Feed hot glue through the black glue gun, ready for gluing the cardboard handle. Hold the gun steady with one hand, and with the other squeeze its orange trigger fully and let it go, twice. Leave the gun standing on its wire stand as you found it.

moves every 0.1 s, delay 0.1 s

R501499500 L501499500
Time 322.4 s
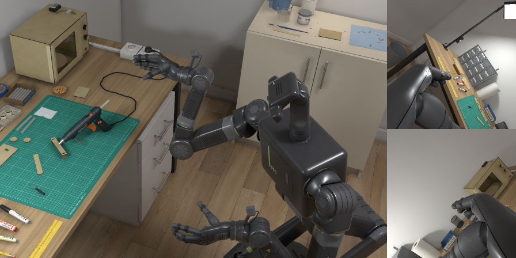C539 R469761652406504466466493594096t515488623i521606624m504606625r487607622l472604602e510839642 L514813528424499565565491575096t515512623i521394624m504394625r487393622l472396602e618871506

Lm500502500
Li498500500m500519499r500511501l500502501
R502498499 Li496500500m500544485r500542494l502524507
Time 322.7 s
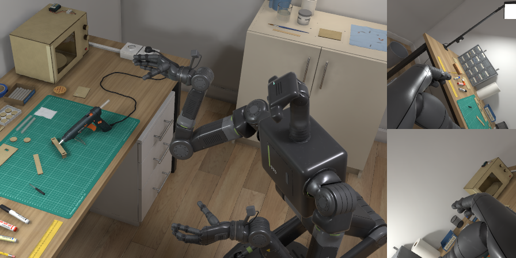C539 R469761653406504466466493594096t515488623i521606624m504606625r487607622l472604602e510839642 L514813528424499565565491575096t515512623i521394624m504395625r487393622l472396602e618871506

Li495500500m502555462r502564467l506554496
Lm502542456r503552448l507562468
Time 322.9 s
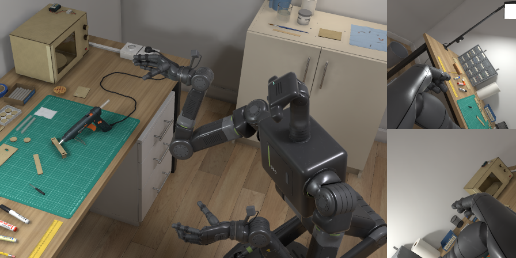C539 R469761652406504466466493594096t515488623i521606624m504606625r487607622l472604602e510839642 L514813528424499565565491575086t515512623i518395624m504427618r487422620l473410608e617871506

Li498500500m502518468r502525456l504538454
Ll502512463
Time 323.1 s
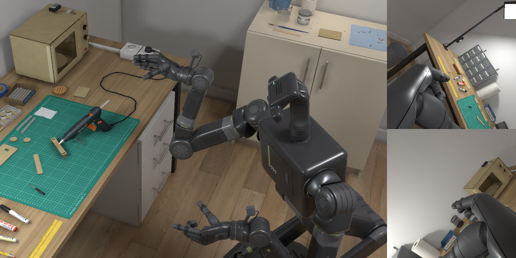C539 R469761652406504466466493594096t515488623i521606624m504606625r487607622l472604602e510839642 L514813528424499565565491575072t515512623i516396624m506455585r490460581l478459587e617871506

Lm500501494r500500495l500500484
R501499500 Li500501500m500500496r500499495l501500494
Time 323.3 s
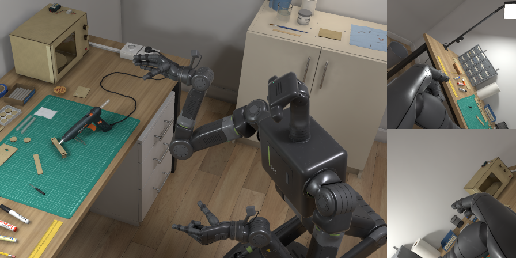C539 R469761652406504466466493594096t515488623i521606624m504606625r487607622l472604602e510839642 L514813528424499565565491575072t515512623i516395624m506456578r490461571l478461563e617871506

R493505503502499497500t500506501i500494501m500494500r500494500l500496502 L495497504500501499500t500495501i500504501
R481514507505497491500t500511501i500489501m500488500r500488500l500491504 L485493510500503498500i500504501m500500498
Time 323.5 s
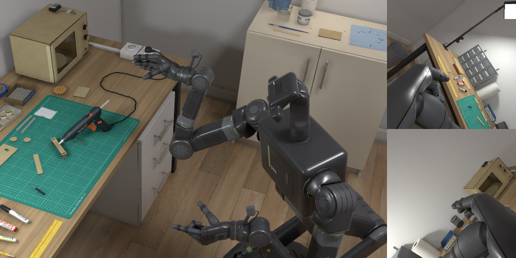C539 R468761652406504466466493594096t515488623i521605624m504606625r487607622l472604602e510839642 L514813528424499565565491575071t515512623i516396624m506456575r490460568l479461560e617871506

R470520511507495485500t500508501i500491501m500488500r500488500 L474488516501505496500t500495501i499507501
R467520512508495483500t500506500i500495500m500495500r500495500 L469485519501506495500t500497501i500504501e453484486
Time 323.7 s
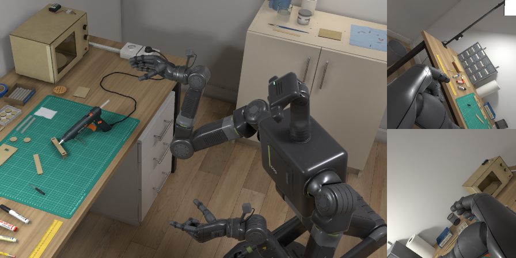C539 R464765654408513464463492593087t515496624i521597626m504598625r488598622l472598605e511839643 L510812531426500567567489573065t515508624i516399625m506456574r490460567l479461559e613870506

R468518512508495483500t500502500i500499500r500497500l500498502 L467484519501507494500t500488502i500512502m500500499r500499498l500500499e452477479
R470516512508495483500t500513501i500494501m500498500 L468484518501507494500t500497500i500501500m501500500r500500499l500499500e455471474
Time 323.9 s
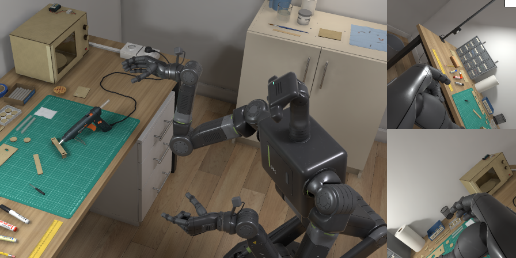C539 R457770657411526462459492591081t515499624i521595626m504595625r488595622l472596606e511838647 L503809535429503571570486570062t515506625i515402626m506456574r490460566l479461559e603868505

R471515511508494483500t500502500i500498500 L467483517501507493500t500492501i500508501m500500499r500500499e456469478
R471514511508494483500t500510500i500496500m500497500 L467484517501507493500t500484501i500517500m500500497r500500497l500499498e458465478
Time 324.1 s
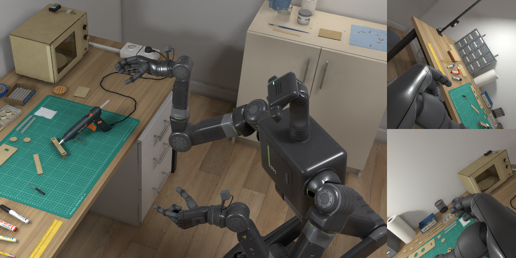C539 R451774659417539460454493589074t515504625i521592626m504594625r488593622l472595607e510836650 L497806539433505574572482567054t515500625i515407626m506456574r490460565l479461559e594862500

R471514511509495483500t501519499i500491500m500494500 L466483517501508493500t500503499i500497499m500500501r500500501l500500501e460463482
R471515511509495483500t500496500i500501500m500499500 L467484517501508493500l500501501e463460483
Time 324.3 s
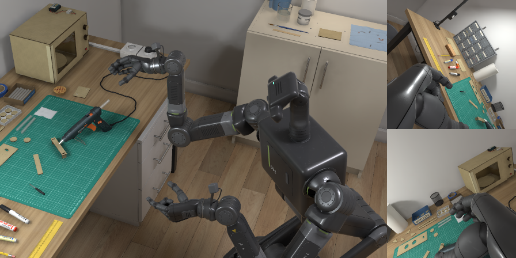C539 R445777662424550459450494586069t515507625i521590626m504592625r488593622l472594607e509833654 L490803543437508577575478563040t515492626i515417627m506456572r490460564l479460558e586856497

R472515509508495484500m500501500 L467483518501508493500m500500502r500500502l500500501e466457484
R472515509508495484500i500506499 L468484518501508493500e468453484
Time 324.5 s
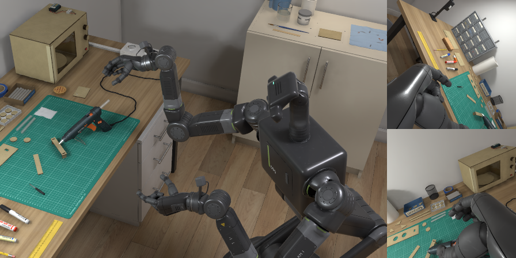C539 R439781664432562460446496584063t515511625i521588626m504590625r488593622l472594607e508829657 L483800547442511581577474558054t515501625i515406626m506456574r490460566l478461560e578848494

R472516508509495483500 L467485519501508493500l501500500e470451487
R472517508509494483500 L468487520501508493500i500499500e472451493
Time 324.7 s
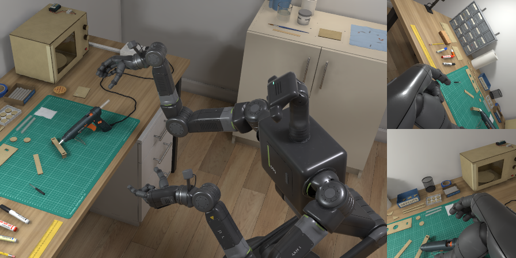C539 R433785666442571461442498582075t515502625i521592626m504592625r488593622l472594607e507825659 L477797552447513584579470554058t515503624i515404625m506456574r490460566l478460559e571839491

R473518507508494484500 L469488522501508493500e472457503
R473520507508495484500 L470488524501508493500e472465514
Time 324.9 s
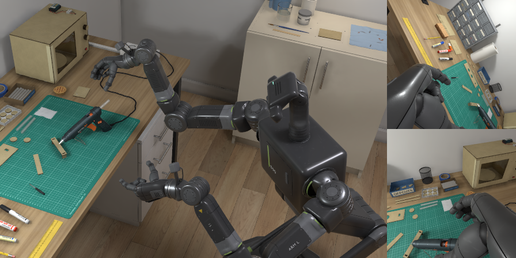C539 R428790668453580463439501579076t515501625i521592625m504592625r488593622l472594607e506820661 L470795556453515587580466549058t515503624i515403625m506456574r490460566l479461560e566829489

R474523505508495484500 L471491526502507494500e473473524
R474526504509495484500 L472492529502507494500
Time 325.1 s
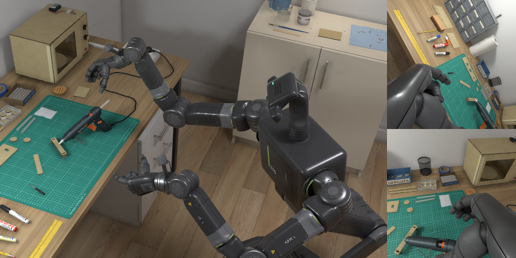C539 R423794670464587465436505577076t515501625i521592625m504592625r488593622l472594607e504815662 L464793561459517589581462545059t515503624i515403625m506456574r490460566l479461560e560822491

R476530502509495484500 L475495530501506494500
R479534499509495484500 L480498530500506495500e480479528
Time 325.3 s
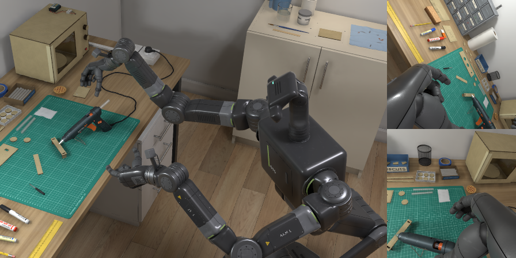C539 R418801671476592469434508575076t515501625i521592625m504592625r488593622l472594607e503810661 L459792568464517592581458540059t515503624i515403625m506456574r490460566l479461560e555817497

R484535496508496486500 L484500528500504496500e485479521
R490534494506497489500 L489501524501503498500e489479515
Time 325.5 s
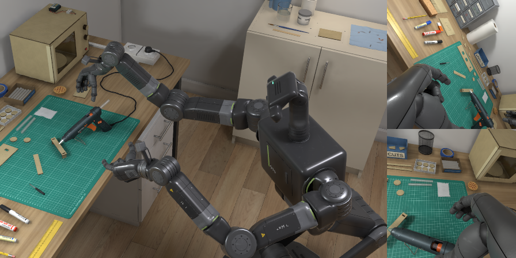C539 R414808671488596473432512573076t515501625i521592625m504592625r488593622l472594607e501805659 L455792574468519593581455537059t515503624i515403625m506456574r490460566l479461560e552813503

R495524494504498494500 L494500516e494485509
L499499507500500500500
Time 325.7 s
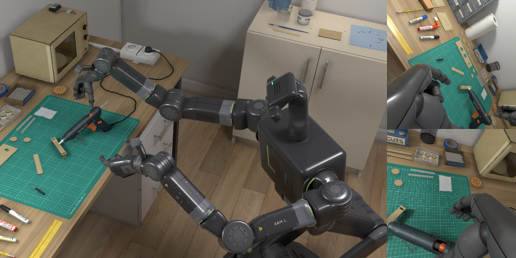C539 R412815671496597476432515572076t515501625i521592625m504592625r488593622l472594607e500803657 L452793579470518594581453535059t515503624i515403625m506456574r490460566l479461560e549808506

hold
R502498499
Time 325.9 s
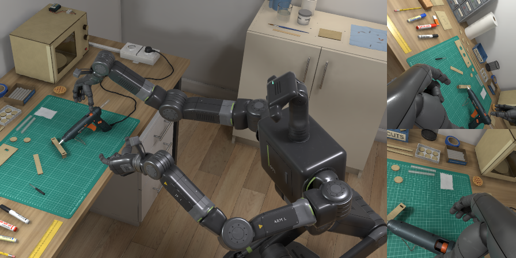C539 R412817670497597477432515572076t515501625i521592625m504592625r488593622l472594607e500803656 L452793580470519594581453535059t515503624i515403625m506456574r490460566l479461560e549807506

hold
hold
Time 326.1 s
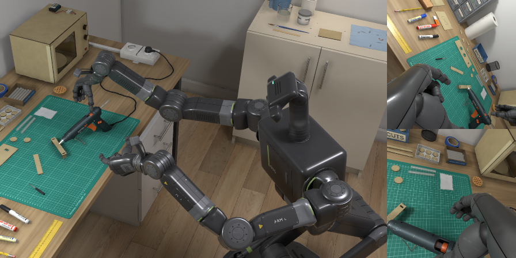C539 R412817670497597477432514572076t515501625i521592625m504592625r488593622l472594607e500803656 L452793580470519593581453535059t515503624i515403625m506456574r490460566l479461560e549806506

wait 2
R502497499 L502498499
R503497499 L503497499
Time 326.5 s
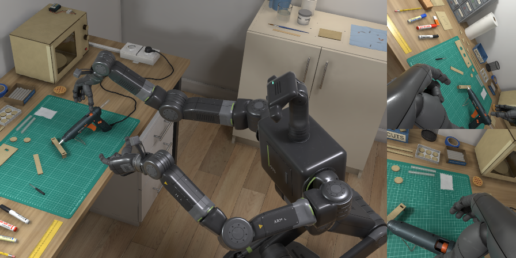C539 R412817670497597477432514572076t515501625i521592625m504592625r488593622l472594607e500804656 L452793580470519593581453536059t515503624i515403625m506456574r490460566l479461560e549806507

R503497499
hold
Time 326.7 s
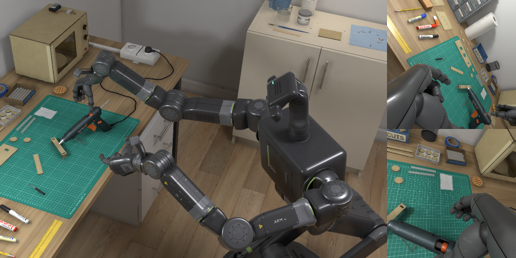C539 R412816670497597477432514572076t515501625i521592625m504592625r488593622l472594607e500804656 L453792580470519593581453535059t515503624i515403625m506456574r490460566l479461560e549806506

hold
R503514496i500497500m500498500r500499500l501494502
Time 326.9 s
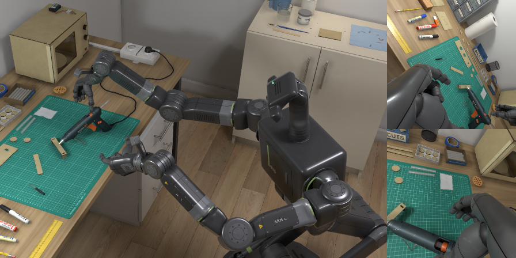C539 R412816670497597477432514572076t515501625i521592625m504592625r488593622l472594607e500804656 L453792580470519593581453536059t515503624i515403625m506456574r490460566l479461560e549806506

R503529493t500503499i500494500m500495500r500495500l501490502
R503537491i500494500
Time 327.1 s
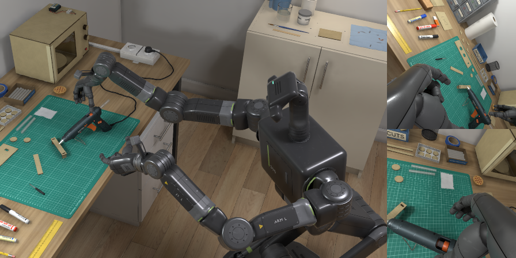C539 R413820669497597477432514572075t515501625i521591625m504591625r488593622l472591608e500805657 L453792579470519593581454536059t515503624i515403625m506456574r490460566l479461560e549806506

R502533492t500504500i500494500m500495500r500495500l500494500
R502526493t500506500i500494500m500495500r500495500l500496500
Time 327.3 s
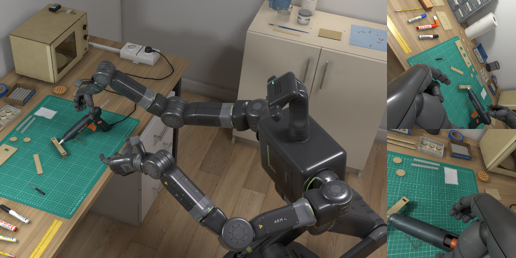C539 R413828667497597477432514572068t515504624i521586625m504588625r488589622l473585609e502812657 L452792580470519593581453536059t515503624i515403625m506456574r490460566l479461560e549806506

R501519494t500506500i500494500m500495500r500495500l500495500
R501510496i500495500m500495500r500495500l500495500
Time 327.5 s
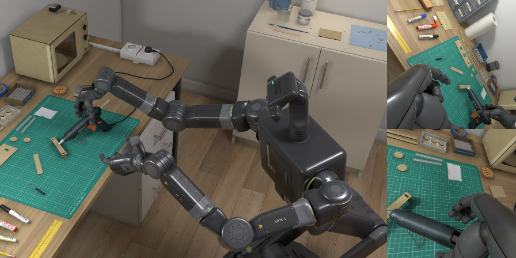C539 R413833666497597477432514572062t515507624i521583625m504585625r488586622l473582609e503816657 L453792580470519593581453535059t515503624i515403625m506456574r490460566l479461560e549806506

Rt500505500i500495500m500495500r500495500l500495500
R502499500t500505500i500495500m500495500r500495500l500495500
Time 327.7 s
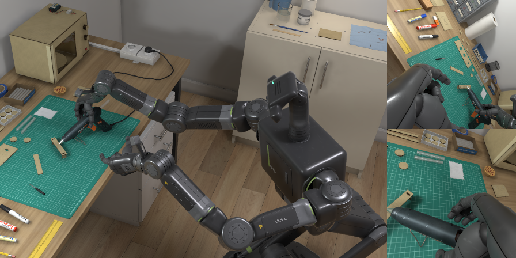C539 R413835666497597477432514572056t515510624i521580625m504582625r488583622l473579609e503818656 L453792580470519593581453535059t515503624i515403625m506456574r490460566l479461560e549806506

Rt500505500i500495500m500495500r500495500l500495500
Rt500505500i500496500m500495500r500495500l500495500
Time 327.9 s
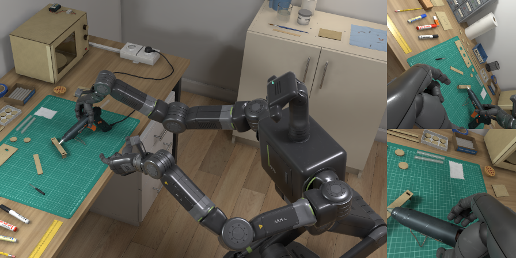C539 R413835666497597477432514572050t515513624i521576625m504579625r488580622l473576609e503818656 L453792580470519593581453535059t515503624i515403625m506456574r490460566l479461560e549806506

Rt500505500i500496500m500495500r500495500l500495500
Rt500504500i500496500m500495500r500495500l500495500
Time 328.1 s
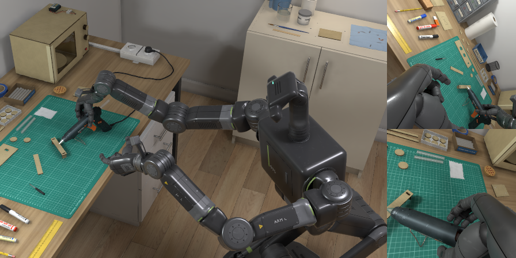C539 R413835666497597477432514572044t515516624i521574625m504575625r488577622l473573609e503818656 L453792580470519593581453536059t515503624i515403625m506456574r490460566l479461560e549806506

Rt500504500i500496500m500495500r500495500l500495500
Rt500504500i500496500m500495500r500495500l500495500
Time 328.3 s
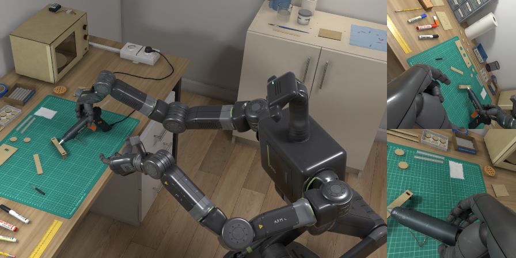C539 R413835666497597477432514572039t515518624i521571625m504572625r488574622l473569609e503818656 L453792580470519593581453536059t515503624i515403625m506456574r490460566l479461560e549806506

Rt500504500i500496500m500495500r500495500l500495500
Rt500499500i500496500m500495500r500495500l500495500
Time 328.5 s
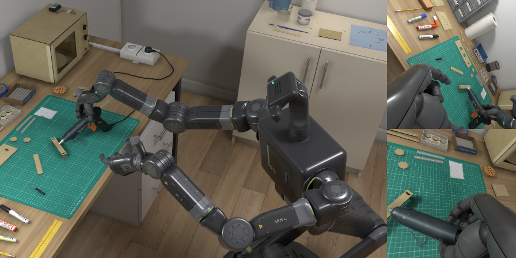C539 R413835666497597477432514572034t515520624i521569625m504569625r488570622l473566609e503818656 L453792580470519593581453536059t515503624i515403625m506456574r490460566l479461560e549806506

Rt500499500i500496500m500495500r500495500l500495500
Ri500496500m500495500r500495500l500495500
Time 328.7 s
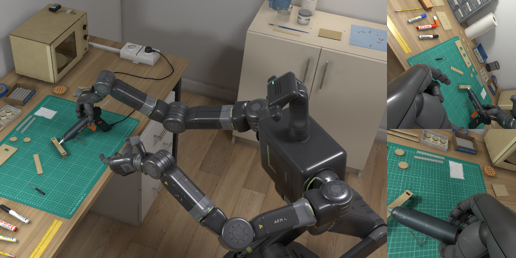C539 R413835666497597477432514572032t515520624i521567625m504566625r488567622l473563609e503818656 L453792579470519593581453536059t515503624i515403625m506456574r490460566l479461560e549806506

Ri500501500m500495500r500495500l500495500
Rm500495500r500495500l500499500
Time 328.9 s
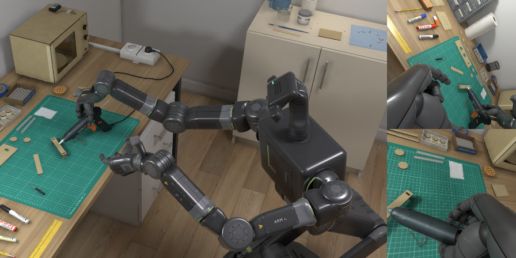C539 R413835666497597477432514572031t515518624i521565625m504563626r488564622l472560609e503818656 L453792580470519593581453536059t515503624i515403625m506456574r490460566l479461560e549806506

Rt500509499i500497499m500498499r500495500
Rt502524495i500488497m500495498
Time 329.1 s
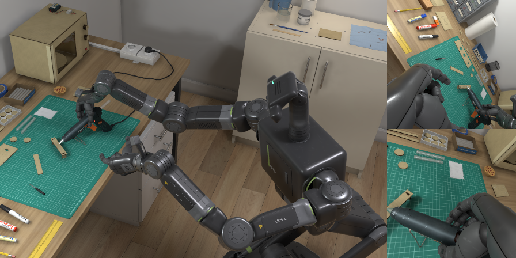C539 R413835666497597477432514572031t515518624i521567625m504562626r488561622l472560609e503818656 L453792580470519593581453535059t515503624i515403625m506456574r490460566l479461560e549806506

R502492498t503537488i499481494m500492496
R503480495t504540485i499480493m500489495r500494498l500499500 L501499501e499497501
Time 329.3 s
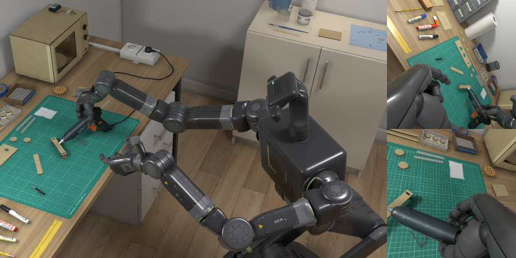C539 R413835666497597477432514572027t515521624i521564625m504562626r488560622l472560609e503818656 L453792580470519593581453535059t515503624i515403625m506456574r490460566l479461560e549806506

R504466491t504539485i499478492m501487494r501493497l501497499 L501499502e499494500
R506455487500501500500t503538485i500477492m501486494r501492497 L501499502e499493500
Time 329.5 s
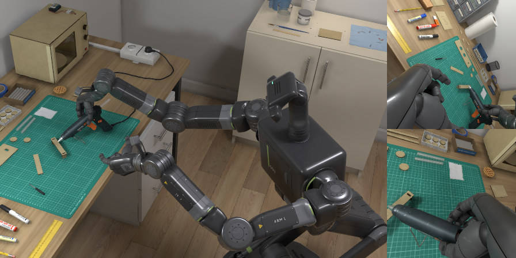C539 R413831665497597477432515572026t516523624i520565625m503563626r487560622l472560609e503817656 L452792580470519594581453535059t515503624i515403625m506456574r490460566l479461560e549806506

R508450483500502500500l501497499 L501499502e499493500
R509450478500504500500r500494498l500499500 L501499502e499493501
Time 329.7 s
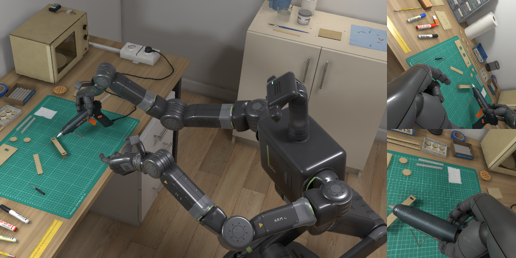C539 R413825663497597477432515572026t517523624i521565625m504562626r488559622l473559609e501813655 L452793580470519593581453535059t515503624i515403625m506456574r490460566l479461560e549805506

R510453474500504500500 L500500502e499493501
R512455470500505500500 L500500502e499493501
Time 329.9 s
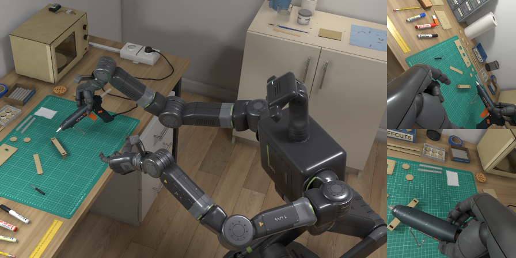C539 R415813657496597477435515574026t517523624i522564626m504562626r487559622l473559609e500808652 L452793581470519593581453535059t515503624i515403625m506456574r490460566l479461560e549803505

R513460466500505499500 L501500502e499494501
R514464462500505499500 L501499502e499494501
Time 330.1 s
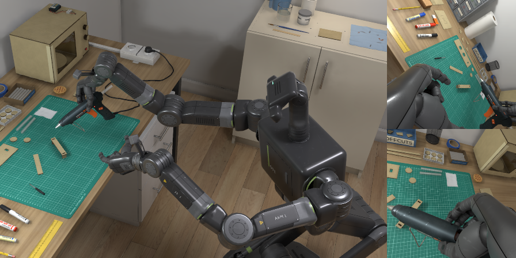C539 R417805651495597477437515576026t517523624i523564626m504562626r487559622l473559609e498803648 L452793582470519594581453535059t515503624i515403625m506456574r490460566l479461560e549802505

R514471464500504500500 Le499494501
R512480471501503500500 L501499501
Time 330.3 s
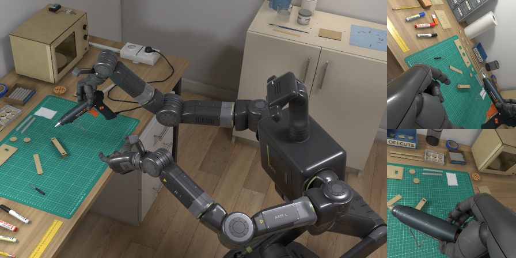C539 R419798643495597477440515578026t517523624i523564626m504562626r487559622l473559609e497799643 L452793582470519594581453535059t515503624i515403625m506456574r490460566l479461560e549801505

R509484476500502500500e500494474
R509487478500502500500t501539485r501494498l500498500e500496460 L501499502e499496501
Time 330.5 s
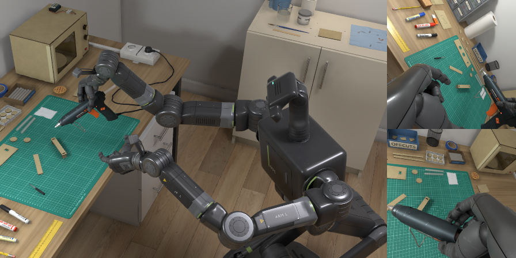C539 R421795638494597478441514580026t517523624i523564626m504562626r487559622l473559609e497797640 L451793582470519593581453535059t515503624i515403625m506456574r490460566l479461560e549800505

R511487472500503500500e503495448 L501499501e499495500
R514486463501504499500e507492443 L501499500e500494502
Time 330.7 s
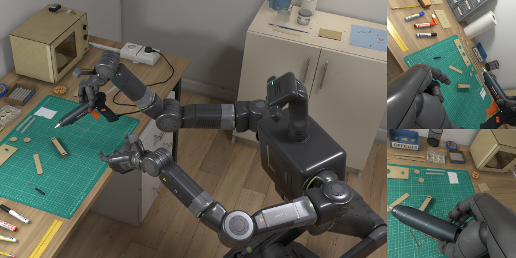C539 R422793634493597477442515580026t516523624i523564626m504562626r487559622l472559609e496797633 L451793583470519593581454535059t515503624i515403625m506456574r490460566l479461560e549799505

R517486454501505499500e511489441 L502499501e499494502
R519488450501505499500e515489445 L502499502e499493502
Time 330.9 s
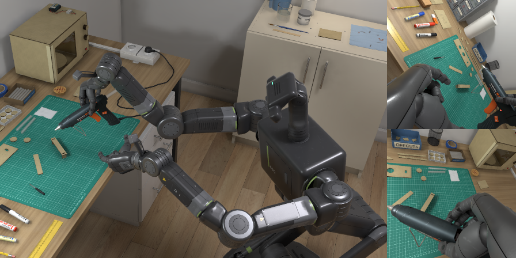C539 R424790626493597478445515582026t516522624i523564626m504562626r487559622l472559610e497796622 L451793583470519593581453535059t515503624i515403625m506456574r490460566l479461560e549798504

R519491450501505500500e517490451 L501499502e499494502
R518493451501504500500e518490458 L501499502e499494502
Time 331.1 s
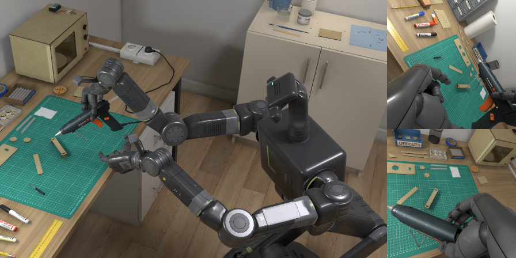C539 R428788616492597478448515584026t516522624i523564626m504562626r487559622l472559610e499794610 L451794583470519593581453535059t515503624i515403625m506456574r490460566l479461560e549797504

R516495455500504500500e517491465 L501499503e499494502
R514496460t500539485i497477491r501493497l501498499e515492472 Le499494502
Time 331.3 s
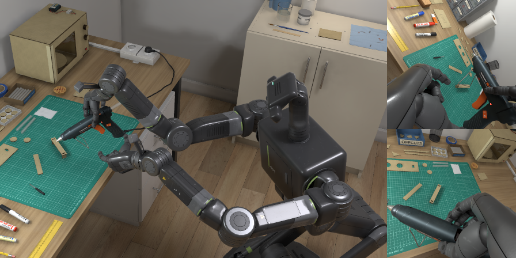C539 R431788606491597479450514585026t516522624i523564626m504562626r487559622l472559610e503792601 L451794584470519593581453535059t515503624i515403625m506456574r490460566l479461560e549795504

R511497472500502499500e511494483 L501499501
R507498486e506496492
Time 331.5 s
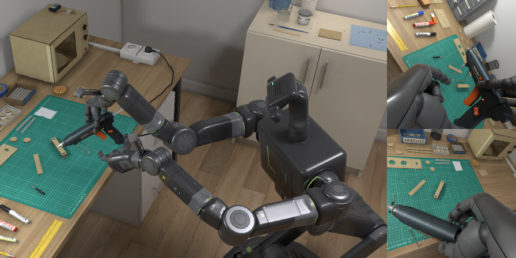C539 R433787598491597479451514586026t516523624i520564625m504562626r487559622l472559609e506791595 L451794584470519594581453535059t515503624i515403625m506456574r490460566l479461560e549794504

R503498496
hold
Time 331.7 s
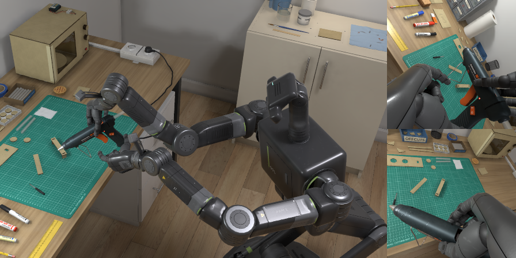C539 R433787596491597479452515587026t516523624i519564625m504562626r487558622l472558609e507791593 L451794584470519593581453535059t515503624i515403625m506456574r490460566l479461560e548794504

hold
hold
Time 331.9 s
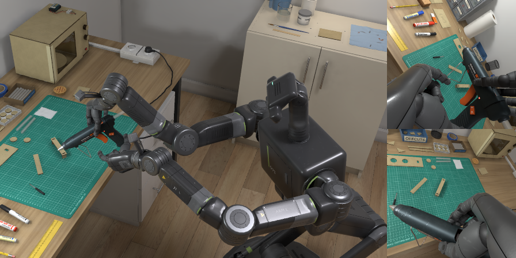C539 R433787596491597479452515587026t516523624i518564625m503562626r487558622l472558609e507790593 L451794584470519593581453536059t515503624i515403625m506456574r490460566l479461560e548794504

hold
hold
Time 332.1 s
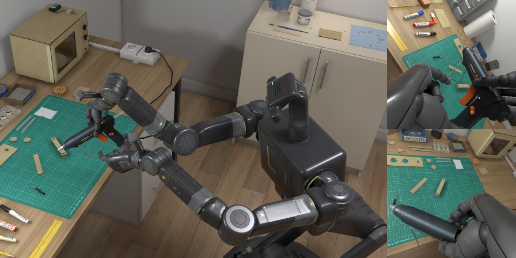C539 R433787596491597479452515587026t516523624i518564625m503562626r487558622l472558609e507790593 L451794584470519593581453535059t515503624i515403625m506456574r490460566l479461560e548794504

hold
Rt499539485
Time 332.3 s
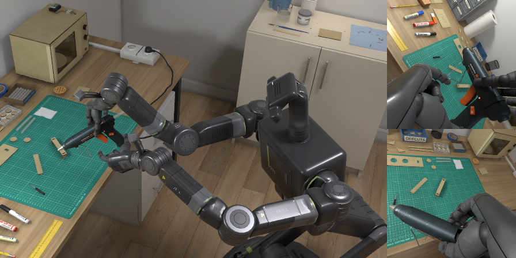C539 R433787596491597479452515587026t516523624i518564625m503562626r487558622l472558609e507790593 L451794584470519593581453535059t515503624i515403625m506456574r490460566l479461560e548794504

hold
hold
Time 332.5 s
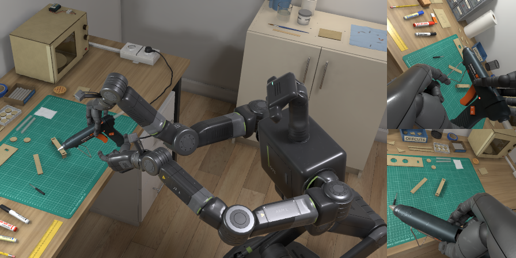C539 R433787596491597479452515587026t515523624i518564625m503562626r487558622l472558609e507790593 L451794584470519593581453535059t515503624i515403625m506456574r490460566l479461560e548794504

hold
hold
L497501513499503499500e495490514
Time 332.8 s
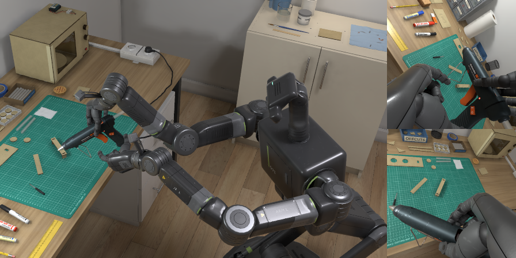C539 R433787596491597479452515587026t515523624i518564625m503562626r487558622l472558609e507790593 L451794584470519593581453535059t515503624i515403625m506456574r490460566l479461560e548794504

L492503526498504498500e491483528
L490503532498504498500e490483535
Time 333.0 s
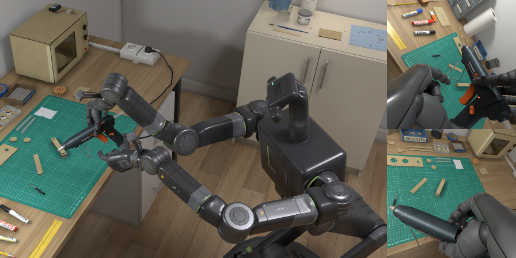C539 R433787596491597479452515587026t515523624i518564625m503562626r487558622l472558609e507790593 L450794587472520594581453534059t515503624i515403625m506456574r490460566l479461560e548793506

Rl500499500 L492504528499503498500e492488532
L494503522e494492527
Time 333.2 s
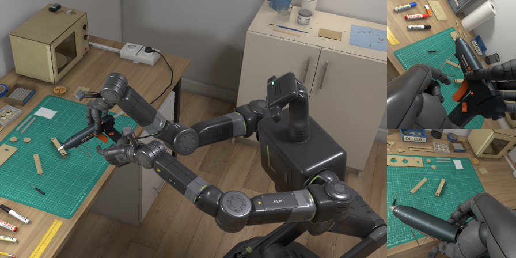C539 R433787596491597479452515587026t515523624i518564625m503562626r487558622l472558609e507790593 L448795593474521594582452533059t515503624i515403625m506456574r490460566l479461560e546789513

L496502516
L499500509
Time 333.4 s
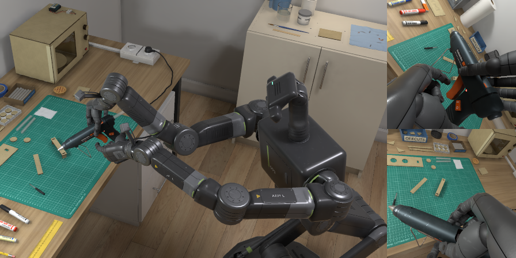C539 R433788596491597479452515587026t515523624i518564625m503562626r487559622l471559609e507790593 L446797598476522595582451531059t515503624i515403625m506456574r490460566l479461560e545787518

hold
hold
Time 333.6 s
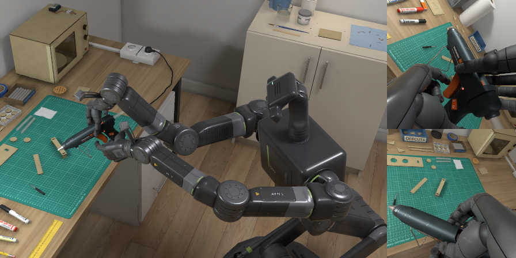C539 R433787596491597479452515587026t515523624i518564625m503562626r487559622l471559609e507790593 L446797600476522595582451531059t515503624i515403625m506456574r490460566l479461560e545787521

hold
Lt500494500i500506500
Rt499538485 Lt500488500i500512500
Lt500487500i500513500
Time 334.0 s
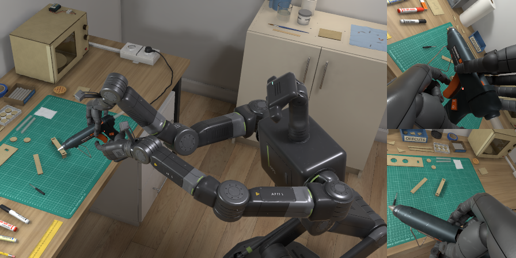C539 R433787596491597479452515587026t515523624i518564625m503562626r487559622l471559609e507790593 L446797600476522595581451532057t515502624i515404625m506456574r490460566l479461560e545787521

Lt500488500i500512500
Lt500488500i500503500
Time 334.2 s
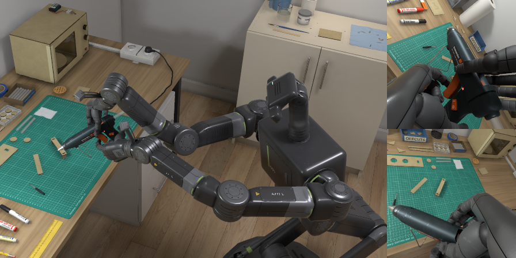C539 R433787596491597479452515587026t514523624i518564625m503562626r487559622l471559609e507790593 L446797600476522595581451532043t515493624i515414625m506456574r490460566l479461560e545787521

Lt499500500
Lt500487499i501516499m500500498r500500499l500500499
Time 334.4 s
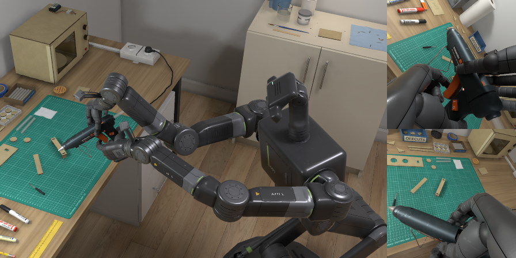C539 R433787596491597479452515587026t514522624i518564625m503562626r487559622l471559609e507790593 L446797600476522595581451532039t515489624i515415625m506456574r490460566l479461560e545787521

Lt502473495i503532494m500500497r500500497l500500497
Lt503461490i504542489m500500497
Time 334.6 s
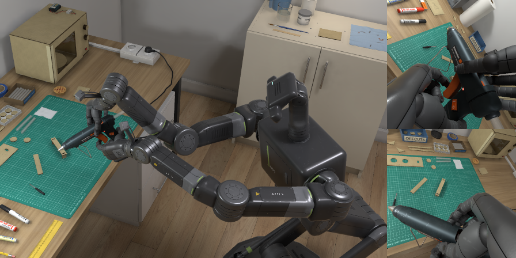C539 R433787596491597479452515587026t514522624i518564625m503562626r487559622l471559609e507790593 L446797600476522595581451532038t515489624i515415625m506456574r490460566l479461559e545787521

Li504539489m500500497r500500497
Lt504459488i505539488m500500497r500500497l501499498
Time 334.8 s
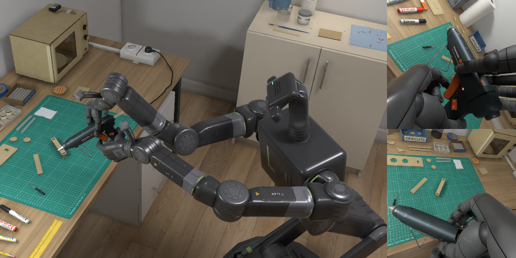C539 R433787596491597479452515587026t514522624i518564625m503562626r487559622l471559609e507790593 L446797600476521595581451532034t515487624i515420625m506456572r490460564l479461557e545787521

Lt505459487m500500497l501499498
Li506534489m500500497r500500497l501499498
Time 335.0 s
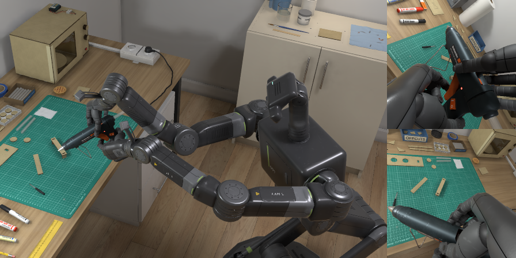C539 R433788596492597478452515587026t514522624i518564625m503562626r487559622l471559609e507790593 L446797600476521595582452531029t513484624i514425624m506456570r490460562l479461556e545787521

Lm500500497r500500497l500500498
hold
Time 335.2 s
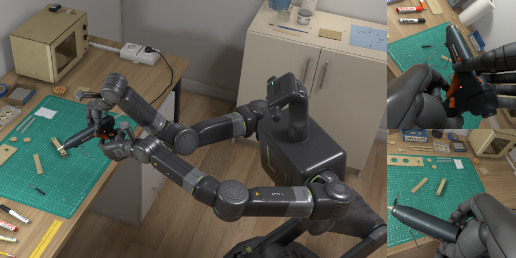C539 R433788596491597478452515586026t514522624i518564625m503562626r487559622l471559610e507790593 L446797601477521595582451531024t513481623i514428624m506456568r490460561l479460555e545787521

Lm500500497r500499497l500500498
hold
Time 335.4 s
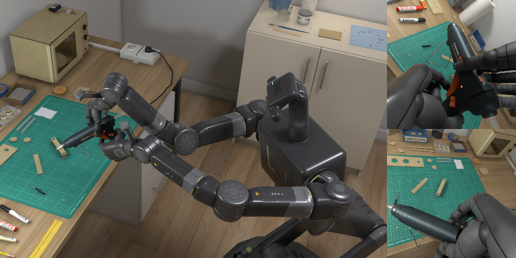C539 R433787596491597478452515586026t514522624i519564625m503562626r487559622l471559610e507790593 L446797601477521595582451531024t514481623i517428625m506456566r490460559l479460554e545787521

hold
Lt506464488m500499498r500499499l500499499
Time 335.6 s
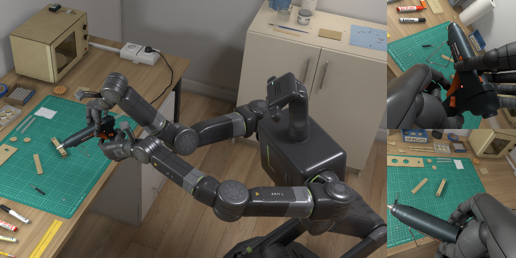C539 R433787596491597478452515586026t514522624i519564625m503562626r487559622l471559610e507790593 L446797601477521595581451531024t514481623i517427625m506456564r490459557l479460552e545787521

hold
hold
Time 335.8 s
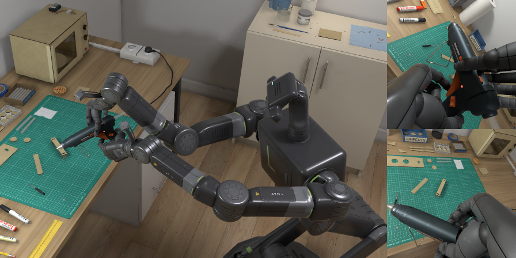C539 R433787596491597478452515586026t514522624i519564625m503562626r487559622l471559610e507790593 L446797601477521595581451531024t514481623i517427625m506456564r490459557l479460552e545787521

Lr499499499l500499499
hold
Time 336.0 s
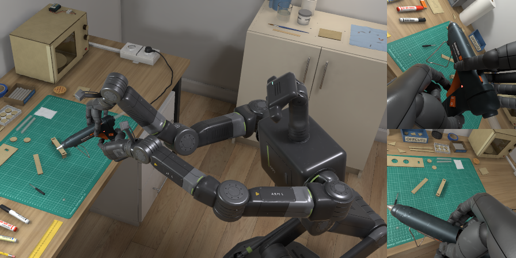C539 R433787596491597478452515586026t514522624i519564625m503562626r487559622l471559610e507790593 L446797601477521595581451531024t515481623i517428625m506455563r490459557l478459552e545787521

hold
Rt498539485 Lt503481496i501517496
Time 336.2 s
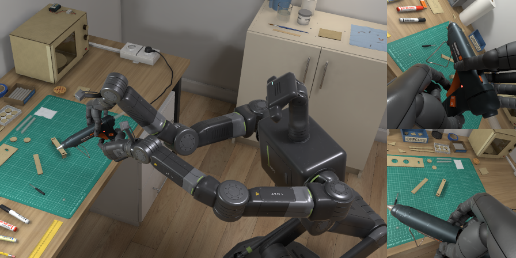C539 R433787596491597478452515586026t514522624i519564625m503562626r487559622l471559610e507790593 L446797601477521595582451531024t515481623i517428625m506455563r490458556l478458551e545787521

Lt499500500i500501500r501500500l500501500
Lt500501500i500499500
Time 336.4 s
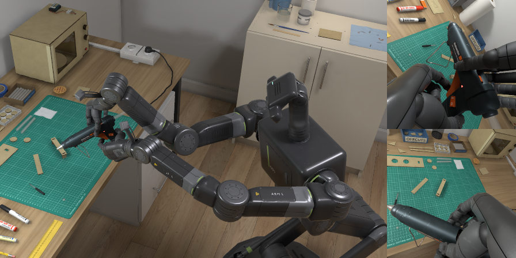C539 R433787596491597478452515586026t514522624i519564625m503562626r487559622l471559610e507790593 L446797601477521595582451531025t515481624i517427625m506455563r490458556l478458551e545787521

Lt500501500i500499500
Lt500498499i501503499
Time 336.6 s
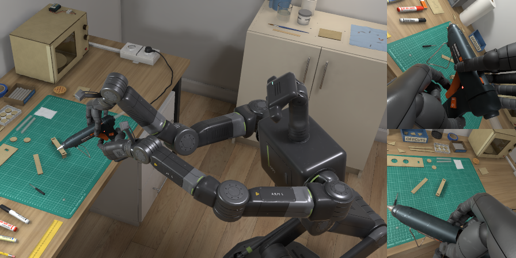C539 R433787596491597478452515587026t514522624i518564625m503562626r487559622l471559609e507790593 L446797600477522595581451531032t515486624i516422625m506455563r490458556l478459551e545787521

Lt499498500i501503500
Lt499504500i501498500m500501504r500502503l501501503
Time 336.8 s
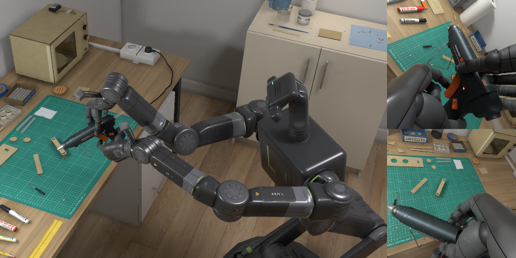C539 R433787596491597478452515587026t514522624i518564625m503562626r487559622l471559609e507790593 L446797600476522595581451531035t516487624i516419625m506455563r491458556l478459551e545787521

R502499500501500500500 Lt499510500i501491500m500501506r499502506
Lt499513500i501487500m500500506l501501506
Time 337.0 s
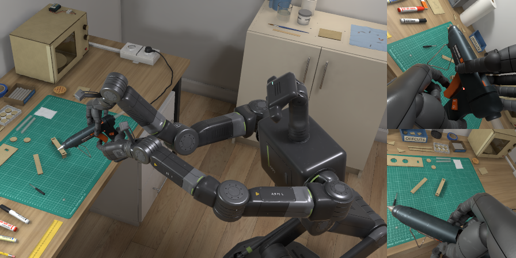C539 R433787596491597478452515587026t514522624i518564625m503562626r487559622l471559609e507790593 L446797600476522595581451532038t515489624i515417625m506455563r491459557l478459551e545787521

Lt500509500i500487499m500500506
Lt500503500i499495500m500500506r500500502l500500503
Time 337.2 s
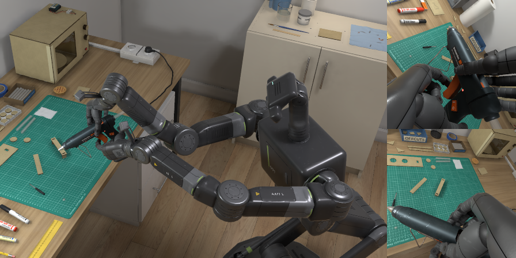C539 R433788596491597479452514587026t513522624i518564625m503562626r487559622l471559609e507790593 L446797600476521595581451532049t515497624i516410625m506456568r490460561l479460554e545786521

Li499502500r500500502l500500502
Lt500498500i499505500r500500502l500500502
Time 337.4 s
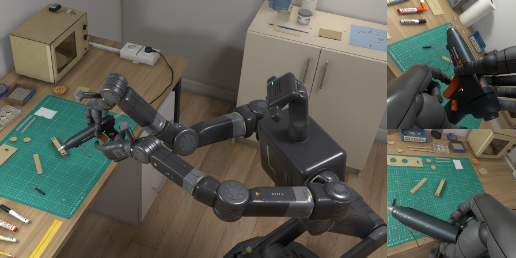C539 R433788596491597479452514587026t513522624i518564625m503562626r487559622l471559609e507790593 L446797600476521595581451532056t515501624i516403625m506456572r490460562l479460557e545786521

Lr500500502
Li500501500r500500502
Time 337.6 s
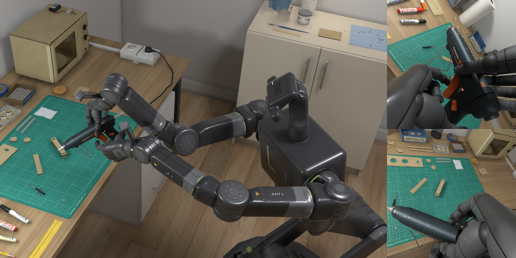C539 R433788596491597479452514587026t513522624i518564625m503562626r487559622l471559609e507790593 L446797600476521595581451532053t515500624i515406625m506456574r490460564l478460558e545786521

Lr500500502l500501501
hold
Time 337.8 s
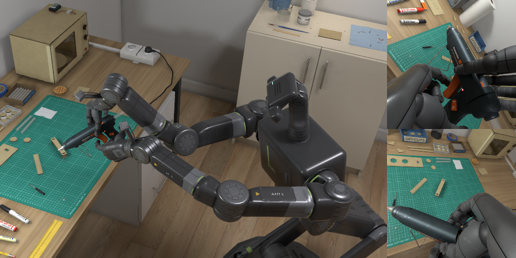C539 R433788596491597479452514587026t513522624i518564625m503562626r487559622l471559609e507790593 L446797600476522595581451532052t515499624i515408625m506456574r490460565l478460559e545786521

Rt500539486i502477491r501493497 Lt500495500i500504500
Lt500490500i500510500l501500500
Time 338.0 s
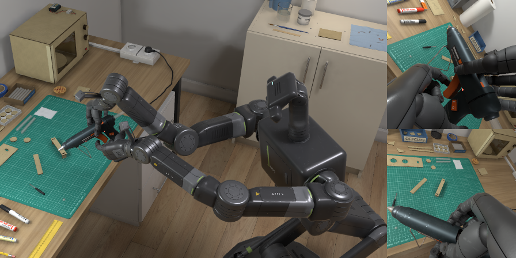C539 R433788596491597479452514587026t513522624i518564625m503562626r487559622l471559609e507790593 L446797600476522595581451532052t515499624i515407625m506456574r490460566l478461560e545786521

Lt500486500i500513500
Rt501540485i498482493l500497499 Lt500487500i500503500
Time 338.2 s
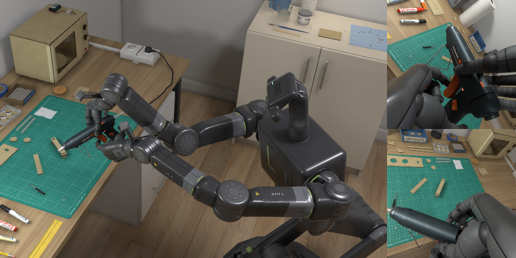C539 R433787596491597479452514587026t513521624i523562625m504561626r487559622l472560610e507790593 L446797600476522595581451532046t515495624i515411625m506456574r490460566l478461560e545787521

Lt500489500i500498500
Lt501495500i501509500
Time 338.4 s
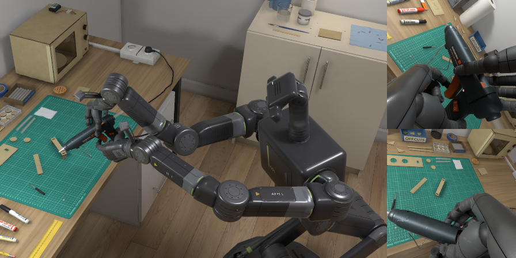C539 R433787596491597479452514587026t512521625i523562625m504561626r487559622l472560610e507790593 L446797600476522595581451532037t515488624i515414625m506456574r490460566l479461560e545787521

Rt502541484m501488494r501494498 Lt502483497i502528497m500500498r500500498l500500498
Lt504469492i504542491m500500497r500500497
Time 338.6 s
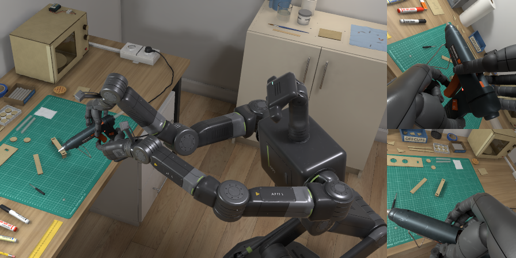C539 R433787596491597479452514587026t513521625i522562625m504561626r487559622l472560609e507790593 L446797600476521595581451532036t514485624i515412625m506456574r490460566l479461560e545787521

Lt503463490i504542489m500500497l501500497
R502498500 Lt503460488i504541488m500500497r500500497
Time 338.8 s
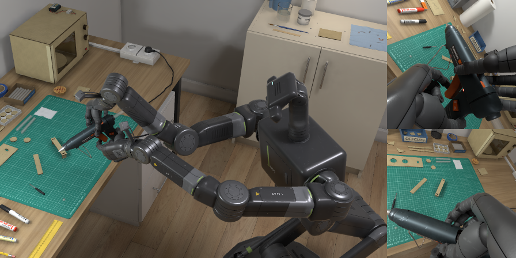C539 R433787596491597479452514587026t513521624i522562625m504561626r488559622l472560609e507790593 L446797600476522595581451532034t515486624i515418625m506456572r490460564l479461558e545787521

Rt503540484i498481492r500493497 Lt504459487m500500497r500500497l501499497
Lm500500497
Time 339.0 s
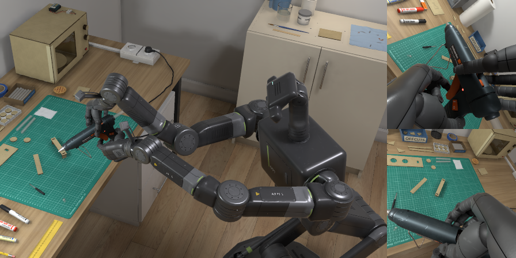C539 R433787596491597479452514587026t513521624i522562625m504561626r488560622l472560609e507790593 L446797600476521595581451532030t514484624i515422625m506456571r490460563l479461557e545787521

Li506533489m500500497r500500497l500500498
Lm500500497r500499497l500500498
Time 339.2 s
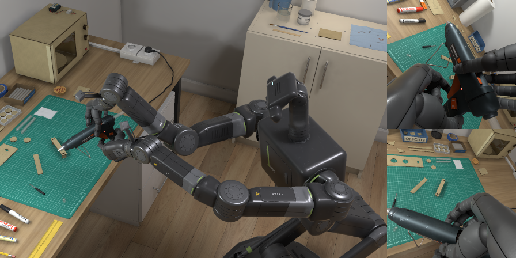C539 R433787596491597479452514587026t513521624i522562625m505561626r487560622l472561609e507790593 L446797600476522595582451531024t514480624i514427625m506456568r490460561l479460555e545787521

Rt504540485l501496499
Lm500500497r500499498l500499498
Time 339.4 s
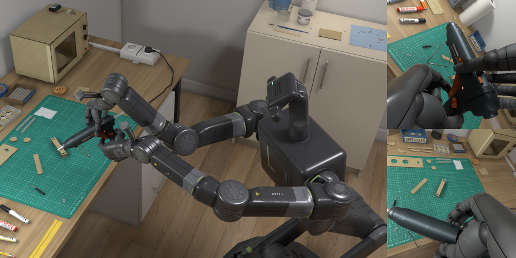C539 R433787596491597479452514587026t513521624i522562625m505561626r487559622l472561609e507790593 L446797600476522595581451531023t514480624i515427625m506456566r490460560l479460554e545787521

hold
hold
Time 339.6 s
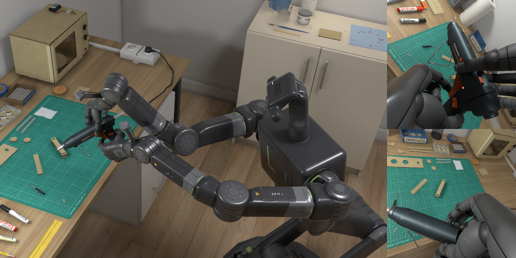C539 R433787596491597479452514587026t513521624i522562625m505561626r487559622l472560609e507790593 L446797600476522595581451531023t515480624i516427625m506456565r490459558l479460553e545787521

Lt502481496i502517496
Lt500501500i500501500m500500501r500500501l500500501
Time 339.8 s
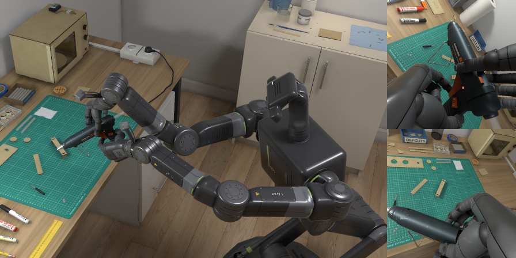C539 R433787596490597479452514587026t514521624i522562625m505561626r487559622l472560609e507790593 L446797600476522595581451531023t515480624i516427625m506456564r490459558l479459552e545787521

Li500499500
Lt500501500i500498500
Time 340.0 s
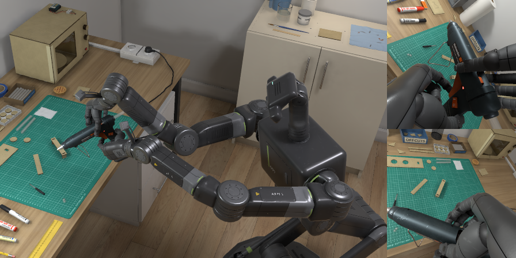C539 R433787596491597479452514587026t514521624i522562625m505561626r487559622l472560609e507790593 L446797600476522595581451531024t515480624i516427625m506456564r490459558l479459552e545787521

Rt505541485 Lt499499500i501502500
Li502503500
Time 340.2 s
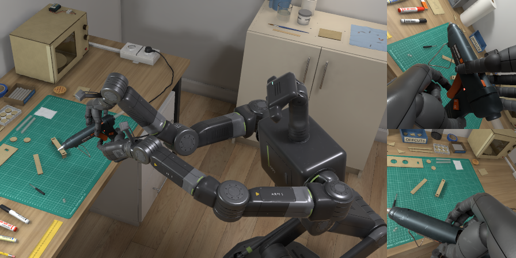C539 R433787596491597479452514587026t514521624i522562625m505561626r487559622l472560609e507790593 L446797600476522595581451532033t516486624i514419625m506456564r490459559l478459553e545787521

Lt499505499i502498500m500500504r500500502l500501502
Lt499511499i502491500m500500506r500500504l501502503
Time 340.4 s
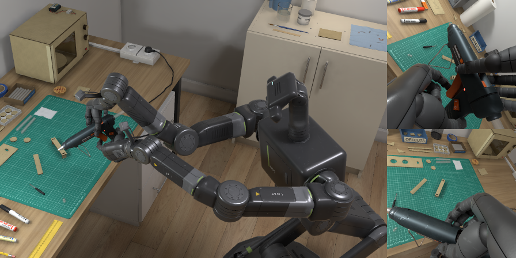C539 R433787596491597479452514587026t514521624i522562625m505561626r487559622l472560609e507790593 L446797600476522595581451532035t516487624i514418625m506456565r490459559l478459553e545787521

Lt499518499i502485500m500500506
Lt500516500i501482499m500500505r500500504l501501503
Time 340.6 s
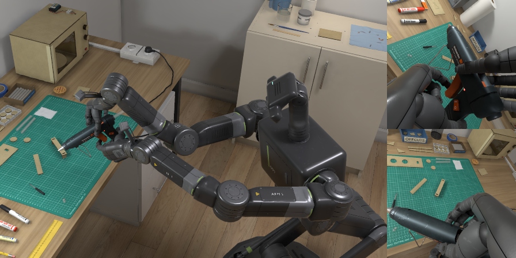C539 R433787596491597479452514587026t515521624i522563625m505561625r487559622l473559609e507790593 L446797600476521595581451532041t515491624i515413625m506456568r490459560l478460555e545787521

Lt500507501i499491500m500500504l500500502
Li499501500l500500502
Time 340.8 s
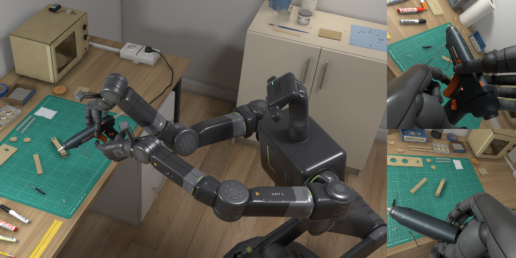C539 R433788596491597479452514587026t515521624i522563625m505561625r487558622l473559609e507790593 L446797600476521595581451532059t515503624i516401625m506456571r490459563l479461556e545786521

L504498494i499506501r500500502
L507495485l500500502
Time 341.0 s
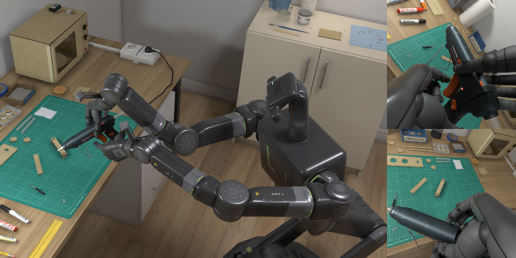C539 R433788596491597479452514587026t515521624i522563625m505561625r487558622l473559609e507790593 L446797600476521595581451532062t515505624i515399625m506456574r490460564l479461558e545786521

L510491474e505491476
L512488467e509487470
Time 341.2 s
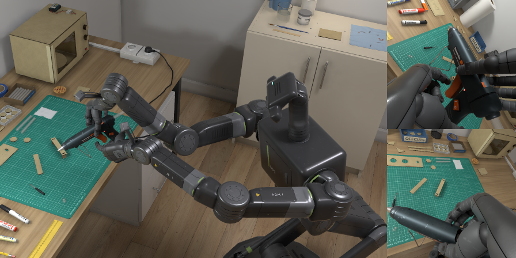C539 R433788596491597479452514587026t515521624i522563625m505561625r487558622l473559609e507790593 L446796598476522595581451532059t515504625i515403626m506456574r490460565l479461559e545786518

R499496505 L513485462t500499500
R492494515501498501500e491497516 L513483461
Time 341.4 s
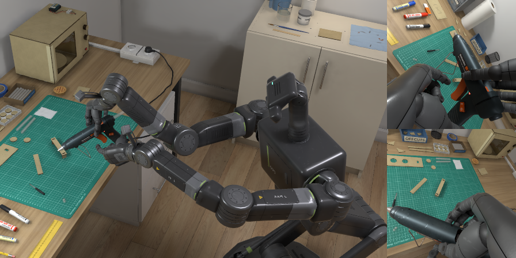C539 R433787596491597479452514587026t515521624i522563625m505561625r487558622l473559609e507790592 L448794591476521595581451532059t515504625i515403626m506456574r490460566l479461560e547783512

R483493526502496501500e488493524 L512483464
R477492536503495501500e487490529 L511485469
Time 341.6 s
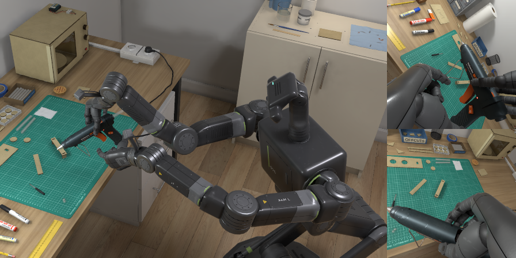C539 R432787598491597480451514586026t515521624i522563625m505561625r487558622l473559609e506790595 L450791583476521595581452532059t515503625i515403626m506456574r490460566l479461560e549782505

R476492541503494502500e488488528 L509488478
R477493545504494502500
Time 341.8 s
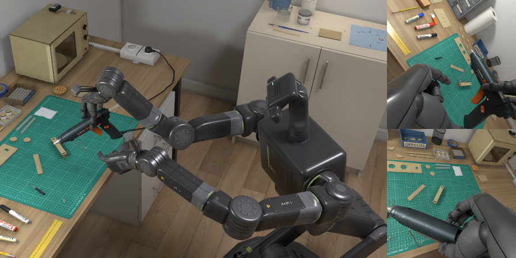C539 R427786605491598481448512585026t515521624i522563625m505561625r487558622l473559609e503788600 L452788577476521595581451532058t515503625i515403626m506456574r490460566l479461560e551781500

R479496547504494503500
R483500549505494503500 L502500500
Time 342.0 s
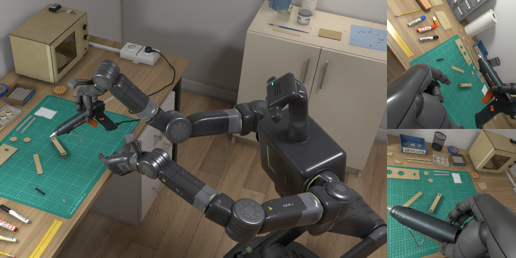C539 R422785614491598483444509583026t515521624i522563625m505561625r487558622l473559609e501786606 L453787574476521595581452532058t515503625i515403626m506456574r490460566l479461560e552781498

R486503549505494504500i498479492r501494498l500499500
R489505550506494504500
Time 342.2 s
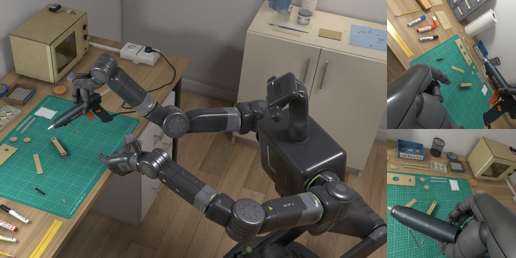C539 R418785625490598486441505580026t516521624i522563625m505561625r487558622l473558609e500786611 L453787574476522595581451532058t515503625i515403626m506456574r490460566l479461560e552781498

R492509549506494504500e495518519
R494512550506495504500e496520518
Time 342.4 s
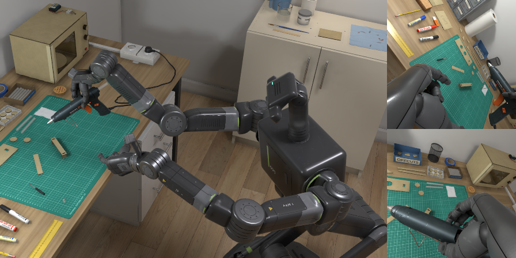C539 R416786632488599488438502578026t516521624i522563625m505561625r487558622l473559609e498789616 L453787574476522595581451532058t515503625i515403626m506456574r490460566l479461560e552781498

R496516548505495503500
R497520547504495502500
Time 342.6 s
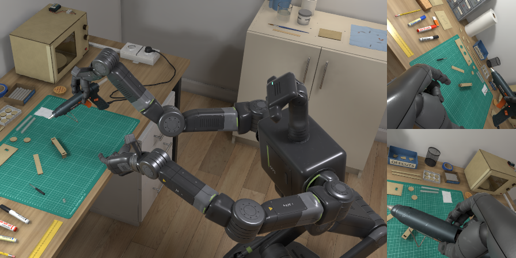C539 R414789645486599492434496575026t516522624i522563625m505561625r487558622l473558609e497793620 L453787574476522595581451532058t515503625i515403626m506456574r490460566l479461560e552781498

R498527543502496501500
R499533538500497499500
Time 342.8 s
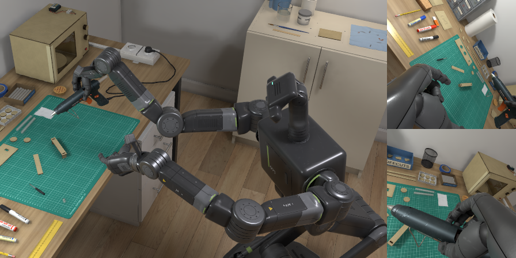C539 R414794655485599494432493573026t516522624i522563625m505561626r487558622l473558609e497798624 L453787574476522595581451532058t515503625i515403626m506456574r490460566l479461560e552781498

R500539528497498497500
R500545518495498494500
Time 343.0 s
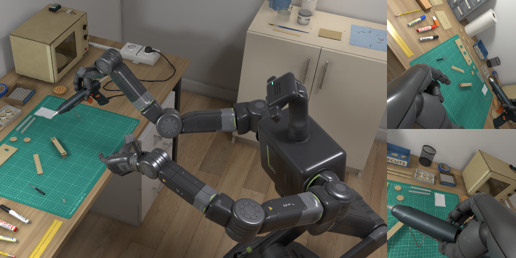C539 R413801663485599494430494571026t516522624i522563625m505561626r487558622l473558609e497802628 L453787574476522595581451532058t515503625i515403626m506456574r490460566l479461560e552781498

R500548507493499493500
R501546500493500492500
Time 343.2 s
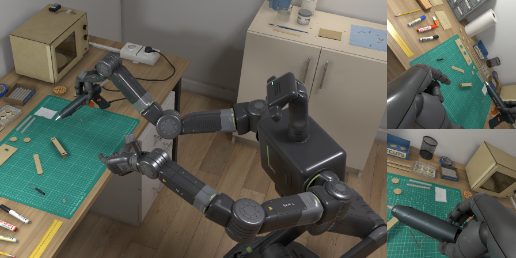C539 R413807666487599491429497570026t516522624i522563625m505561626r487558622l473558609e497807631 L453787574476522595581451532058t515503625i515403626m506456574r490460566l479461560e552781497

R501540497494501494500
R502532497496501496500
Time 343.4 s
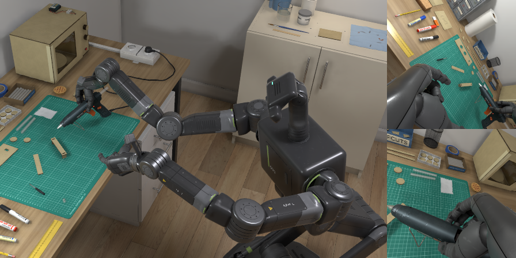C539 R413820667494599485429506570026t516522624i522563625m505561626r487558622l473558609e498810633 L453787574476522595581451532058t515503625i515403626m506456574r490460566l479461560e552781497

R502524497498501497500
R502518498499500499500
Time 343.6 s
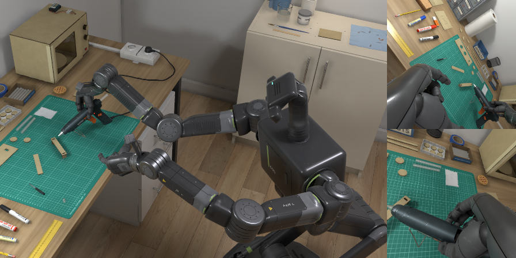C539 R413828666497598481430511570026t516522624i522563625m505561626r487558622l473558609e498812633 L453787574476522595581451532058t515503625i515403626m506456574r490460566l479461560e552781497

R502513499
R502509500t501540485i498478491r501493497
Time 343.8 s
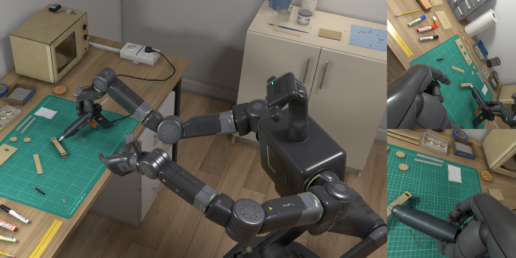C539 R413831666498598481430512570026t516522624i522563625m505561626r487558622l473558609e499814633 L453787574476522595581451532058t515503625i515403626m506456574r490460566l479461560e553781497

R502504500
R502501499
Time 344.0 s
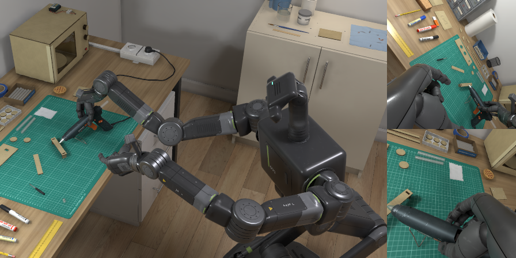C539 R413834666498598480430512570026t516522624i522563625m505561626r487558622l473558609e499816633 L453787574476522595581451532058t515503625i515403626m506456574r490460566l479461560e552781497

hold
hold
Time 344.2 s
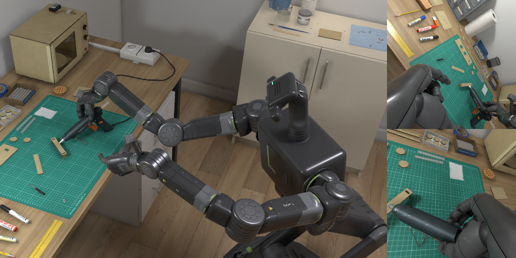C539 R413835666497598480430512570026t516522624i520563625m504561625r487558622l472558609e499817633 L453787574476522595581451532058t515503625i515403626m506456574r490460566l479461560e552781497

R501499499t500530491i500483494m500491496r501495498
Rt500511498i500494498m500497499r500498499
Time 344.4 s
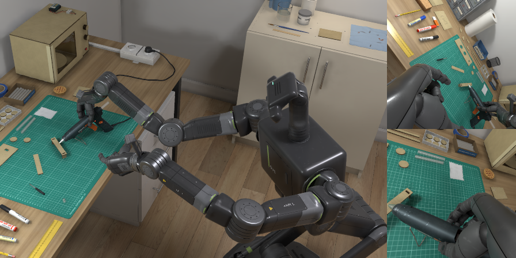C539 R413835666497598480430512570026t516522624i520563625m504561625r487557622l472558609e499817633 L453787574476522595581451532058t515503625i515403626m506456574r490460566l479461560e552781498

Rt500499500i500501500m500501500r500501500l500501500
Rt500499500i500501500r500502500l500502500
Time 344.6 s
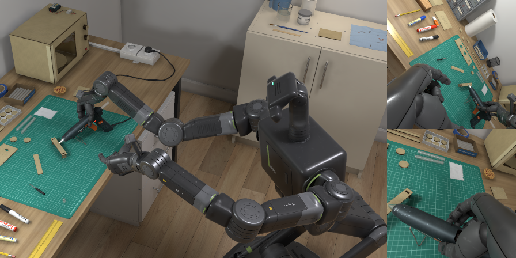C539 R413835666497598480430512570026t516521625i520564625m504561626r487558622l472558609e499817633 L453787574476522595581451532058t515503625i515403626m506456574r490460566l479461560e552781498

Rt500499500i500502500m500502500r500502500l500503500
Rt500499500i500502500m500502500r500503500l500503500
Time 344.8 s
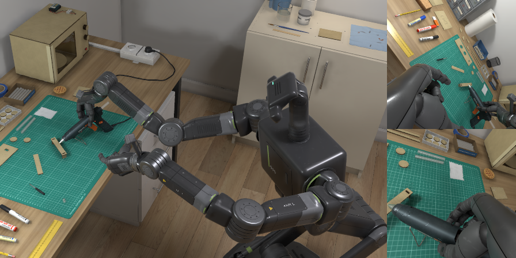C539 R413835666498598480430512570030t516519625i520565625m504562626r487559622l472559609e499817633 L453787574476522595581451532058t515503625i515403626m506456574r490460566l479461560e552781498

Rt500497500i500506500m500507500r500507500l500507500
R502498500t500494499i500511500m500513499r500515500l500514501
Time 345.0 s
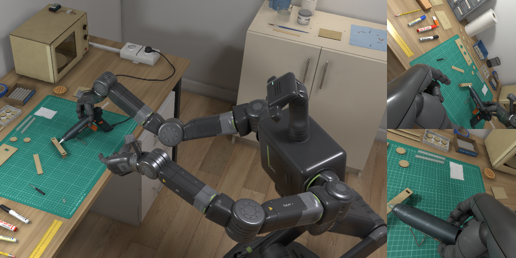C539 R413835666498598480430512570031t516519625i520566625m504563626r487560622l472561609e499817633 L453787574476522595581451532058t515503625i515403626m506456574r490460566l479461560e552781498

Rt499491500i500515500m500515500r500519500l500521500
Rt499488500i501517500m500517500r501516500l499522500
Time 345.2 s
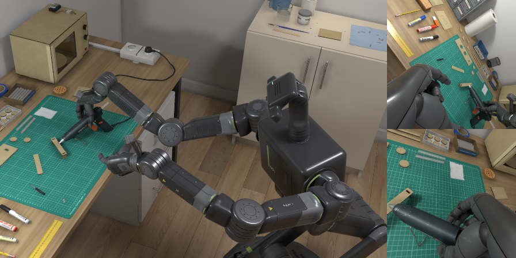C539 R413835666498598480430512570039t516516624i520571625m504569626r487567622l472567610e499817633 L453787574476522595581451532058t515503625i515403626m506456574r490460566l479461560e552781498

Rt499488500i501515500m500517500r500518500l500519498
Rt500492500
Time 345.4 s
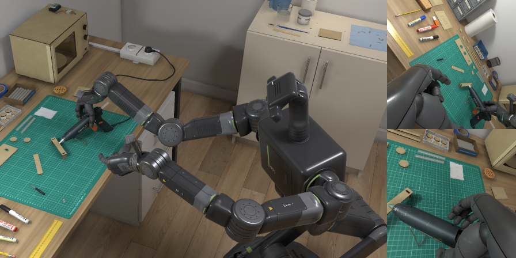C539 R413835666498598480430512570056t515510624i520582625m504579626r487579622l472583610e499817633 L453787574476522595581451532058t515503625i515403626m506456574r490460566l479461560e552781498

hold
Rt500499500
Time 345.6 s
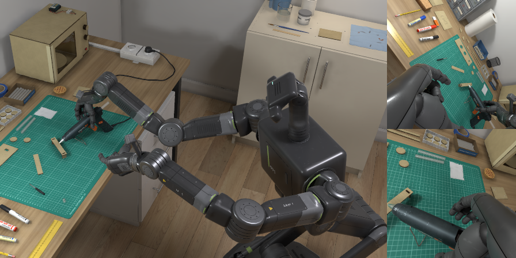C539 R413835666498598480430512570072t515503624i521590625m504590625r487589622l472592608e499817633 L453787574476522595581451532058t515503625i515403626m506456574r490460566l479461560e552781498

R501497500
R501488502
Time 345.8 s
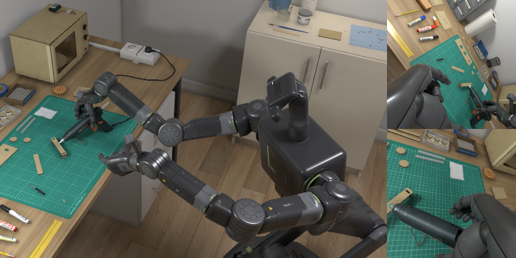C539 R413835666498598480430512570075t515502624i521591625m504591625r487591622l472592608e499817633 L453787574476522595581451532058t515503625i515403626m506456574r490460566l479461560e552781498

R502478504
R503467506
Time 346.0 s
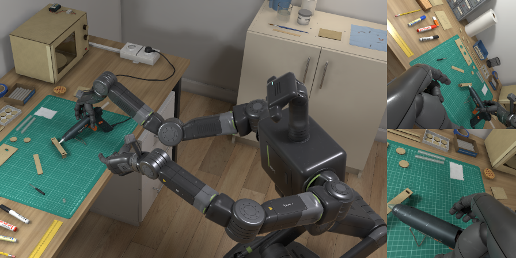C539 R413834666498598480430512570074t515502624i521591625m504591625r487591622l472592608e499816633 L453787574476522595581451532058t515503625i515403626m506456574r490460566l479461560e552781498

R503461506
R502457507
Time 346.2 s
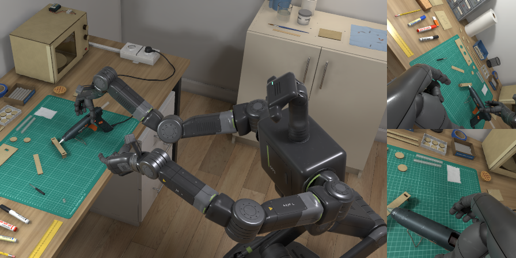C539 R413829667498598480430512570074t515502624i521591625m504591625r487591622l472592608e498812634 L453787574476522595581451532058t515503625i515403626m506456574r490460566l479461560e552781498

R502458506
R502462506
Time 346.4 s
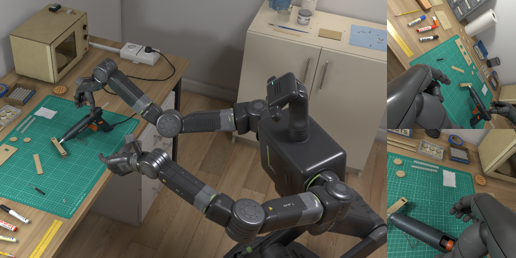C539 R414820669498598481430512570074t515502624i521591625m504591625r487591622l472592608e497806636 L453787574476521595581451532058t515503625i515403626m506456574r490460566l479461560e552781498

R502469505
R502481503
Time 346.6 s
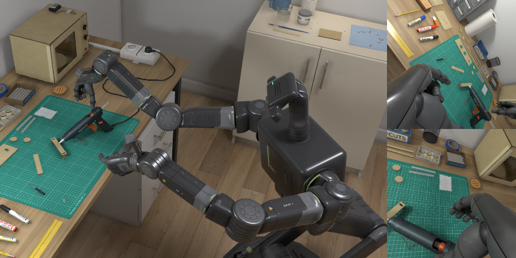C539 R414813670498598481430512570074t515502624i521591625m504591625r487591622l472592608e497800637 L453787574476522595581451532058t515503625i515403626m506456574r490460566l479461560e552781498

hold
hold
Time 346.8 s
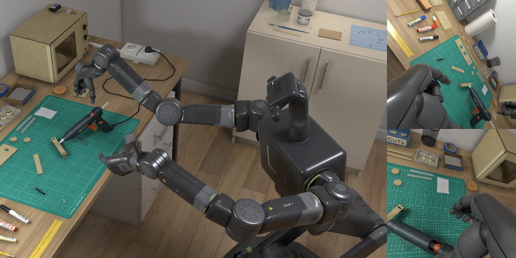C539 R414808671498598481430512570074t515502624i521591625m504591625r487591622l472592608e496796638 L453787574476522595581451532058t515503625i515403626m506456574r490460566l479461560e552781498

hold
R502498499
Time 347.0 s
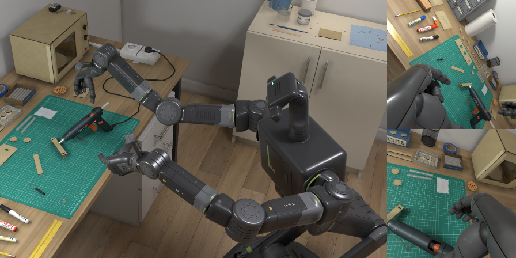C539 R414808671498598481430512570074t515502624i521591625m504591625r487591622l472592608e496796638 L453787574476522595581451532058t515503625i515403626m506456574r490460566l479461560e552781498

hold
hold
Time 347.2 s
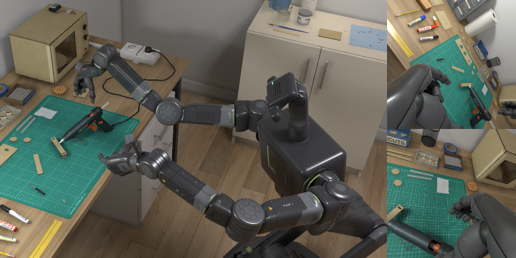C539 R414808671498598481430512570074t515502624i521591625m504591625r487591622l472592608e496796638 L453787574476522595581451532058t515503625i515403626m506456574r490460566l479461560e552781498

hold
hold
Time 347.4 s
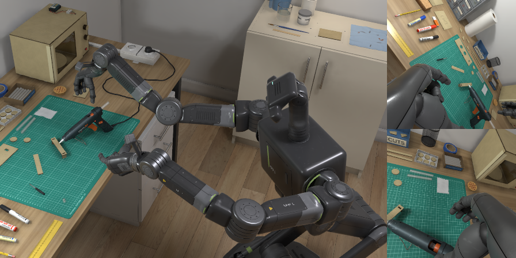C539 R414808671498598480430512570074t515502624i521591625m504591625r487591622l472592608e496796638 L453787574476522595581451532058t515503625i515403626m506456574r490460566l479461560e552781498

hold
hold
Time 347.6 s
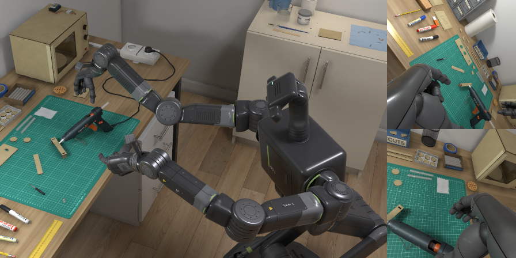C539 R414808671498598480430512570074t515502624i521591625m504591625r487591622l472592608e496796638 L453787574476522595581451532058t515503625i515403626m506456574r490460566l479461560e552781498

hold
hold
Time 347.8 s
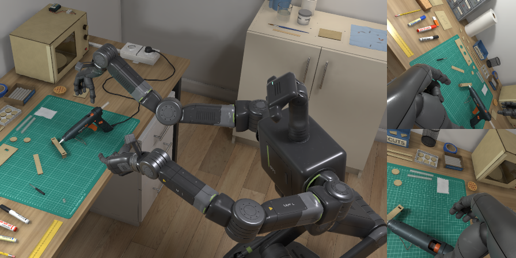C539 R414808671498598480430512570074t515502624i521591625m504591625r487591622l472592608e496796638 L453787574476522595581451532058t515503625i515403626m506456574r490460566l479461560e552781498

hold
hold
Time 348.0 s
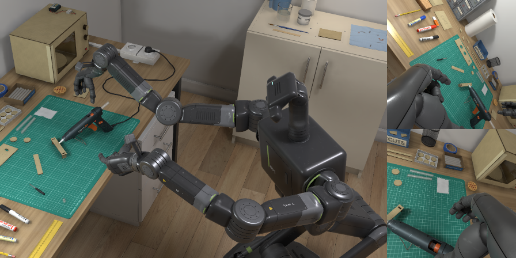C539 R414808671498598480430512570074t515502624i521591625m504591625r487591622l472592608e496796638 L453787574476522595581451532058t515503625i515403626m506456574r490460566l479461560e552781498

hold
hold
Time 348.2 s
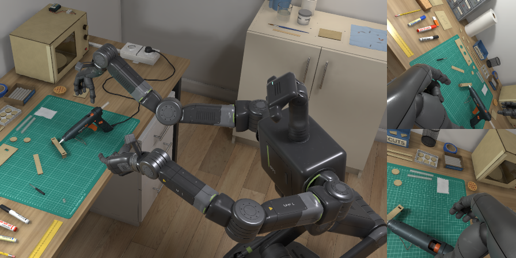C539 R414808671498598480430512570074t515502624i521591625m504591625r487591622l472592608e496796638 L453787574476522595581451532058t515503625i515403626m506456574r490460566l479461560e552781498

done
